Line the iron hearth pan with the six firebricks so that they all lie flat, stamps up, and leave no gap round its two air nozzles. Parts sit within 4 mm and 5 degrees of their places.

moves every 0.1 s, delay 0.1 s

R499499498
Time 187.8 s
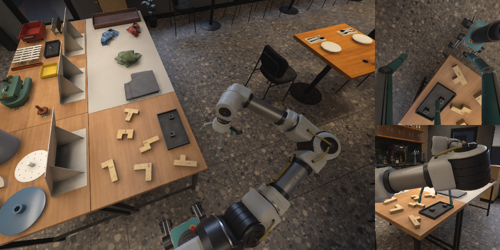C558 R539686343500600500409500458175t500404700i583548700m417548700e619631310

B500500504
B499500515
R499499499 B499500529
B498500543
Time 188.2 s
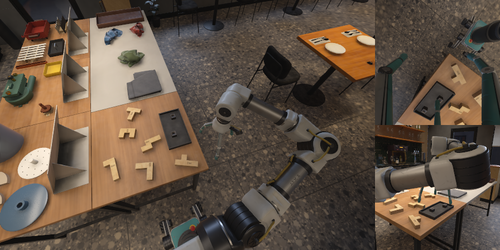C558 R538686343500600500409500458175t500404700i583548700m417548700e618631310

B498500554
B497500564
B497499571
B497499574
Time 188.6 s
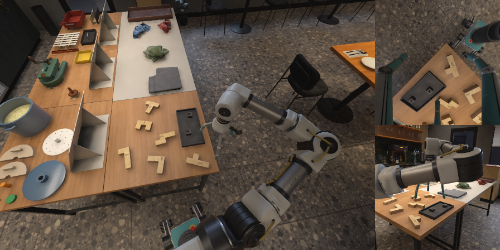C558 R539686343500600500409500458175t500404700i583548700m417548700e619631310

B497500574
B497500570
B497500564
B497500555
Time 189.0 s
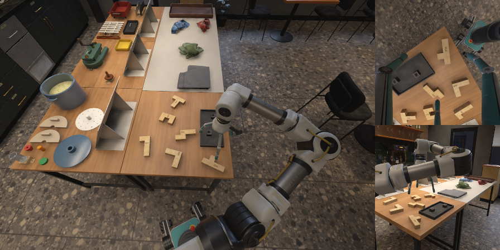C558 R539686343500600500409500458175t500404700i583548700m417548700e619631310

B498500543
B499499530
B500500515
hold
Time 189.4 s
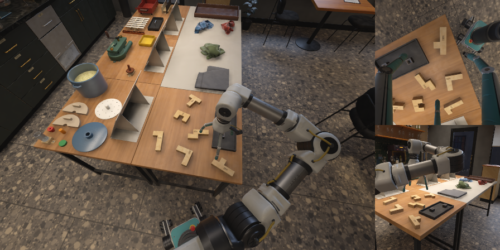C558 R539686343500600500409500458175t500404700i583548700m417548700e619631310

hold
R499498498
hold
hold
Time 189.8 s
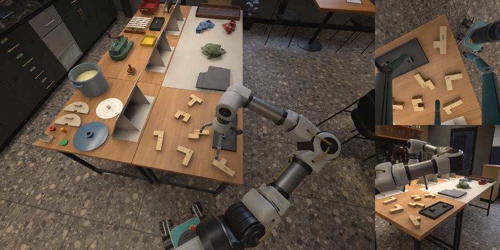C558 R539686343500600500409500458175t500404700i583548700m417548700e619631310

R497503502500495500500t500504500i497498500m503498500
R494509506500488500500t500509500i492495500m508495500
R488520515500475500500t500512500i490494500m510494500
R482531523500462500500t500511500i490495500m510495500
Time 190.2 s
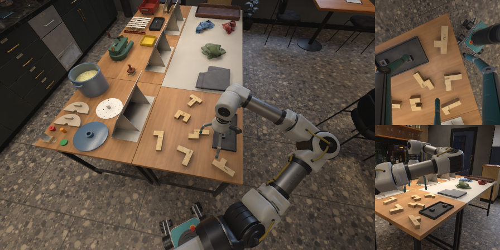C558 R537688345500600500414500448160t500413700i575543700m425543700e618631311

R476546531501449500500t500511500i490495500m510495500e480501521
R472558537501440500500t500511500i490495500m509495500e474501526
R470565540501435500500t500511500i491494500m509494500
R469567542501432501500t500511500i491494500m509494500
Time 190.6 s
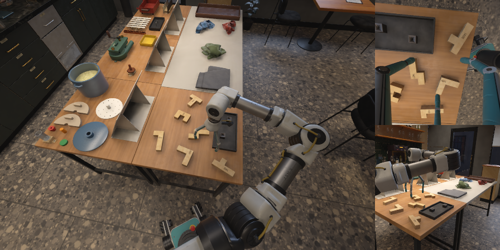C558 R530704356501600499457500410131t500429700i562536700m437536700e610630319

R469561542501431501500t500511500i491494500m510494500e466519533
R469552542501432501500t500511500i490495500m510495500e465522532
R471538539501436501500t500511500i490495500m510495500e466519528
R473527535501442501500t500511500i490494500m510494500e469513524
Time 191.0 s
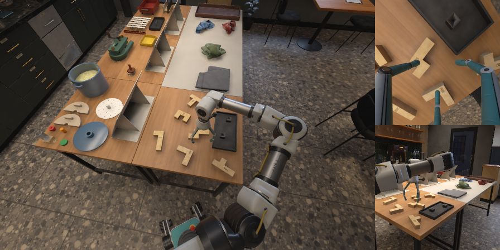C558 R520722369501600499528499404102t500443700i550529700m450529700e598636329

R479517527501455501500t500511500i490494500m510494500
R485512518501468501500t500512500i490494500m510494500
R491509510501481501500t500512500i490494500m510494500
R496508504t500512500i489494500m510494500
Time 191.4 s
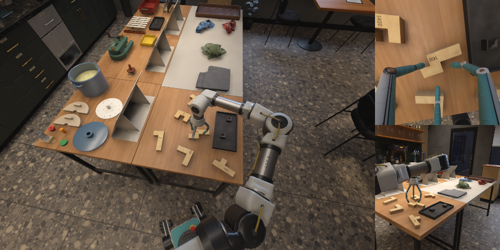C558 R515727376500600499564499424071t500459700i537521700m463521700e591637333

R498507501t500505499i494497499m506497499
R499505500t500516496i480489495m520489495
Rt500501500i498499500m502499500
Rt500509499i490494498m510494498
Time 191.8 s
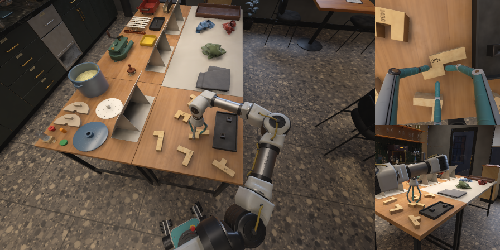C558 R515729377500600500567500426038t500473698i521512697m479513697e591638334

Rt500493502i508504502m492504502
hold
Rm493504502
hold
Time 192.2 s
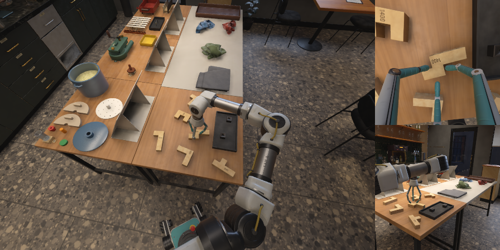C558 R515729377500600500567500426053t500467699i528516699m471516699e591638334

hold
hold
hold
R499498498
R499497497
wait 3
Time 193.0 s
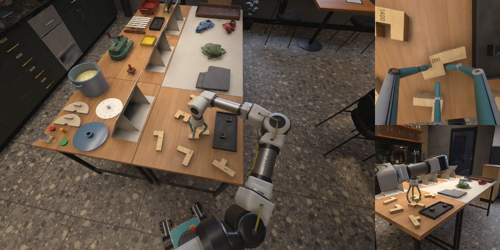C558 R515729377500600500567500426054t500466700i529516699m471517700e591638334

hold
R500502499
R500506499
R500511499
R500514498
R500514498
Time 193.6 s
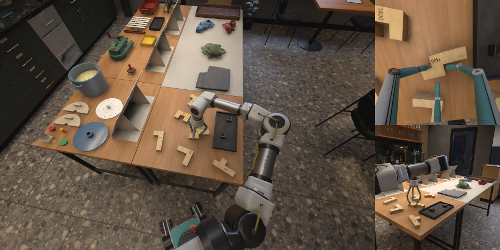C558 R515731377500600500567500426054t500466700i529516699m471517700e591639334

R500511498t500503500i498499500m503499500
Rt500505500i496498500m505497500
Rt500505500
Rt500505500i496498500m504497500
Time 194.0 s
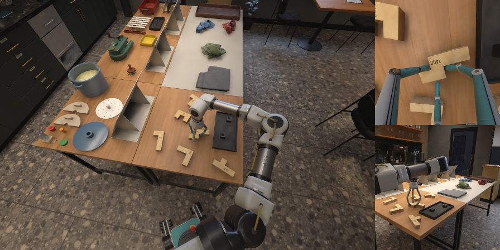C558 R515735376500600500567500426047t500470700i526515699m475515700e591640334

Rt500501500i496498500m504497500
Rm504498500
Rt500502499i499500500m501500499
Rt500515496i485491495m516491494
Rt500528491i469482488m531482487
Rt500536487i459476480m542475480
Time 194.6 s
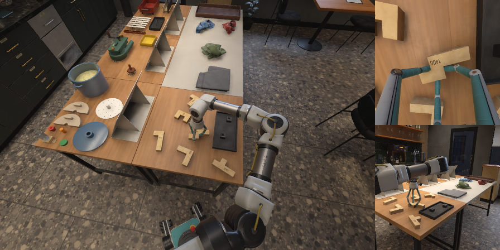C558 R515735376500600500567500426037t500474699i521513699m479513699e591641334

Rt500534488
R499493499m540475480
R500486499i461475481
R504473500501503500500
R510462502501509500500
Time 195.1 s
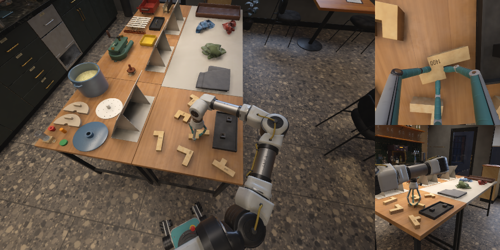C558 R515734376500600500567500426036t500475698i521513698m480513698e591640334

R523459506501520500500
R537464510500531500500e523491484
R554475514500544499500m539474481
R566485518500554499500
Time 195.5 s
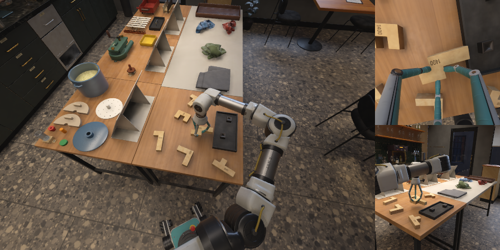C558 R523723379500600500549500413036t500475698i521513698m480513698e598637329

R574492520500561499500
R578496522500564500500
R579497521500564500500
R578497521500564499500
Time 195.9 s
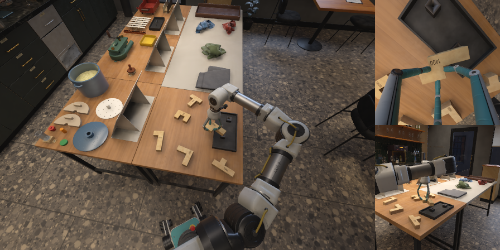C558 R545721386500600500487500401036t500474698i521513698m480513699e610641322

R573497519500560499500t500533488m538473480
R564498517500553499500
R549500512500541499500
R534502508500529499500
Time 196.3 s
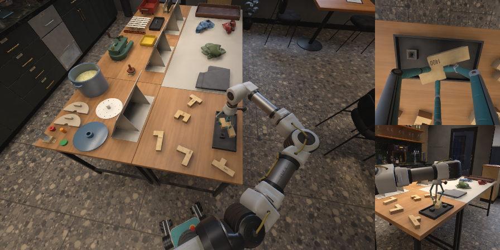C558 R567721393499600500431499428036t500474698i521513698m480512698e616644316

R520504504501517499500
R509505502
R503504500
R500503499500501499500
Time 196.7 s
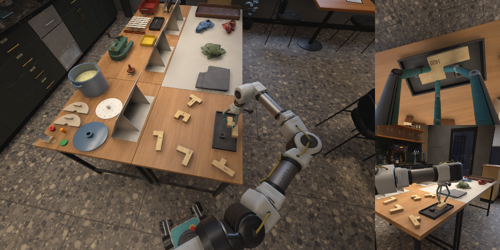C558 R573723395500600500418500443036t500474698i521513698m480512698e617645315

R500501498
hold
hold
R499498498
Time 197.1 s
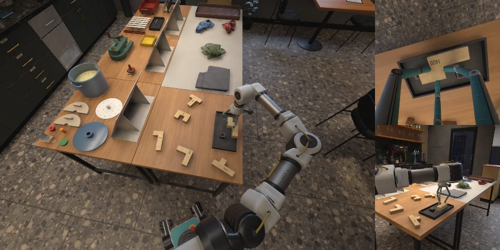C558 R574725395500600500418500443036t500474698i521513698m480512698e617646316

hold
hold
hold
R498500499498500500500i462475480m538472480
R497504499497501499500
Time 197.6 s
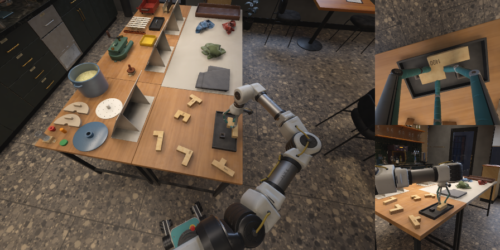C558 R573725395500600500418500443036t500474698i521512698m480512698e616646316

R497508499
R497509499
R499510498
R499510498
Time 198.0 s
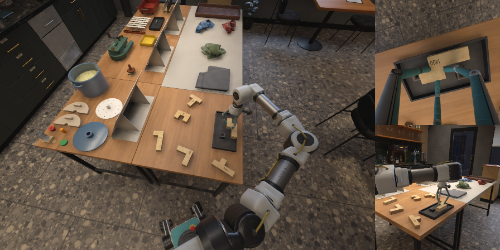C558 R573728395501600498417499444036t500474698i521512698m480512698e615646317

R500511498
R500511498
R500510498
R500507498
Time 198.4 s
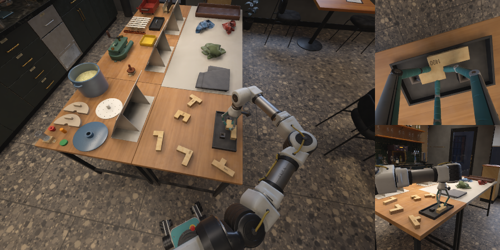C558 R573733395501600498417499444036t500474698i521512698m480512698e615647318

R499504499
Ri462474480
hold
hold
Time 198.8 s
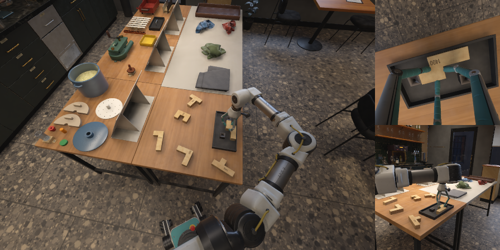C558 R573734395501600498417499444036t500474698i521512698m479512699e615648318

R500499498t500525492i471480487m529478487
Rt500509498i490493497m510492497
Rt500499500i501500500m499500500
Rt500499500i501501500m499501500
R500499498500500500500t500499500i501501500m499501500
Rt500499500i501501500m499501500
Rt500497500i503501500m498501500
Ri502501500m498501500
hold
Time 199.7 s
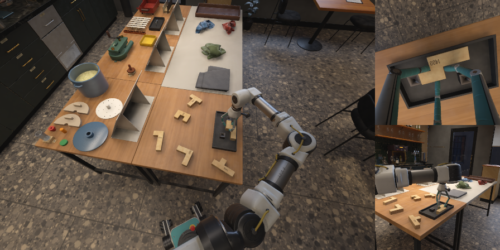C558 R573734395501600498417499444045t500469699i525514699m476514699e615648318

Ri502501500m497501500
R499497499m497501500
R499493499500499500500t500500501i502501501
R497486498500498500500t500498501i502501501m498502501
R489478497500492500500i502501500
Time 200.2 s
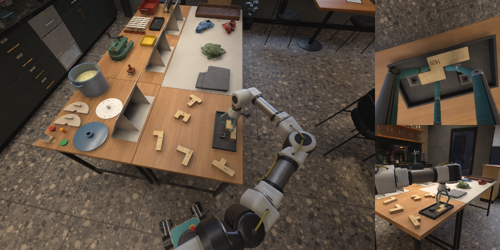C558 R573734395501600498418499443050t500468699i527516700m473515699e615647318

R478473496500483500500m499501500
R460476495501470500500
R445483493501458500500e480489518
R431491490500447500500e472488522
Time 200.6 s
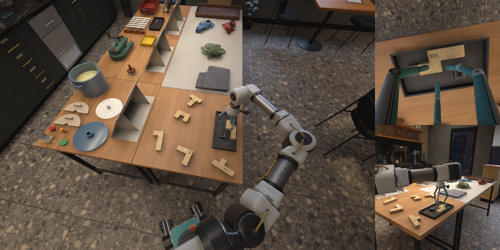C558 R566727394501600498431499428053t500467700i529517699m471517699e612645320

R423495489500440500500
R418497488500437501500
R417498488500435501500
R416499488500435501500
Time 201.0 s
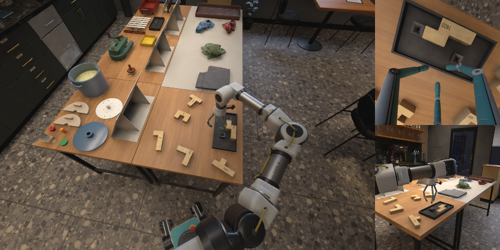C558 R543725391502600499486499401054t500467700i529517699m471517699e601641328

R416498489500434501500e453495526
R416499488500434501500e448496526
R416498488500434501500e444497525
R416498488500434501500e442500523
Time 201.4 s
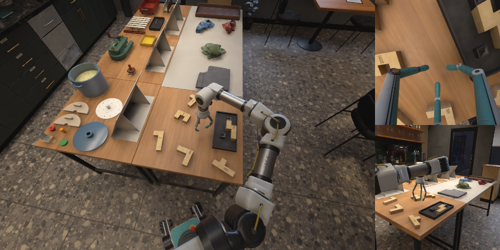C558 R517725388502600500554499416054t500467700i529517699m471517699e585639337

R416498488500434502500e440503521
R416499488500434502500e437506519
R416498489500434501500e434505515
R416499488500434501500
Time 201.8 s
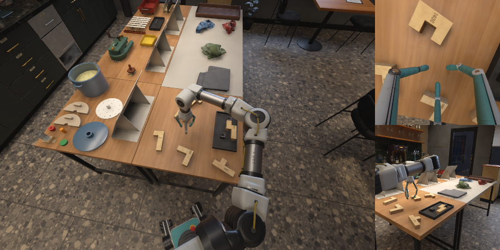C558 R491725385501600500596499472054t500467700i529517699m471517699e566639342

R417499489500435501500
R422500489500440501500
R431500490500446501500
R447502491500458501500
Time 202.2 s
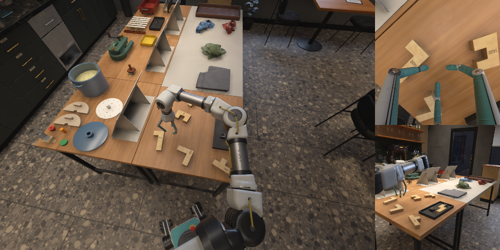C558 R466725382500600500592500538054t500467700i529517699m471517699e545642344

R464505494500470501500
R479507496
R490508498501492500500
R496506499501497500500
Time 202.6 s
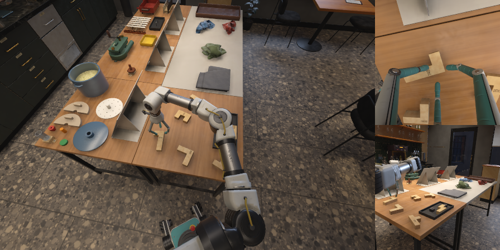C558 R455727380500600499576501565054t500467700i529517699m471517699e537645344

R499505498
hold
hold
hold
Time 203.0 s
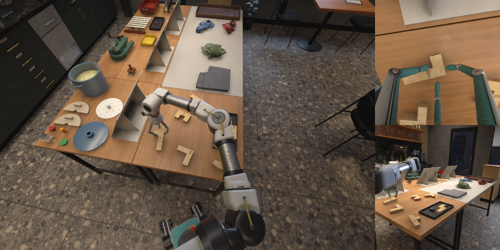C558 R455729380500600500574500567054t500467700i529517699m471517699e536645344

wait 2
R500503500
R501507500
R501513501
R501516500
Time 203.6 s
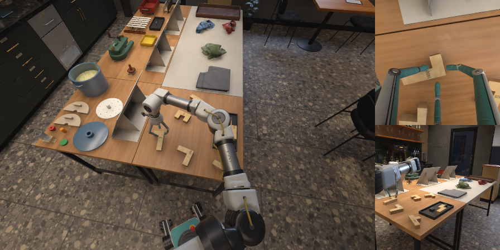C558 R455731380500600500574500567054t500467700i529517699m471517699e536646344

R500515500
R500512499t500503500i498499500m502499500
R500507498t500505500i496498500m504498500
Rt500505500
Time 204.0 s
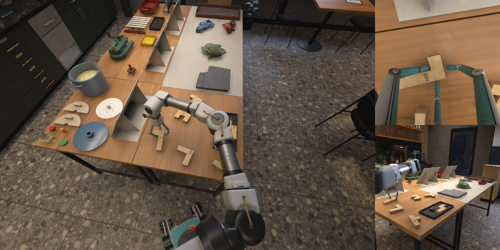C558 R455735381500600500574500567051t500468700i528516699m472516699e536649345

Rt500505500i496498500m504498500
Rt500505500i496498500m504497500
Rt500500499i496498500
Rt500501499i500499500m500499500
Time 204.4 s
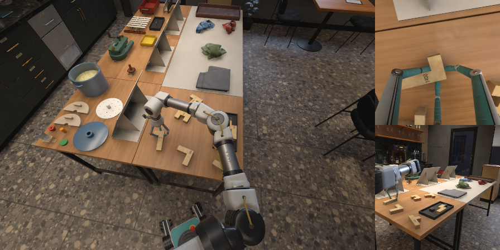C558 R455736381500600500574500567042t500472699i523514699m477513700e536649345

Rt500514496i485491495m515491495
Rt500528492i470482488m531483488
Rt500537486i459476480m541476480
R500498499t500535487
R500493499i461475481
R502486498500501500500t500533488m540475480
R510473497500505500500
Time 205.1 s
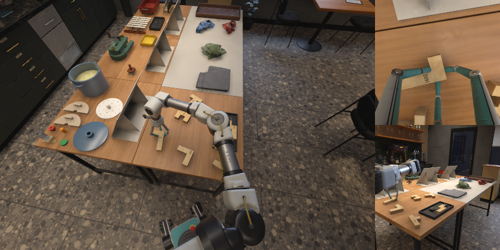C558 R455736381500600500575500567036t500476698i521514698m479514699e537648344

R522462494500509500500
R540458491500516500500e542476500
R556463488500522500500e558476498
R569475485499528500500e569481495
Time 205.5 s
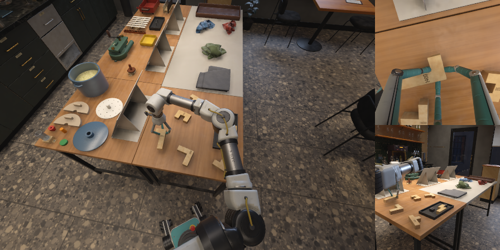C558 R463726379500600501581500558036t500476698i521514698m479514699e548641344

R577486483499531500500
R581493482499533500500i461474481m539474480
R583496481499533500500
R582497481499534500500
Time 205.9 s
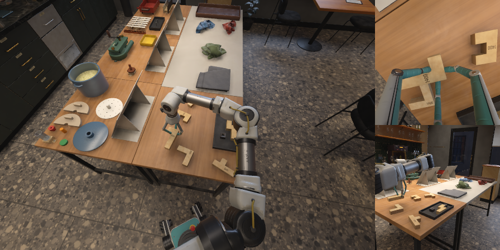C558 R486722375500600501596500529036t500476698i521513698m479513699e573638341

R583498481499534500500
R582498481499534500500e574505467
R583498481499534499500
R582497482499533499500
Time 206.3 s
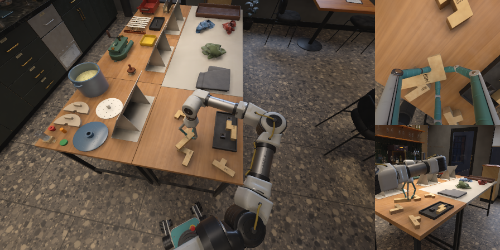C558 R512722370499600501600501492036t500476698i520513698m479513699e596639331

R582497481499533500500
R582498482499533500500
R583498482499534500500
R583498482499534500500i462473481m539474480
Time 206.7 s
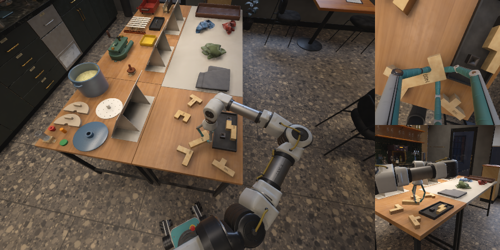C558 R538722365499600501591501458036t500475698i520513698m479513699e617646316

R581497482499533500500
R576497483499531499500
R567498484499528499500
R552501488500522499500
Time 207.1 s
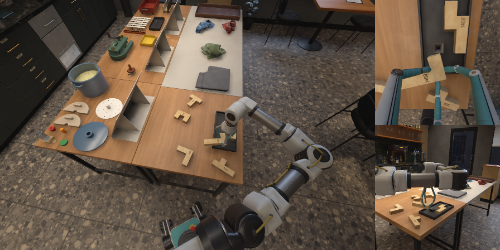C558 R562722361499600500570500429036t500475698i521513698m479513699e630654299

R536502491500515499500
R520504494
R509505496500504500500
R503505498
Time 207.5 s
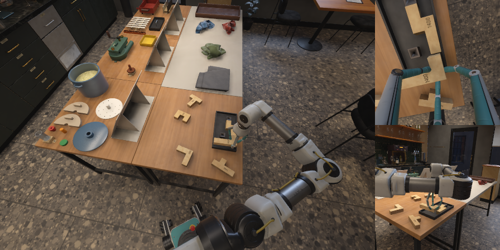C558 R574723359500600500558500418036t500475698i521513698m479513699e634658293

R500504498
hold
Rt500533489m539473480
hold
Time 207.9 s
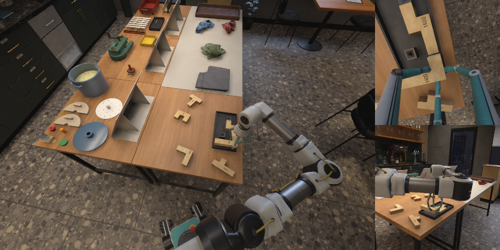C558 R574725358500600500557500418036t500475698i521513698m479513699e634658292

hold
hold
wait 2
R500499499500500502500
R501501499501500504500
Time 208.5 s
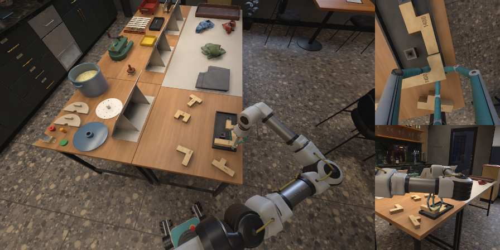C558 R574725358500600500557500418036t500475699i521512698m479512699e634658292

R501504499
R501507499
R500510499t500533488i463473481m538473480
R499513499
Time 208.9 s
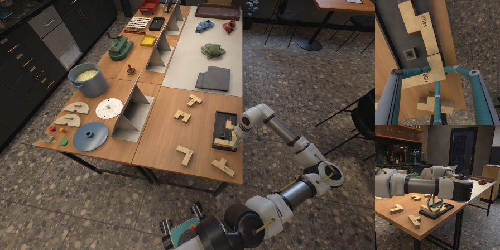C558 R574728359497600500557502418036t500475699i521512698m479512699e635659290

R499513498
R500513498
R500510498
R500507498e499505498
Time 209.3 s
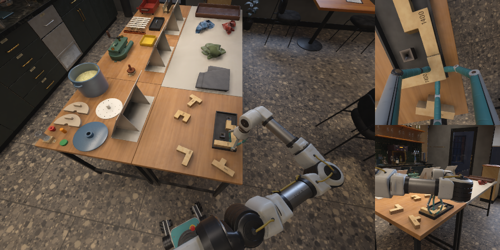C558 R575733359497600500557502418036t500475699i521512698m479512699e635659290

hold
hold
hold
hold
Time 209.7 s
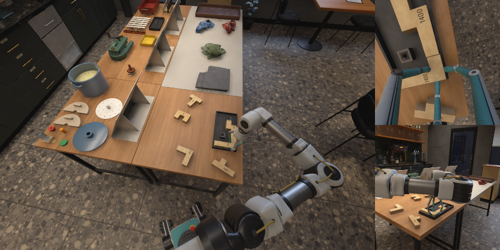C558 R575734358497600500557502418036t500475699i521512698m479512699e635660290

hold
R499499498t500525492i472479487m529479486
Rt500509498i490493497m510493497
R499498498t500499500i501500500m499500500
Rt500499500i501501500m499501500
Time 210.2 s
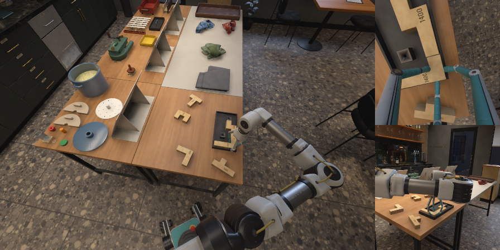C558 R575734358497600500557502418040t500472699i522513699m477513699e635660290

Rt500499500i501501500m499501500
Rt500499500i501501500m499501500
Rt500497500i503501500m497502500
Rt500497499m498501500
hold
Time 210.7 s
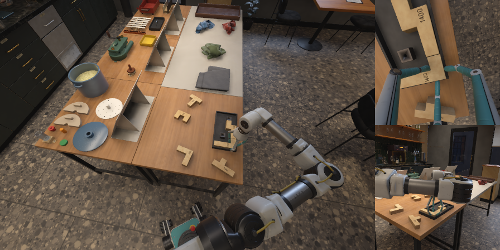C558 R575734358497600500557502418047t500468699i525515699m475515699e635660290

Rt500500501i502501500m498501500
R499498499t500500501
R499493499500499500500i502501501
R499486498500497500500t500497500i503502501m497502500
R496478494500491500500t500494500i506503500m494503500
R492473488500482499500t500494500i505503500
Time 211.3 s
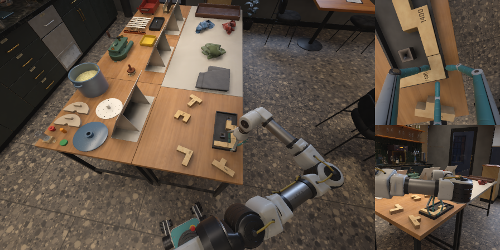C558 R575732358496600500558502419054t500466699i529517700m471517699e635660290

R486477480500468499500
R481484473500455499500
R477492467500444499500
R474496463500438499500
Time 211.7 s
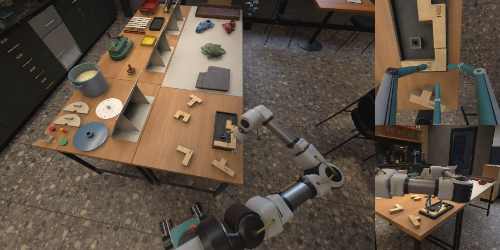C558 R571726353497600500582502443063t500462699i533519699m467519699e635659290

R473498461501434499500
R472498460501433499500e500503498
R472498460501432500500e499503499
R472499460500433500500e499502501
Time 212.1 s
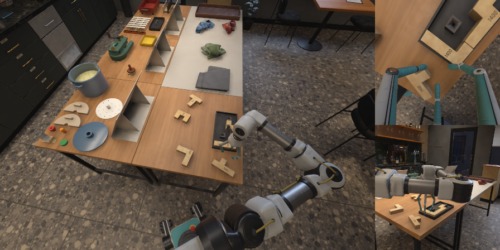C558 R563725341500600500600501510063t500462699i533519699m467519699e635659290

R474499463500437500500e499500502
R477500466500444500500
R482503474500456500500
R487506481500469500500
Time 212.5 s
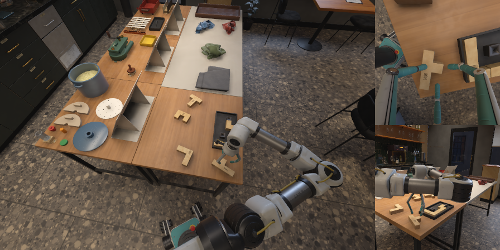C558 R555726330500600500572500569063t500462699i533519699m467519699e634659292

R492508488500482500500
R496508493
R498506497
R499505498
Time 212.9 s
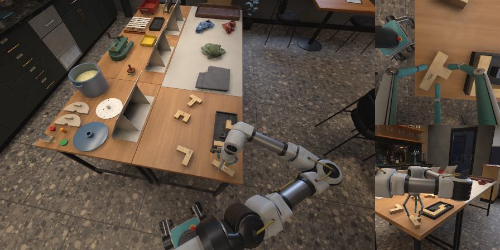C558 R553728327500600500556500583063t500462699i533519699m467519699e634659293

hold
hold
hold
hold
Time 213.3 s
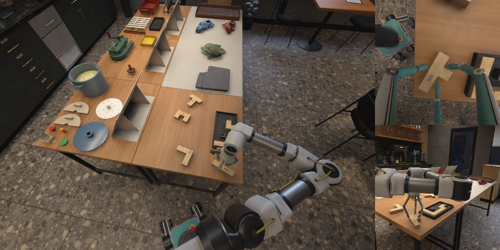C558 R553730327500600500556500583063t500462699i533519699m467519699e634659292

hold
R499503500
R499507501
R499512501
R500514500
R500514499
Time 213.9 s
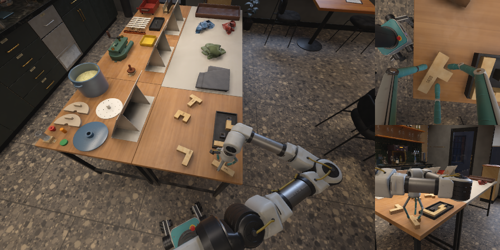C558 R553732327500600500556500583063t500462699i533519699m467519699e634659293

R500512499t500503500i498499500m502499500
Rt500505500i496498500m504498500
R499503499t500505500
Rt500505500i496497500m504498500
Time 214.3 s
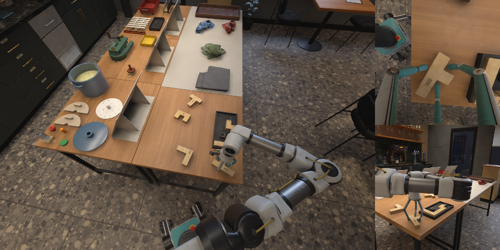C558 R553736327500600500556500583057t500466699i530518700m470517699e634659293

Rt500505500i496497500m504498500
Rt500505500i496497500m504498500
Rt500499500i495498500m504498500
Ri495498500m504498500
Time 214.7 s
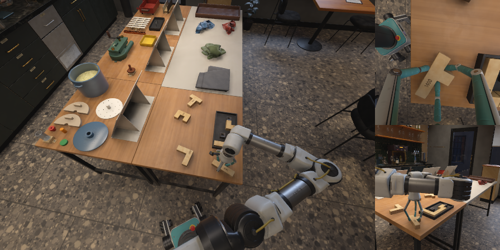C558 R553736327500600500556500583047t500469700i526515700m474515699e634659293

Ri495497500m504498500
Ri500499500m504497500
Rm504497500
Rt500513497i484491495m514491495
Rt500526492i468482487m530482487
Rt500535488i457475479m542476479
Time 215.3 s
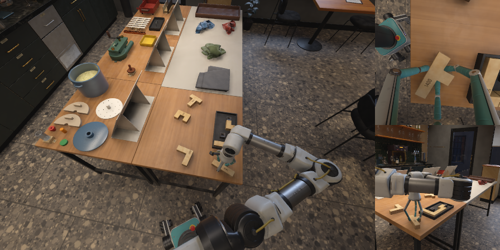C558 R553736327500600500556500583039t500470698i521513699m479513699e634659293

R499497499
R499493499m541476480
R499486501500501501500
R500475508500503501500
R501465518500507500500
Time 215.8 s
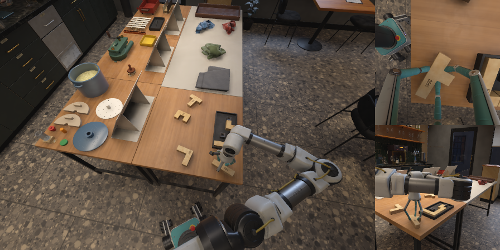C558 R553734327500600500556500583039t500471698i521513699m480513699e634659292

R503461534500513500500
R503464548500518500500
R505474562500523500500
R506484570500527499500
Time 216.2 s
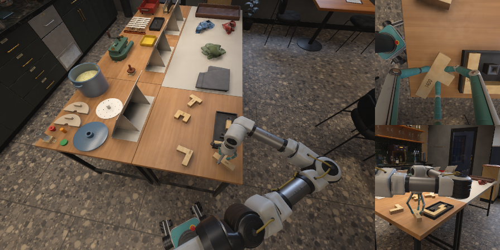C558 R553724338499600500567501574039t500471698i521513699m480513699e632656298

R507491576500529499500
R507495578501530499500
R507496579501530500500
R507497578501530500500
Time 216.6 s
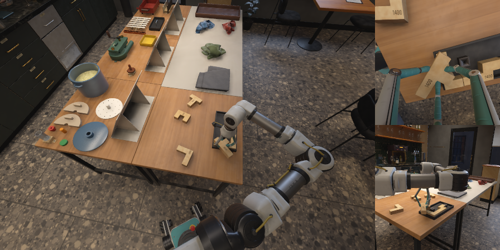C558 R556722362500600499587501550039t500471698i521513699m480513699e624651308

R507497579501530500500
R507497578501530499500e463480538
R507497579502530499500e458480539
R507496577502530499500e454481538
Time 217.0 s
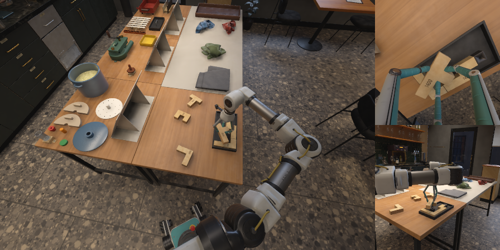C558 R557722386499600498598501520039t500471698i521513699m480513699e613646319

R507496572502527499500
R506497563502524499500
R504499547502518499500t500531490i457475479m541475479
R503501532502513500500
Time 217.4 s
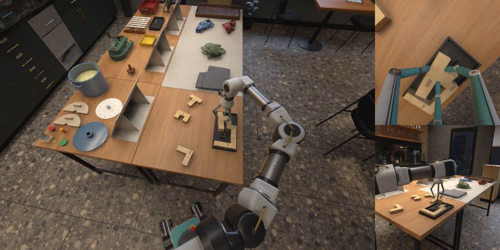C558 R560722408500600499600500491039t500471698i521513699m480513699e599643329

R501504517
R501505508
R500505502
R499503500
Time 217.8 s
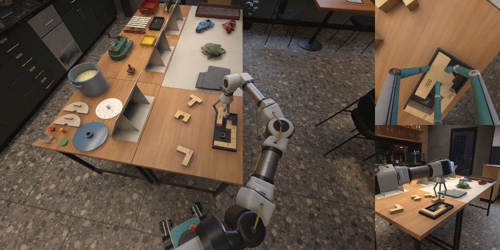C558 R560724415499600500599501483039t500471698i521513699m479513699e596644331

hold
hold
hold
hold
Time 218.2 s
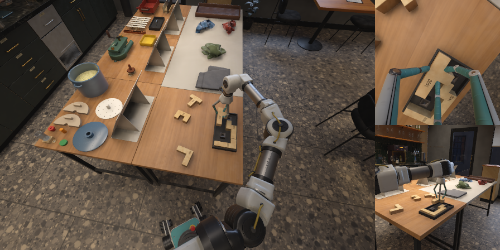C558 R560725415499600500599501483039t500471698i521513699m479513699e596644332

hold
hold
R500497498
hold
Rm542477479
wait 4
R499496497
hold
hold
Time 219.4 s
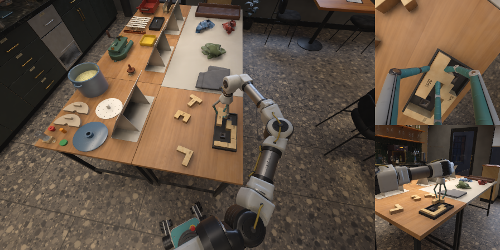C558 R560725415499600500599501483039t500471698i521513699m479513699e596644331

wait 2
R499499497499500499500
R498501496498500498500
R498504496
R499507496
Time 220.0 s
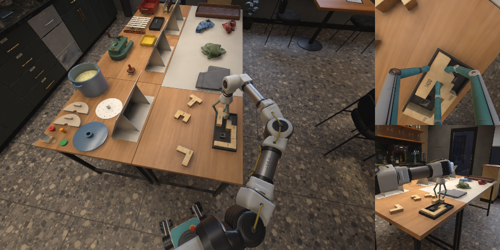C558 R560725415501600499599499483039t500471698i521513699m479513699e595644332

R500510497
R500513497
R499513498
R499511498
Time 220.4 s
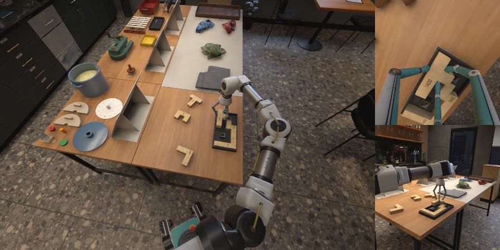C558 R560730414501600498598498483039t500471698i521513699m479513699e595646332

R499509498
R499506498
R499503498
hold
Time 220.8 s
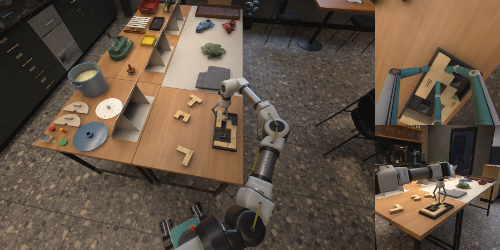C558 R560733414501600498598498483039t500471698i521513699m479513699e595647333

hold
hold
R499498498t500523494i467481486m533482486
Rt500508499i488493497m512494497
Rt500499500i501500500m499500500
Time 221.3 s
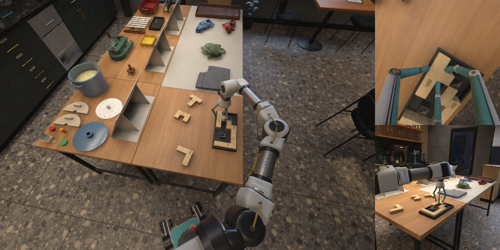C558 R560734414501600499599499483039t500471698i521513699m479513699e595648333

Rt500499500i501501500m499501500
Rt500499499i501501499m499501499
Rt500499500i501501500m499501500
Rt500495500i505503500m494503500
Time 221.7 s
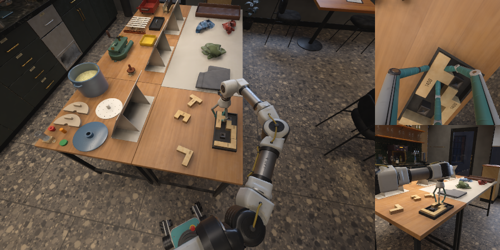C558 R560734414501600499599499483045t500468698i524515699m477515699e595648333

Rt500492501i510505500m490505500
Rt500494501i508504500m492503500
Rt500499501i504501500
R500498499t500502500
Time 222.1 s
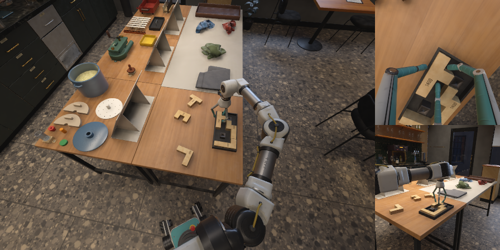C558 R560734414501600498599499483062t500462699i532519699m468519699e595648333

R500493499
R499487499t500502500i498499500m502499500
R494479499501499500500t500503500i496497500m504498500
R488474499501498500500t500514497i482490496m518490496
R474477499500495500500t500502500i497498500m503498500
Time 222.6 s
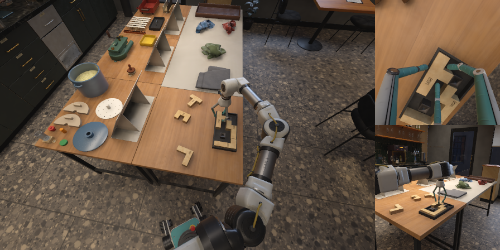C558 R559730415501600499599499483055t500466699i529517699m471517699e594646333

R460483500500491500500i503502501m496502501
R443491502500487500500
R432495503500485500500
R424497503500483500500e448500521
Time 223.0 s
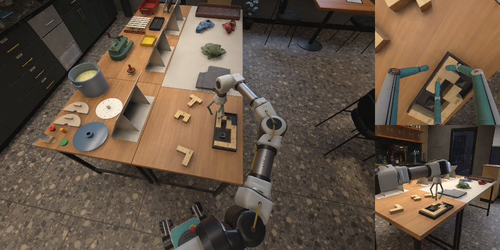C558 R547725415501600499600499493053t500467699i528516699m471517699e586644337

R420498503500482500500e443499519
R419498503501482501500
R420499503501482501500
R426499503501484501500
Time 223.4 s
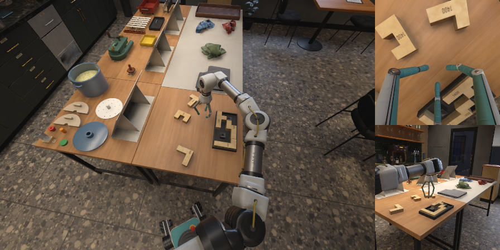C558 R523725417501600499599499512053t500467699i528516699m471517699e569644342

R435501502500486501500
R450502501500489500500
R465505500500492500500
R480506499
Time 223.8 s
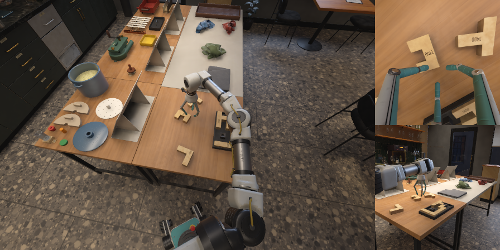C558 R504726418501600499596499526053t500467699i528516699m471517699e554646345

R490507499
R496506499
R499505498
hold
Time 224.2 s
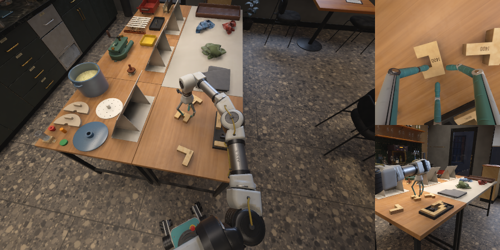C558 R500729418501600499596499529053t500467699i528516699m471517699e552648345

hold
hold
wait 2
R500502499501500501500
R501506499
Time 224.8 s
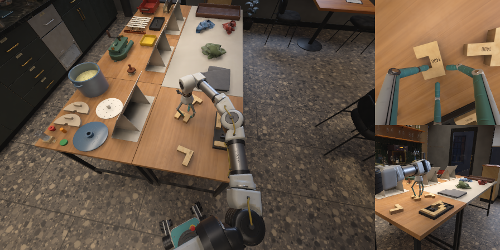C558 R500729418501600499596500529053t500467699i528516699m471517699e552648345

R501512499
R501514498
R500514498
R500511498t500502500i498499500m502499500
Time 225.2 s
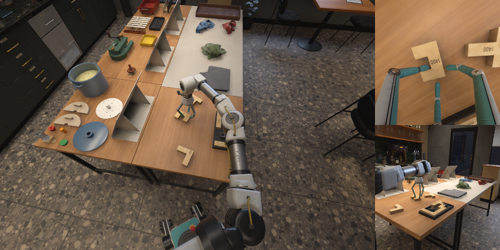C558 R500733418500600500596500529053t500467699i528516699m471517699e553650345

R500507498t500504500i496497500m504498500
Rt500504500
Rt500504500i496498500m504498500
Rt500504500i496498500m504497500
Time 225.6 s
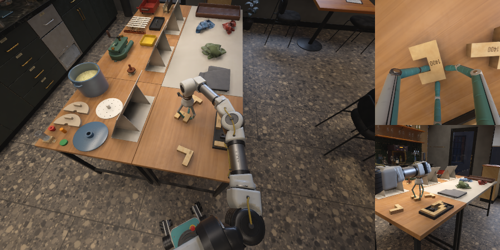C558 R500736418500600500596500529045t500470699i525514699m475515699e553651345

Rt500500501i496498500m504497500
Rt500499500i499500500m504497500
Rt500513496i485492495m514492495
Rt500527491i470483488m529483488
Rt500536487i458476480m541477480
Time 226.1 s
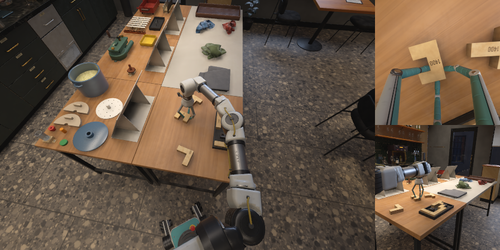C558 R501736418500600500596500529038t500473699i521513699m479513699e553651345

R499497498i460475480m540476481
R500492498t500533488
R500485497501502500500
R504473494501507500500i461474480
R509463489501516501500
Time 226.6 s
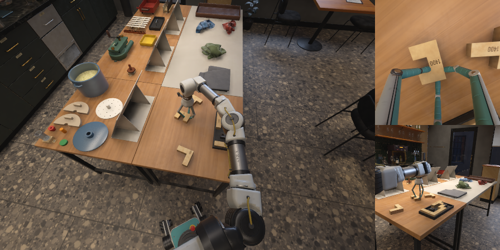C558 R501734417500600500596500528036t500474698i520513699m480513699e554649345

R518460481500528501500
R526463475500540501500
R533474468499551501500m538475481
R537484464500558501500e553484487
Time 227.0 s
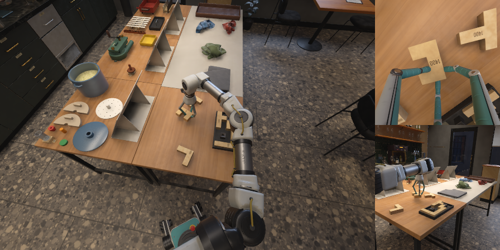C558 R506724413500600501600500498036t500474698i521512699m480513699e567642343

R539492462499562501500e554489484
R540495461499564500500e553492481
R540497460499565500500e551496480
R540498461499565500500e550496477
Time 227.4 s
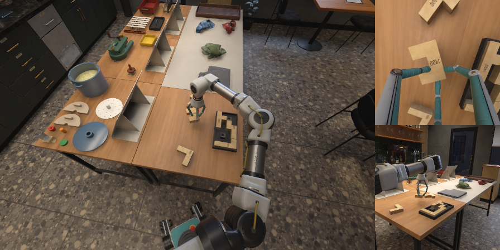C558 R518721402500600500578501438036t500474698i520512699m480513699e584638337

R539497461500565500500
R539498461500565500500
R539498461500565500500
R540498461499564500500i461474480m537474481
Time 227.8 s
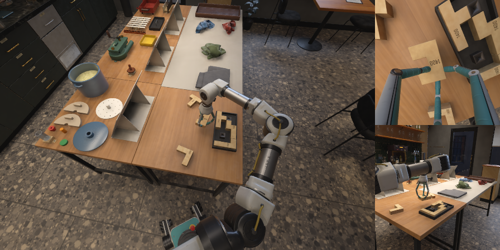C558 R531722391500600501520501402036t500474698i520512699m480513699e599638329

R540497461499564500500
R539497461499563500500e542510467
R536498464499559500500e537511469
R531499469500552500500e533516472
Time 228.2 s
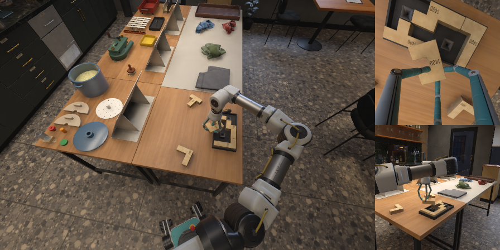C558 R543722380499600500453500411036t500474698i520512699m480512699e612641319

R523500476500540500500e524517479
R516502483500529499500
R509504489
R504506494499508499500
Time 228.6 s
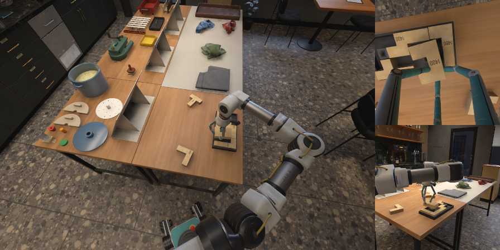C558 R550722373499600501421500439036t500474698i520512699m480512699e619645313

R501505497
R500503498i461473480m537474481
R500501498
hold
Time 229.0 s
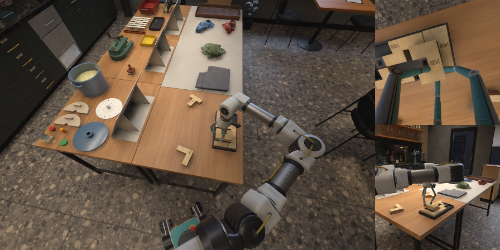C558 R551725372499600500418499443036t500474698i520512699m480512698e619646313

hold
hold
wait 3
Ri462472480m537474481
hold
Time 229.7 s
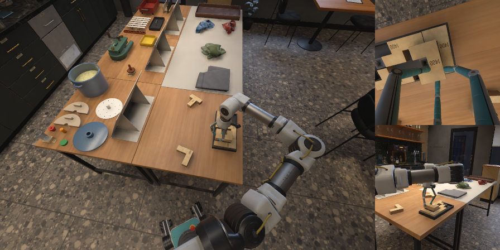C558 R551725372499600500418499443036t500474698i520512699m480512698e619646313

R499498499
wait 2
R498498499500501498500
R497500499499501497500
R496503499499501497500
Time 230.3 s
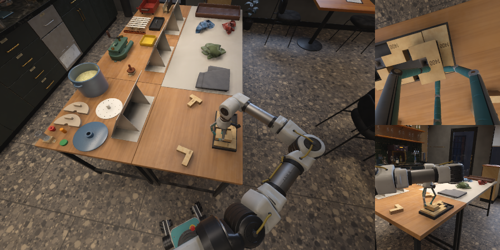C558 R551725372500600500418500443036t500474698i521511699m480512698e618646314

R497506499t500533489m536473482
R498509499
R500510499
R500510498
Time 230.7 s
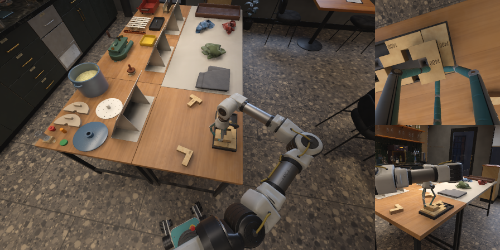C558 R551728372502600499418501443036t500473699i520511699m480511698e617646315

R500508498
hold
hold
hold
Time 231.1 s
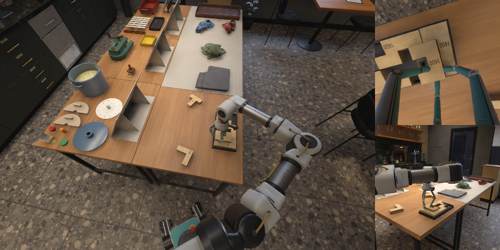C558 R551731372502600499418501443036t500473699i520511699m480511698e617646315

hold
R499499498t500517495i480485492m519486493
Rt500501500i500500501m500500501
Rt500499500i501500500m499500500
Rt500499500i501501500m499501500
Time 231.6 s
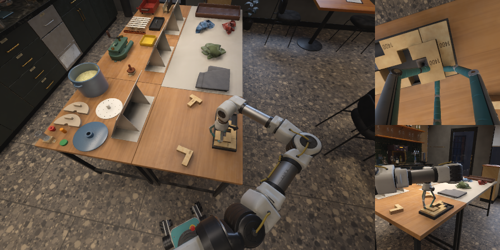C558 R551731372502600499418501443039t500471699i521511699m478512699e617647315

Rt500499499i501501499m499501499
Rt500496500i506504500m494504500
Rt500498501
Rt500499501i504503501m496503501
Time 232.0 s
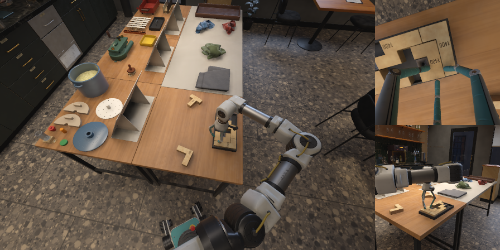C558 R551731372502600499418501443046t500468699i525514699m475514699e617646316

R499495499t500499501i503502501m497502501
R499490498
R493485495500497500500t500499500i501501500
R485482490500493500500
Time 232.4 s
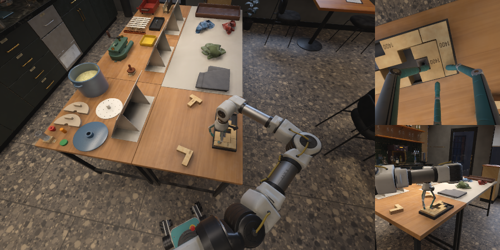C558 R551730372502600499418501443053t500467700i529516700m471516700e617646316

R471483484500486500500
R456488477500479501500
R444493470500473501500
R435497465500469501500e470486523
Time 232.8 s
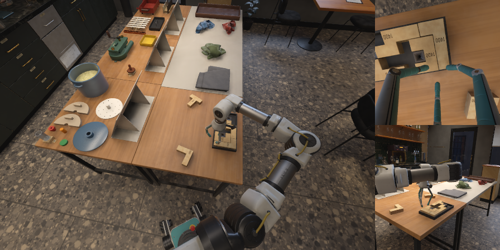C558 R542726367502600499427501431053t500467700i529517700m471516700e613644319

R431498463501467501500e464482526
R429499461500466501500
R432500462500467501500
R438501465500470501500
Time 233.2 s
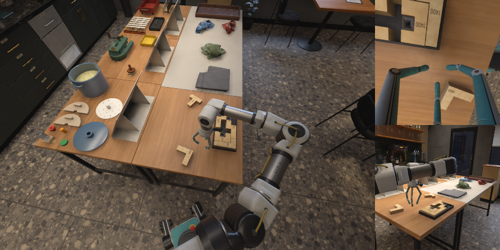C558 R521726356502600500456501410053t500467700i529517700m471516700e601638328

R449502471500475501500
R462504478500481501500
R476506486500488501500
R487507492
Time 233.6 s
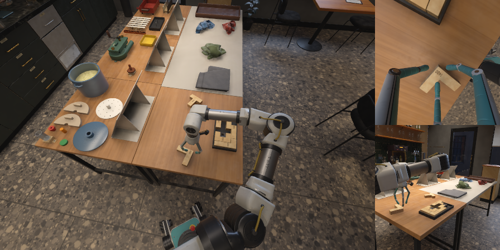C558 R506727348501600501481501402053t500467700i529517700m471516700e591637334

R495507496
R498506498
hold
hold
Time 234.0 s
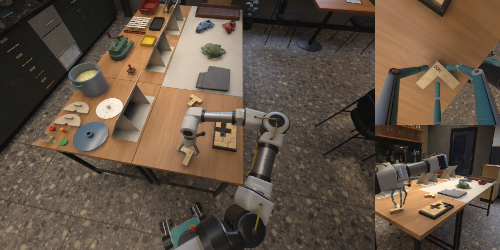C558 R504729347501600501484501401053t500467700i529517700m471516700e589637335

hold
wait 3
R500503498
R500507497499500501500
R500512497
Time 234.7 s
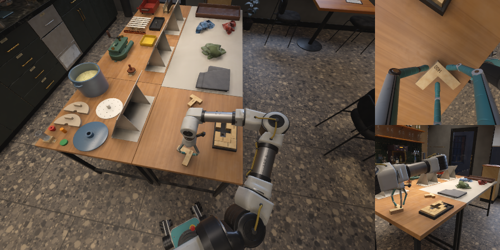C558 R504730347500600501484501401053t500467700i529517700m471516700e590638335

R500514498e502504500
R500513498e499505501
R500511498500499500500t500503500i497498500m503499500e499504501
R500507498t500505500i495497500m505498500
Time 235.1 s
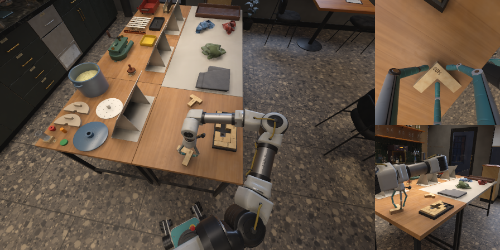C558 R504735346500600500484500401053t500467700i529517700m471516700e589639335

Rt500505500m505497500
R499500499t500505500i495497500m504497500
Rt500505500i495497500m505497500
Rt500500499i495497500m501500500
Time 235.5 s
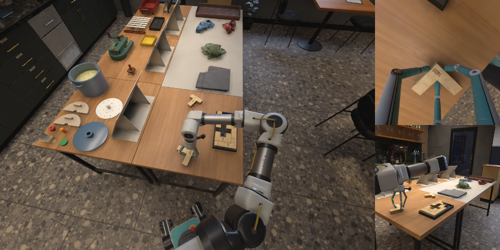C558 R504736346500600499485499401041t500472699i523513700m476513700e589639335

Rt500513496i485491495m515492495
Rt500526491i469482487m531483487
R499498499t500533488i461478481m539478482
R500493499t500534488i458476479m542476480
R501485500
R508473506m542475479
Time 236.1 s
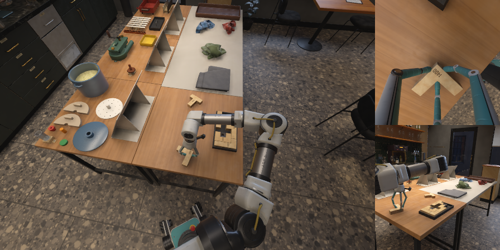C558 R504735346500600499485499401036t500476698i521512699m478513699e590639335

R516463514500499500500
R530460525500498500500
R542465536500496500500e535498479
R553475545500495500500
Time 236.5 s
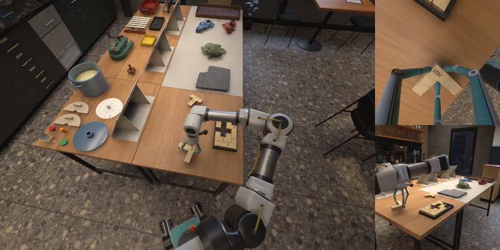C558 R510726351500600500486500401036t500476698i521512699m478513699e597637331

R559486550500495500500
R562493553500495500500
R564497554500495500500
R564498554501495500500e522511485
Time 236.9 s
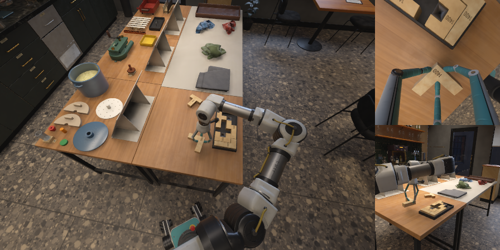C558 R527722367500600499492499400036t500476698i521512699m478513699e607641325

R564498554501495500500e516508489
R564498554501494500500e511506493
R564497554501494500500e505505497
R564497554501494499500t500531489i458477479m543475479e499505501
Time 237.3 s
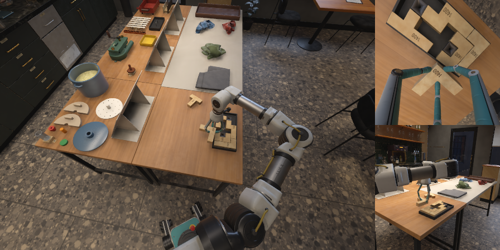C558 R547722385499600499497499400036t500476698i521512699m478513699e610643322

R564497554501495499500e494503506
R564497554501495499500e488503510
R563498553501495500500e483502514
R559497550501495500500e478504517
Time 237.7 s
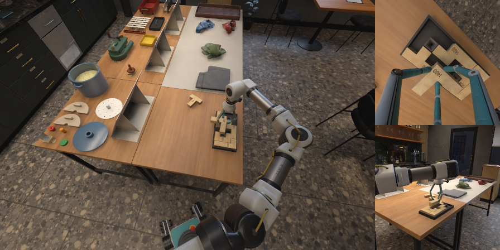C558 R567722402499600499503499400036t500476698i521512699m478513699e608643323

R552498544501495500500
R540499533
R527502523
R515503512
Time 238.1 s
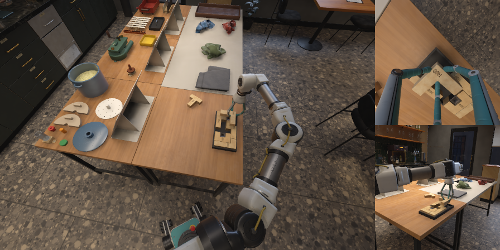C558 R582722416499600498508498400036t500476698i521512699m478513699e601645328

R507505505501499499500
R502504500
R500503498
R499501497501500500500
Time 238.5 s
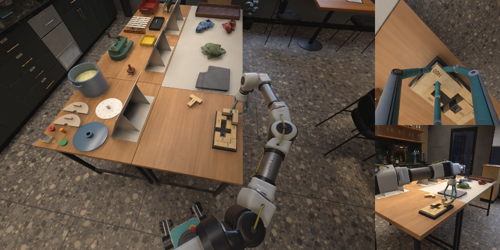C558 R585725418500600499509499400036t500476698i521512699m478513699e600646329

hold
hold
hold
hold
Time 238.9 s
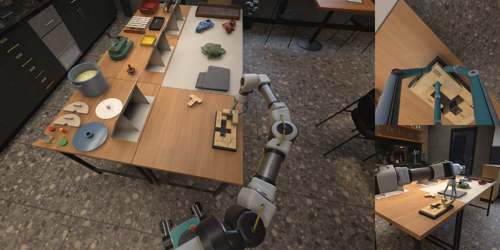C558 R585725418500600500509500400036t500476698i521512699m478513699e600646329

Rt500530490i457478479m543476479
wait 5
R499496497
hold
hold
hold
R500497498499500501500
R501497498498500502500
R501500498
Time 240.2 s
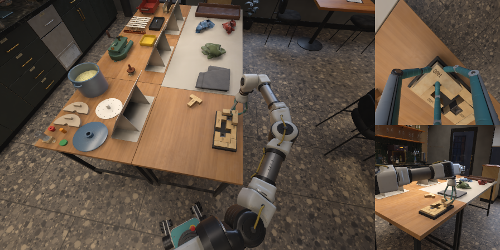C558 R585725418499600499509500400036t500476698i520513699m478513699e600646329

R500505498498500501500
R499509498
R499512498
R499512497
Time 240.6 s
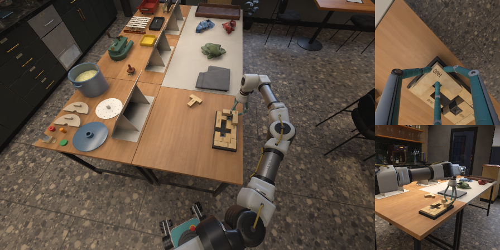C558 R585728418498600497509498400036t500476698i520513699m478513699e599648330

R500511497
hold
hold
hold
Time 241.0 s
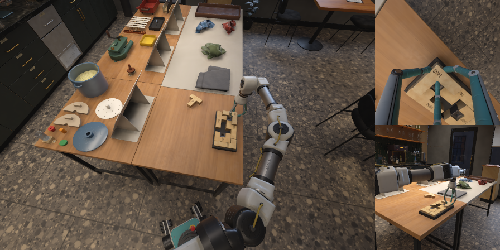C558 R585732418498600497509498400036t500476698i520513699m478513699e599649330

hold
hold
R499498498t500515496i477488491m523488491
Rt500501500i500500501m500500501
Rt500499500i501500500m499500500
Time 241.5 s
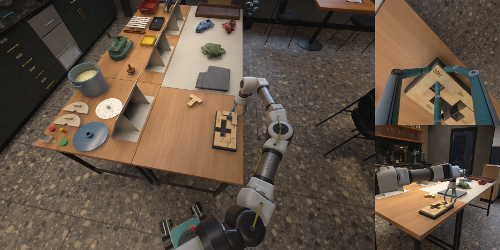C558 R585732418498600497509497400038t500475698i521513699m477514700e599649330

Rt500499500i501500500m499500500
Rt500498500i501501499m500500499
Rt500494501i506503500m496503500
hold
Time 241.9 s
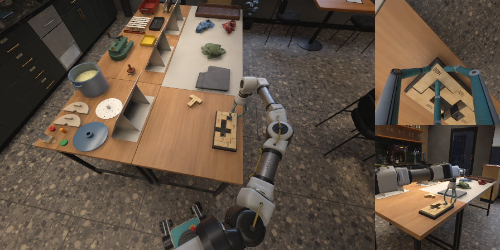C558 R585732418498600497509498400044t500472698i524515699m475515699e599649331

Rt500496501i504502500
hold
hold
R499496497
R499492497
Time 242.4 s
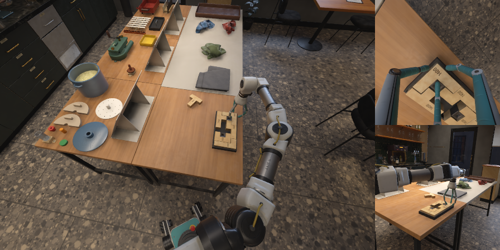C558 R585732418498600497509497400051t500468699i528516699m472516699e599649331

R499484497
R500476498t500499500
R500471498
R500469499
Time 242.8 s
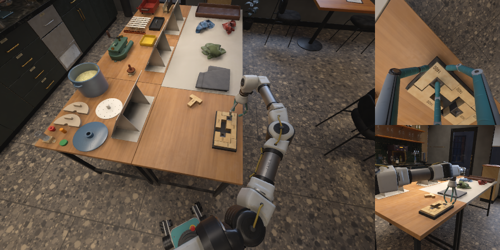C558 R586726418498600497509498400051t500468699i528516699m472516699e599647330

R499472498
R499478498
R499485498
R499491498
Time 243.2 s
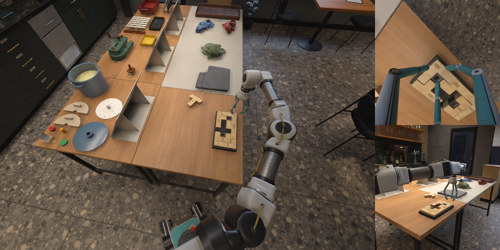C558 R586719418498600497509498400052t500467699i528516699m472516699e599645330

hold
hold
hold
hold
B500499503
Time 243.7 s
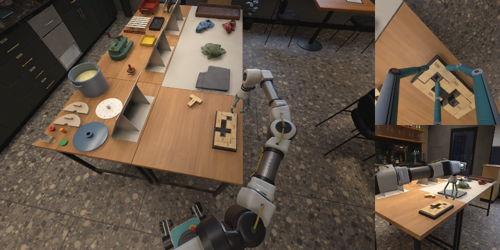C558 R586719419498600497509497400052t500467699i528516699m472516699e598644330

B499496511
B497492522
B496488534
B495484545
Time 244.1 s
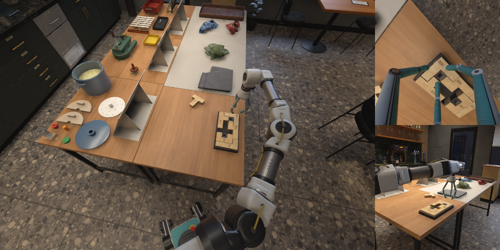C558 R586718419498600497509498400052t500467699i528516699m472516699e598645332

B493480554
B492477563
B492475570
B492474575
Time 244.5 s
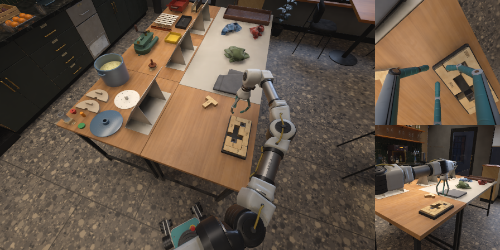C558 R586719419498600497509497400052t500467699i528516699m472516699e597645334

B492473578
B492472580
B492472579
B492472577
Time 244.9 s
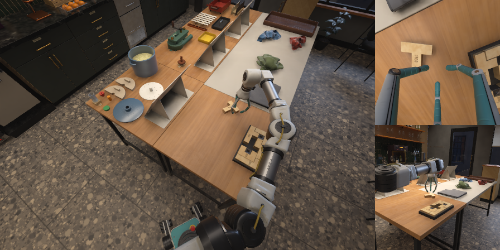C558 R586719419498600497509497400052t500467699i528516699m472516699e597645333

B492474572
B493476566
B494479559
B494483550
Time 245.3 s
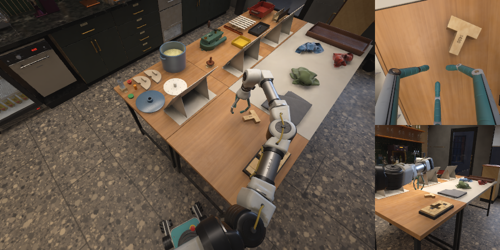C558 R585719418498600497509497400052t500467699i528516699m472516699e597644332

B495487540
B497490528
B498494516
hold
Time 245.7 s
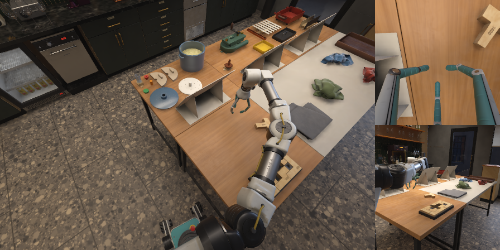C558 R585718418498600497509497400052t500467699i528516699m472516699e598644330

hold
hold
hold
hold
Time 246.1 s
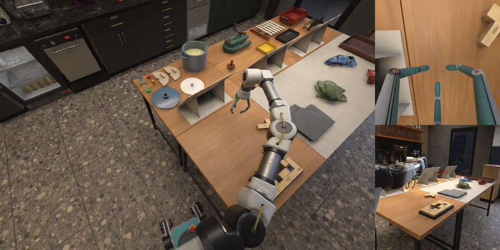C558 R585718418498600497509497400052t500467699i528516699m472516699e598644330

R505499496500499500500t500496500i504502500m495502500
R512500493500497500500t500494500i505503500m494503500
R527502488501493500500
R541504483501489500500t500498500m498501500
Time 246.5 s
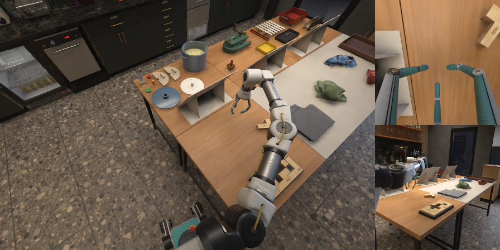C558 R588719418498600497510497401061t500463699i532519699m468518699e601645329

R556506478501485500500
R566509475501482499500
R572510472501480499500
R575510471501480499500
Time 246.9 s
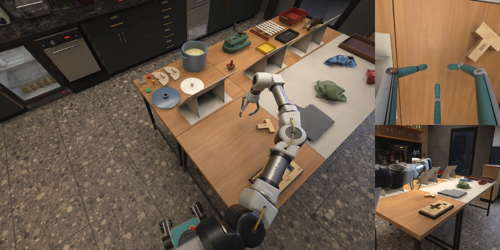C558 R605721412499600498526498403063t500462699i533519699m467519699e611647321

R576509470501480499500
R576507471501480499500
R570505472501481500500
R562504475501483500500
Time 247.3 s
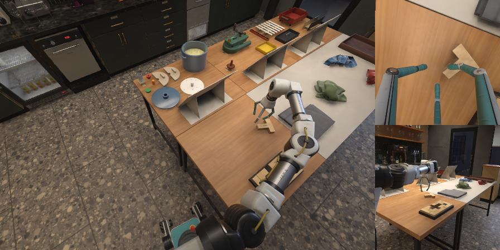C558 R628725404500600499546499411063t500462699i533519699m467519699e619650314

R547504480501487500500
R532505485501491499500
R517506490
R508506494
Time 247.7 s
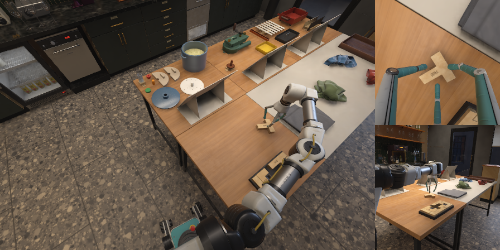C558 R643727399499600500558500419063t500462699i533519699m467519699e622652310

R502506496
R500505497
hold
hold
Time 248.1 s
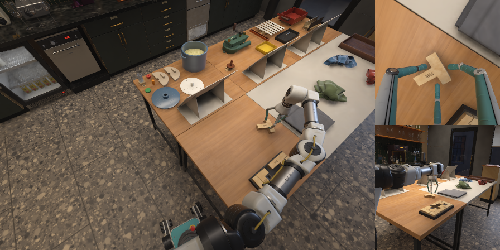C558 R645729399500600500559500419063t500462699i533519699m467519699e622652310

hold
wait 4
R498498498
hold
hold
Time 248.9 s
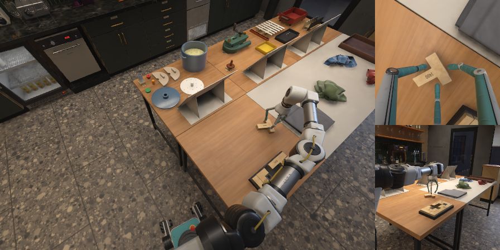C558 R645729399500600500559500419063t500462699i533519699m467519699e622652310

hold
R498498497
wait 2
R498501496
R498505495499499500500
R498510495
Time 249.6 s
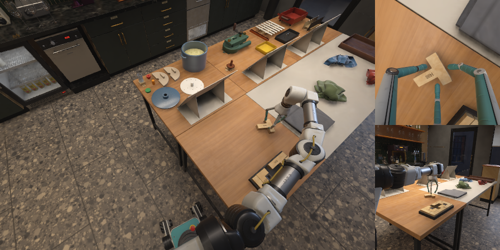C558 R644730399500600500559500419063t500462699i533519699m467519699e622653310

R498513496
R498512496
R498509497t500503500i498498500m502499500
R498505497t500505500i496497500m504498500
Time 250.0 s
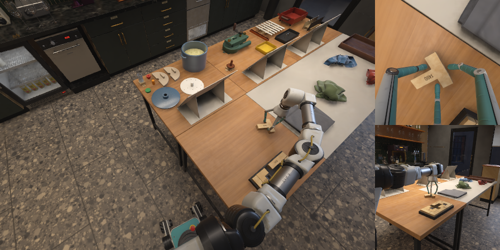C558 R644734398500600499560499420062t500462699i532519699m467519699e622654310

Rt500505500m504498500
Rt500505500i496498500m504498500
Rt500505500i496498500m504498500
Rt500505500i496498500m504498500
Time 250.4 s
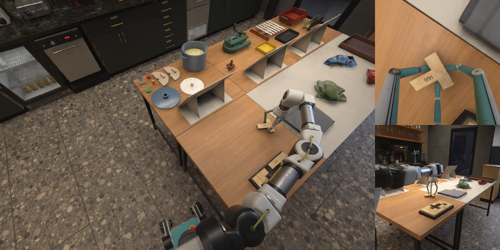C558 R644735398500600499560499420050t500469699i527516699m472516699e622654311

Rt500505500i496498500m504498500
Rt500499500i501500500m504498500
Rt500499500m504498500
Rm505498500
Ri499500500m505498500
Rm505497500
Rm506497499
Rm507497499
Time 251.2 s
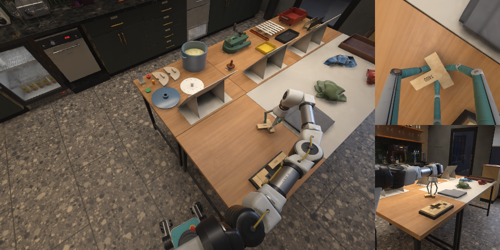C558 R644735398500600499560499420044t500471700i528516700m478511700e622654311

Rt500506498i493496498m509496497
Rt500519495i476486493m525487491
Rt500531489i461478484m539479481
Rt500533488i457475481m544476478
R499496497
R499491496
R498484495501502501500
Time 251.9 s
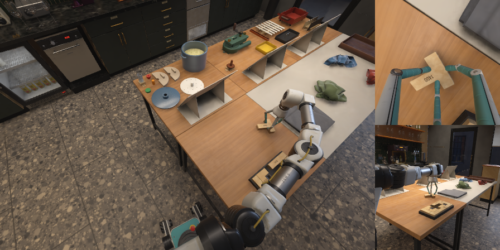C558 R644735398500600499560499420039t500475698i526515699m480511699e622654310

R496472488501509501500i457476480
R495462478501518500500
R492459462500532500500
R489463448500544500500
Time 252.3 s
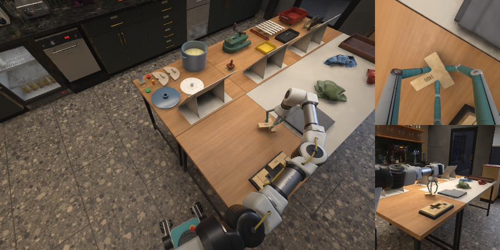C558 R643728394500600500550500414039t500475698i525515699m480511699e627653303

R487475436499555500500e530525443
R486485429499561500500e528533439
R485492426499565500500e523538438
R484496425499566501500e518536439
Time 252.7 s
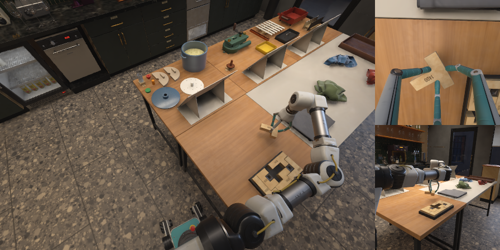C558 R640721376500600500496500400039t500475698i525515699m480511699e637663283

R484497424499567501500e516521436
R485498424499567501500e515502433
R485497423499568501500
R486495423499568500500
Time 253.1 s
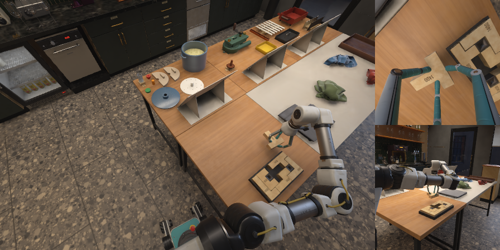C558 R636721353500600501431501427039t500475698i525515699m480511699e642668262

R485495423499568501500
R485496425499566501500t500530490i457476480m543476478e501463427
R486497430499562501500
R487497436499556501500
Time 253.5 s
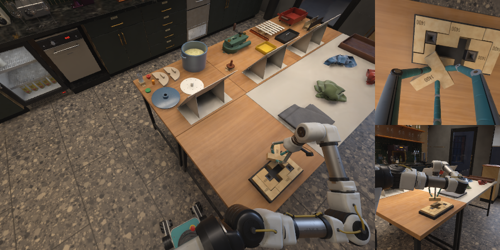C558 R632721331500600501401500489039t500475698i525515699m480511699e642664240

R489499449499546501500
R492501465499532501500
R496505480499518501500
R498506490e498504493
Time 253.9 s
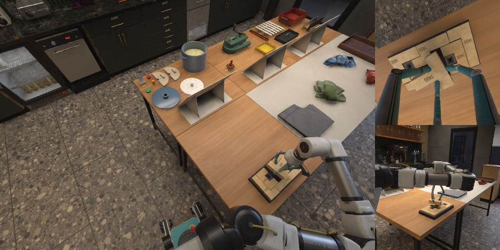C558 R629721317500600500407500536039t500475698i525515699m480511699e641659228

R498506496
R499504498
hold
hold
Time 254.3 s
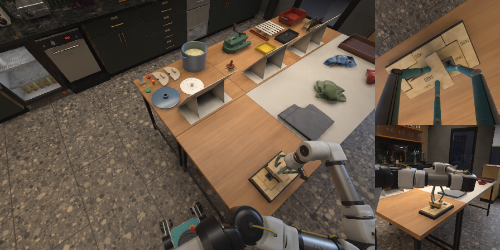C558 R629724315499600499408500540039t500475698i525515699m480511699e641660226

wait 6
R499498500
R499498501
Rt500529490i456477480m544477478
hold
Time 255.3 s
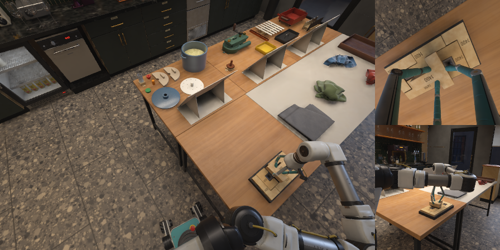C558 R629724315499600499408500540039t500475698i525515699m480511699e641660227

hold
R499500501502501500500
R499502503502502500500
hold
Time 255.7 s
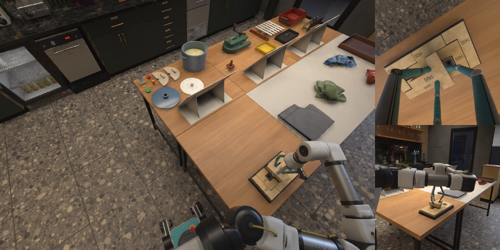C558 R629725316499600500409499541039t500475698i525516699m480511699e640660226

R499501501501501500500
R499503500
R499506499501500500500
R499510499
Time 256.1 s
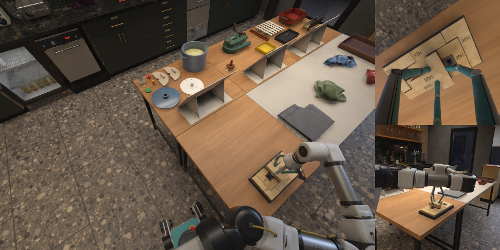C558 R629726316499600501409499542039t500475698i525516699m480511699e640660226

R499511499
R499510499
R500509500
R499505500
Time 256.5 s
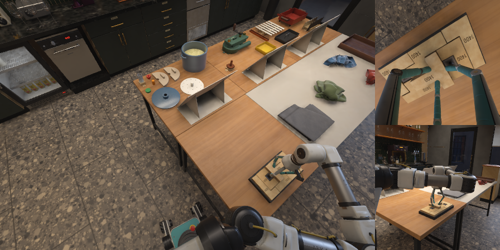C558 R629730316499600502409498541039t500475698i525515699m480511699e640661226

hold
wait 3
R499498499t500522493i465482486m534483485
Rt500507498i488494497m512494496
Rt500499500i501500500m499500500
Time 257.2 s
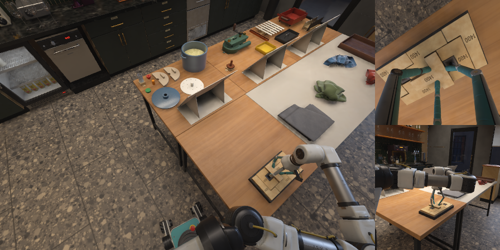C558 R629731316499600502409498541040t500475698i526516699m480512699e640661226

Rt500499500i501500500m499500500
Rt500499500i501501500m499501500
Rt500498500i501501500m499501500
Rt500491501i506504500m490506500
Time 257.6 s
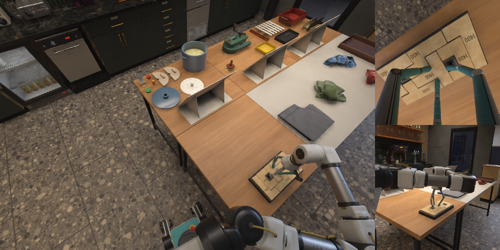C558 R629731316499600502409498541044t500473698i527517699m478512699e640661226

Ri505503500m490506500
Rt500494501i503501500
Rt500497501
R499498500
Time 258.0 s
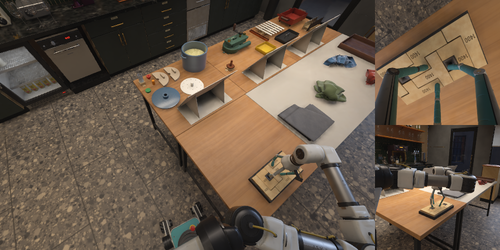C558 R629731316499600502409498541061t500463699i532519699m468518700e640661226

R499493500e501503503
R499485501e501501504
R496469504e502497510
R491455511e505492518
R481441524e508477534
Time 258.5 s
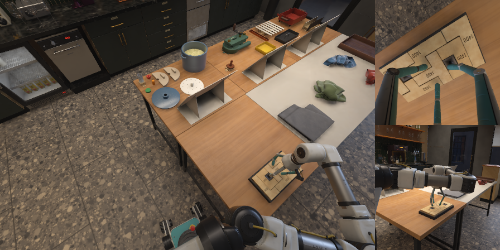C558 R629726317499600502409498542061t500463700i532519699m468518700e641660228

R473434537e509462549
R465440547e507458562
R462451551
R466468543
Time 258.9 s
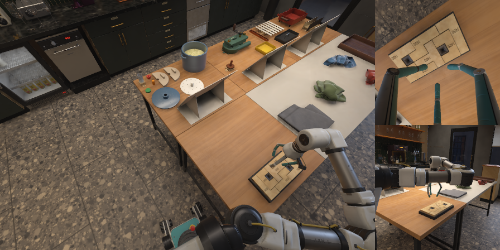C558 R621707328499600502409499542061t500463700i532519699m468518700e643649244

R475482532
R485491518
hold
hold
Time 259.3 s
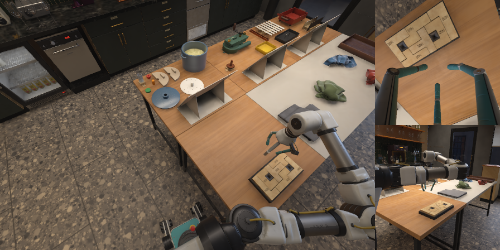C558 R614701338499600501409499541061t500463700i532519699m468518700e643647254

hold
hold
hold
hold
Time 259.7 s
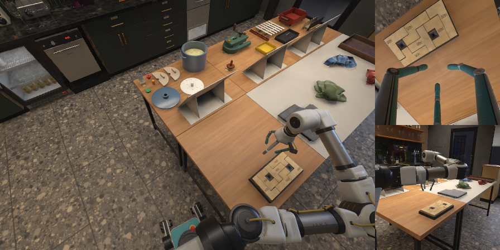C558 R613701338499600502409498541061t500463700i532519699m468518700e643647255

hold
hold
hold
hold
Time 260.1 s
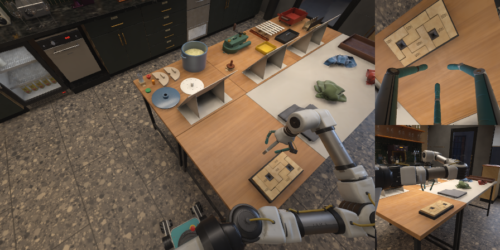C558 R613701338499600502409498541061t500463700i532519699m468518700e643647255

hold
hold
hold
hold
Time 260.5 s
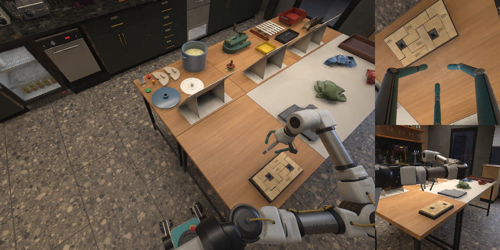C558 R613701338499600502409498541061t500463700i532519699m468518700e643647255

done
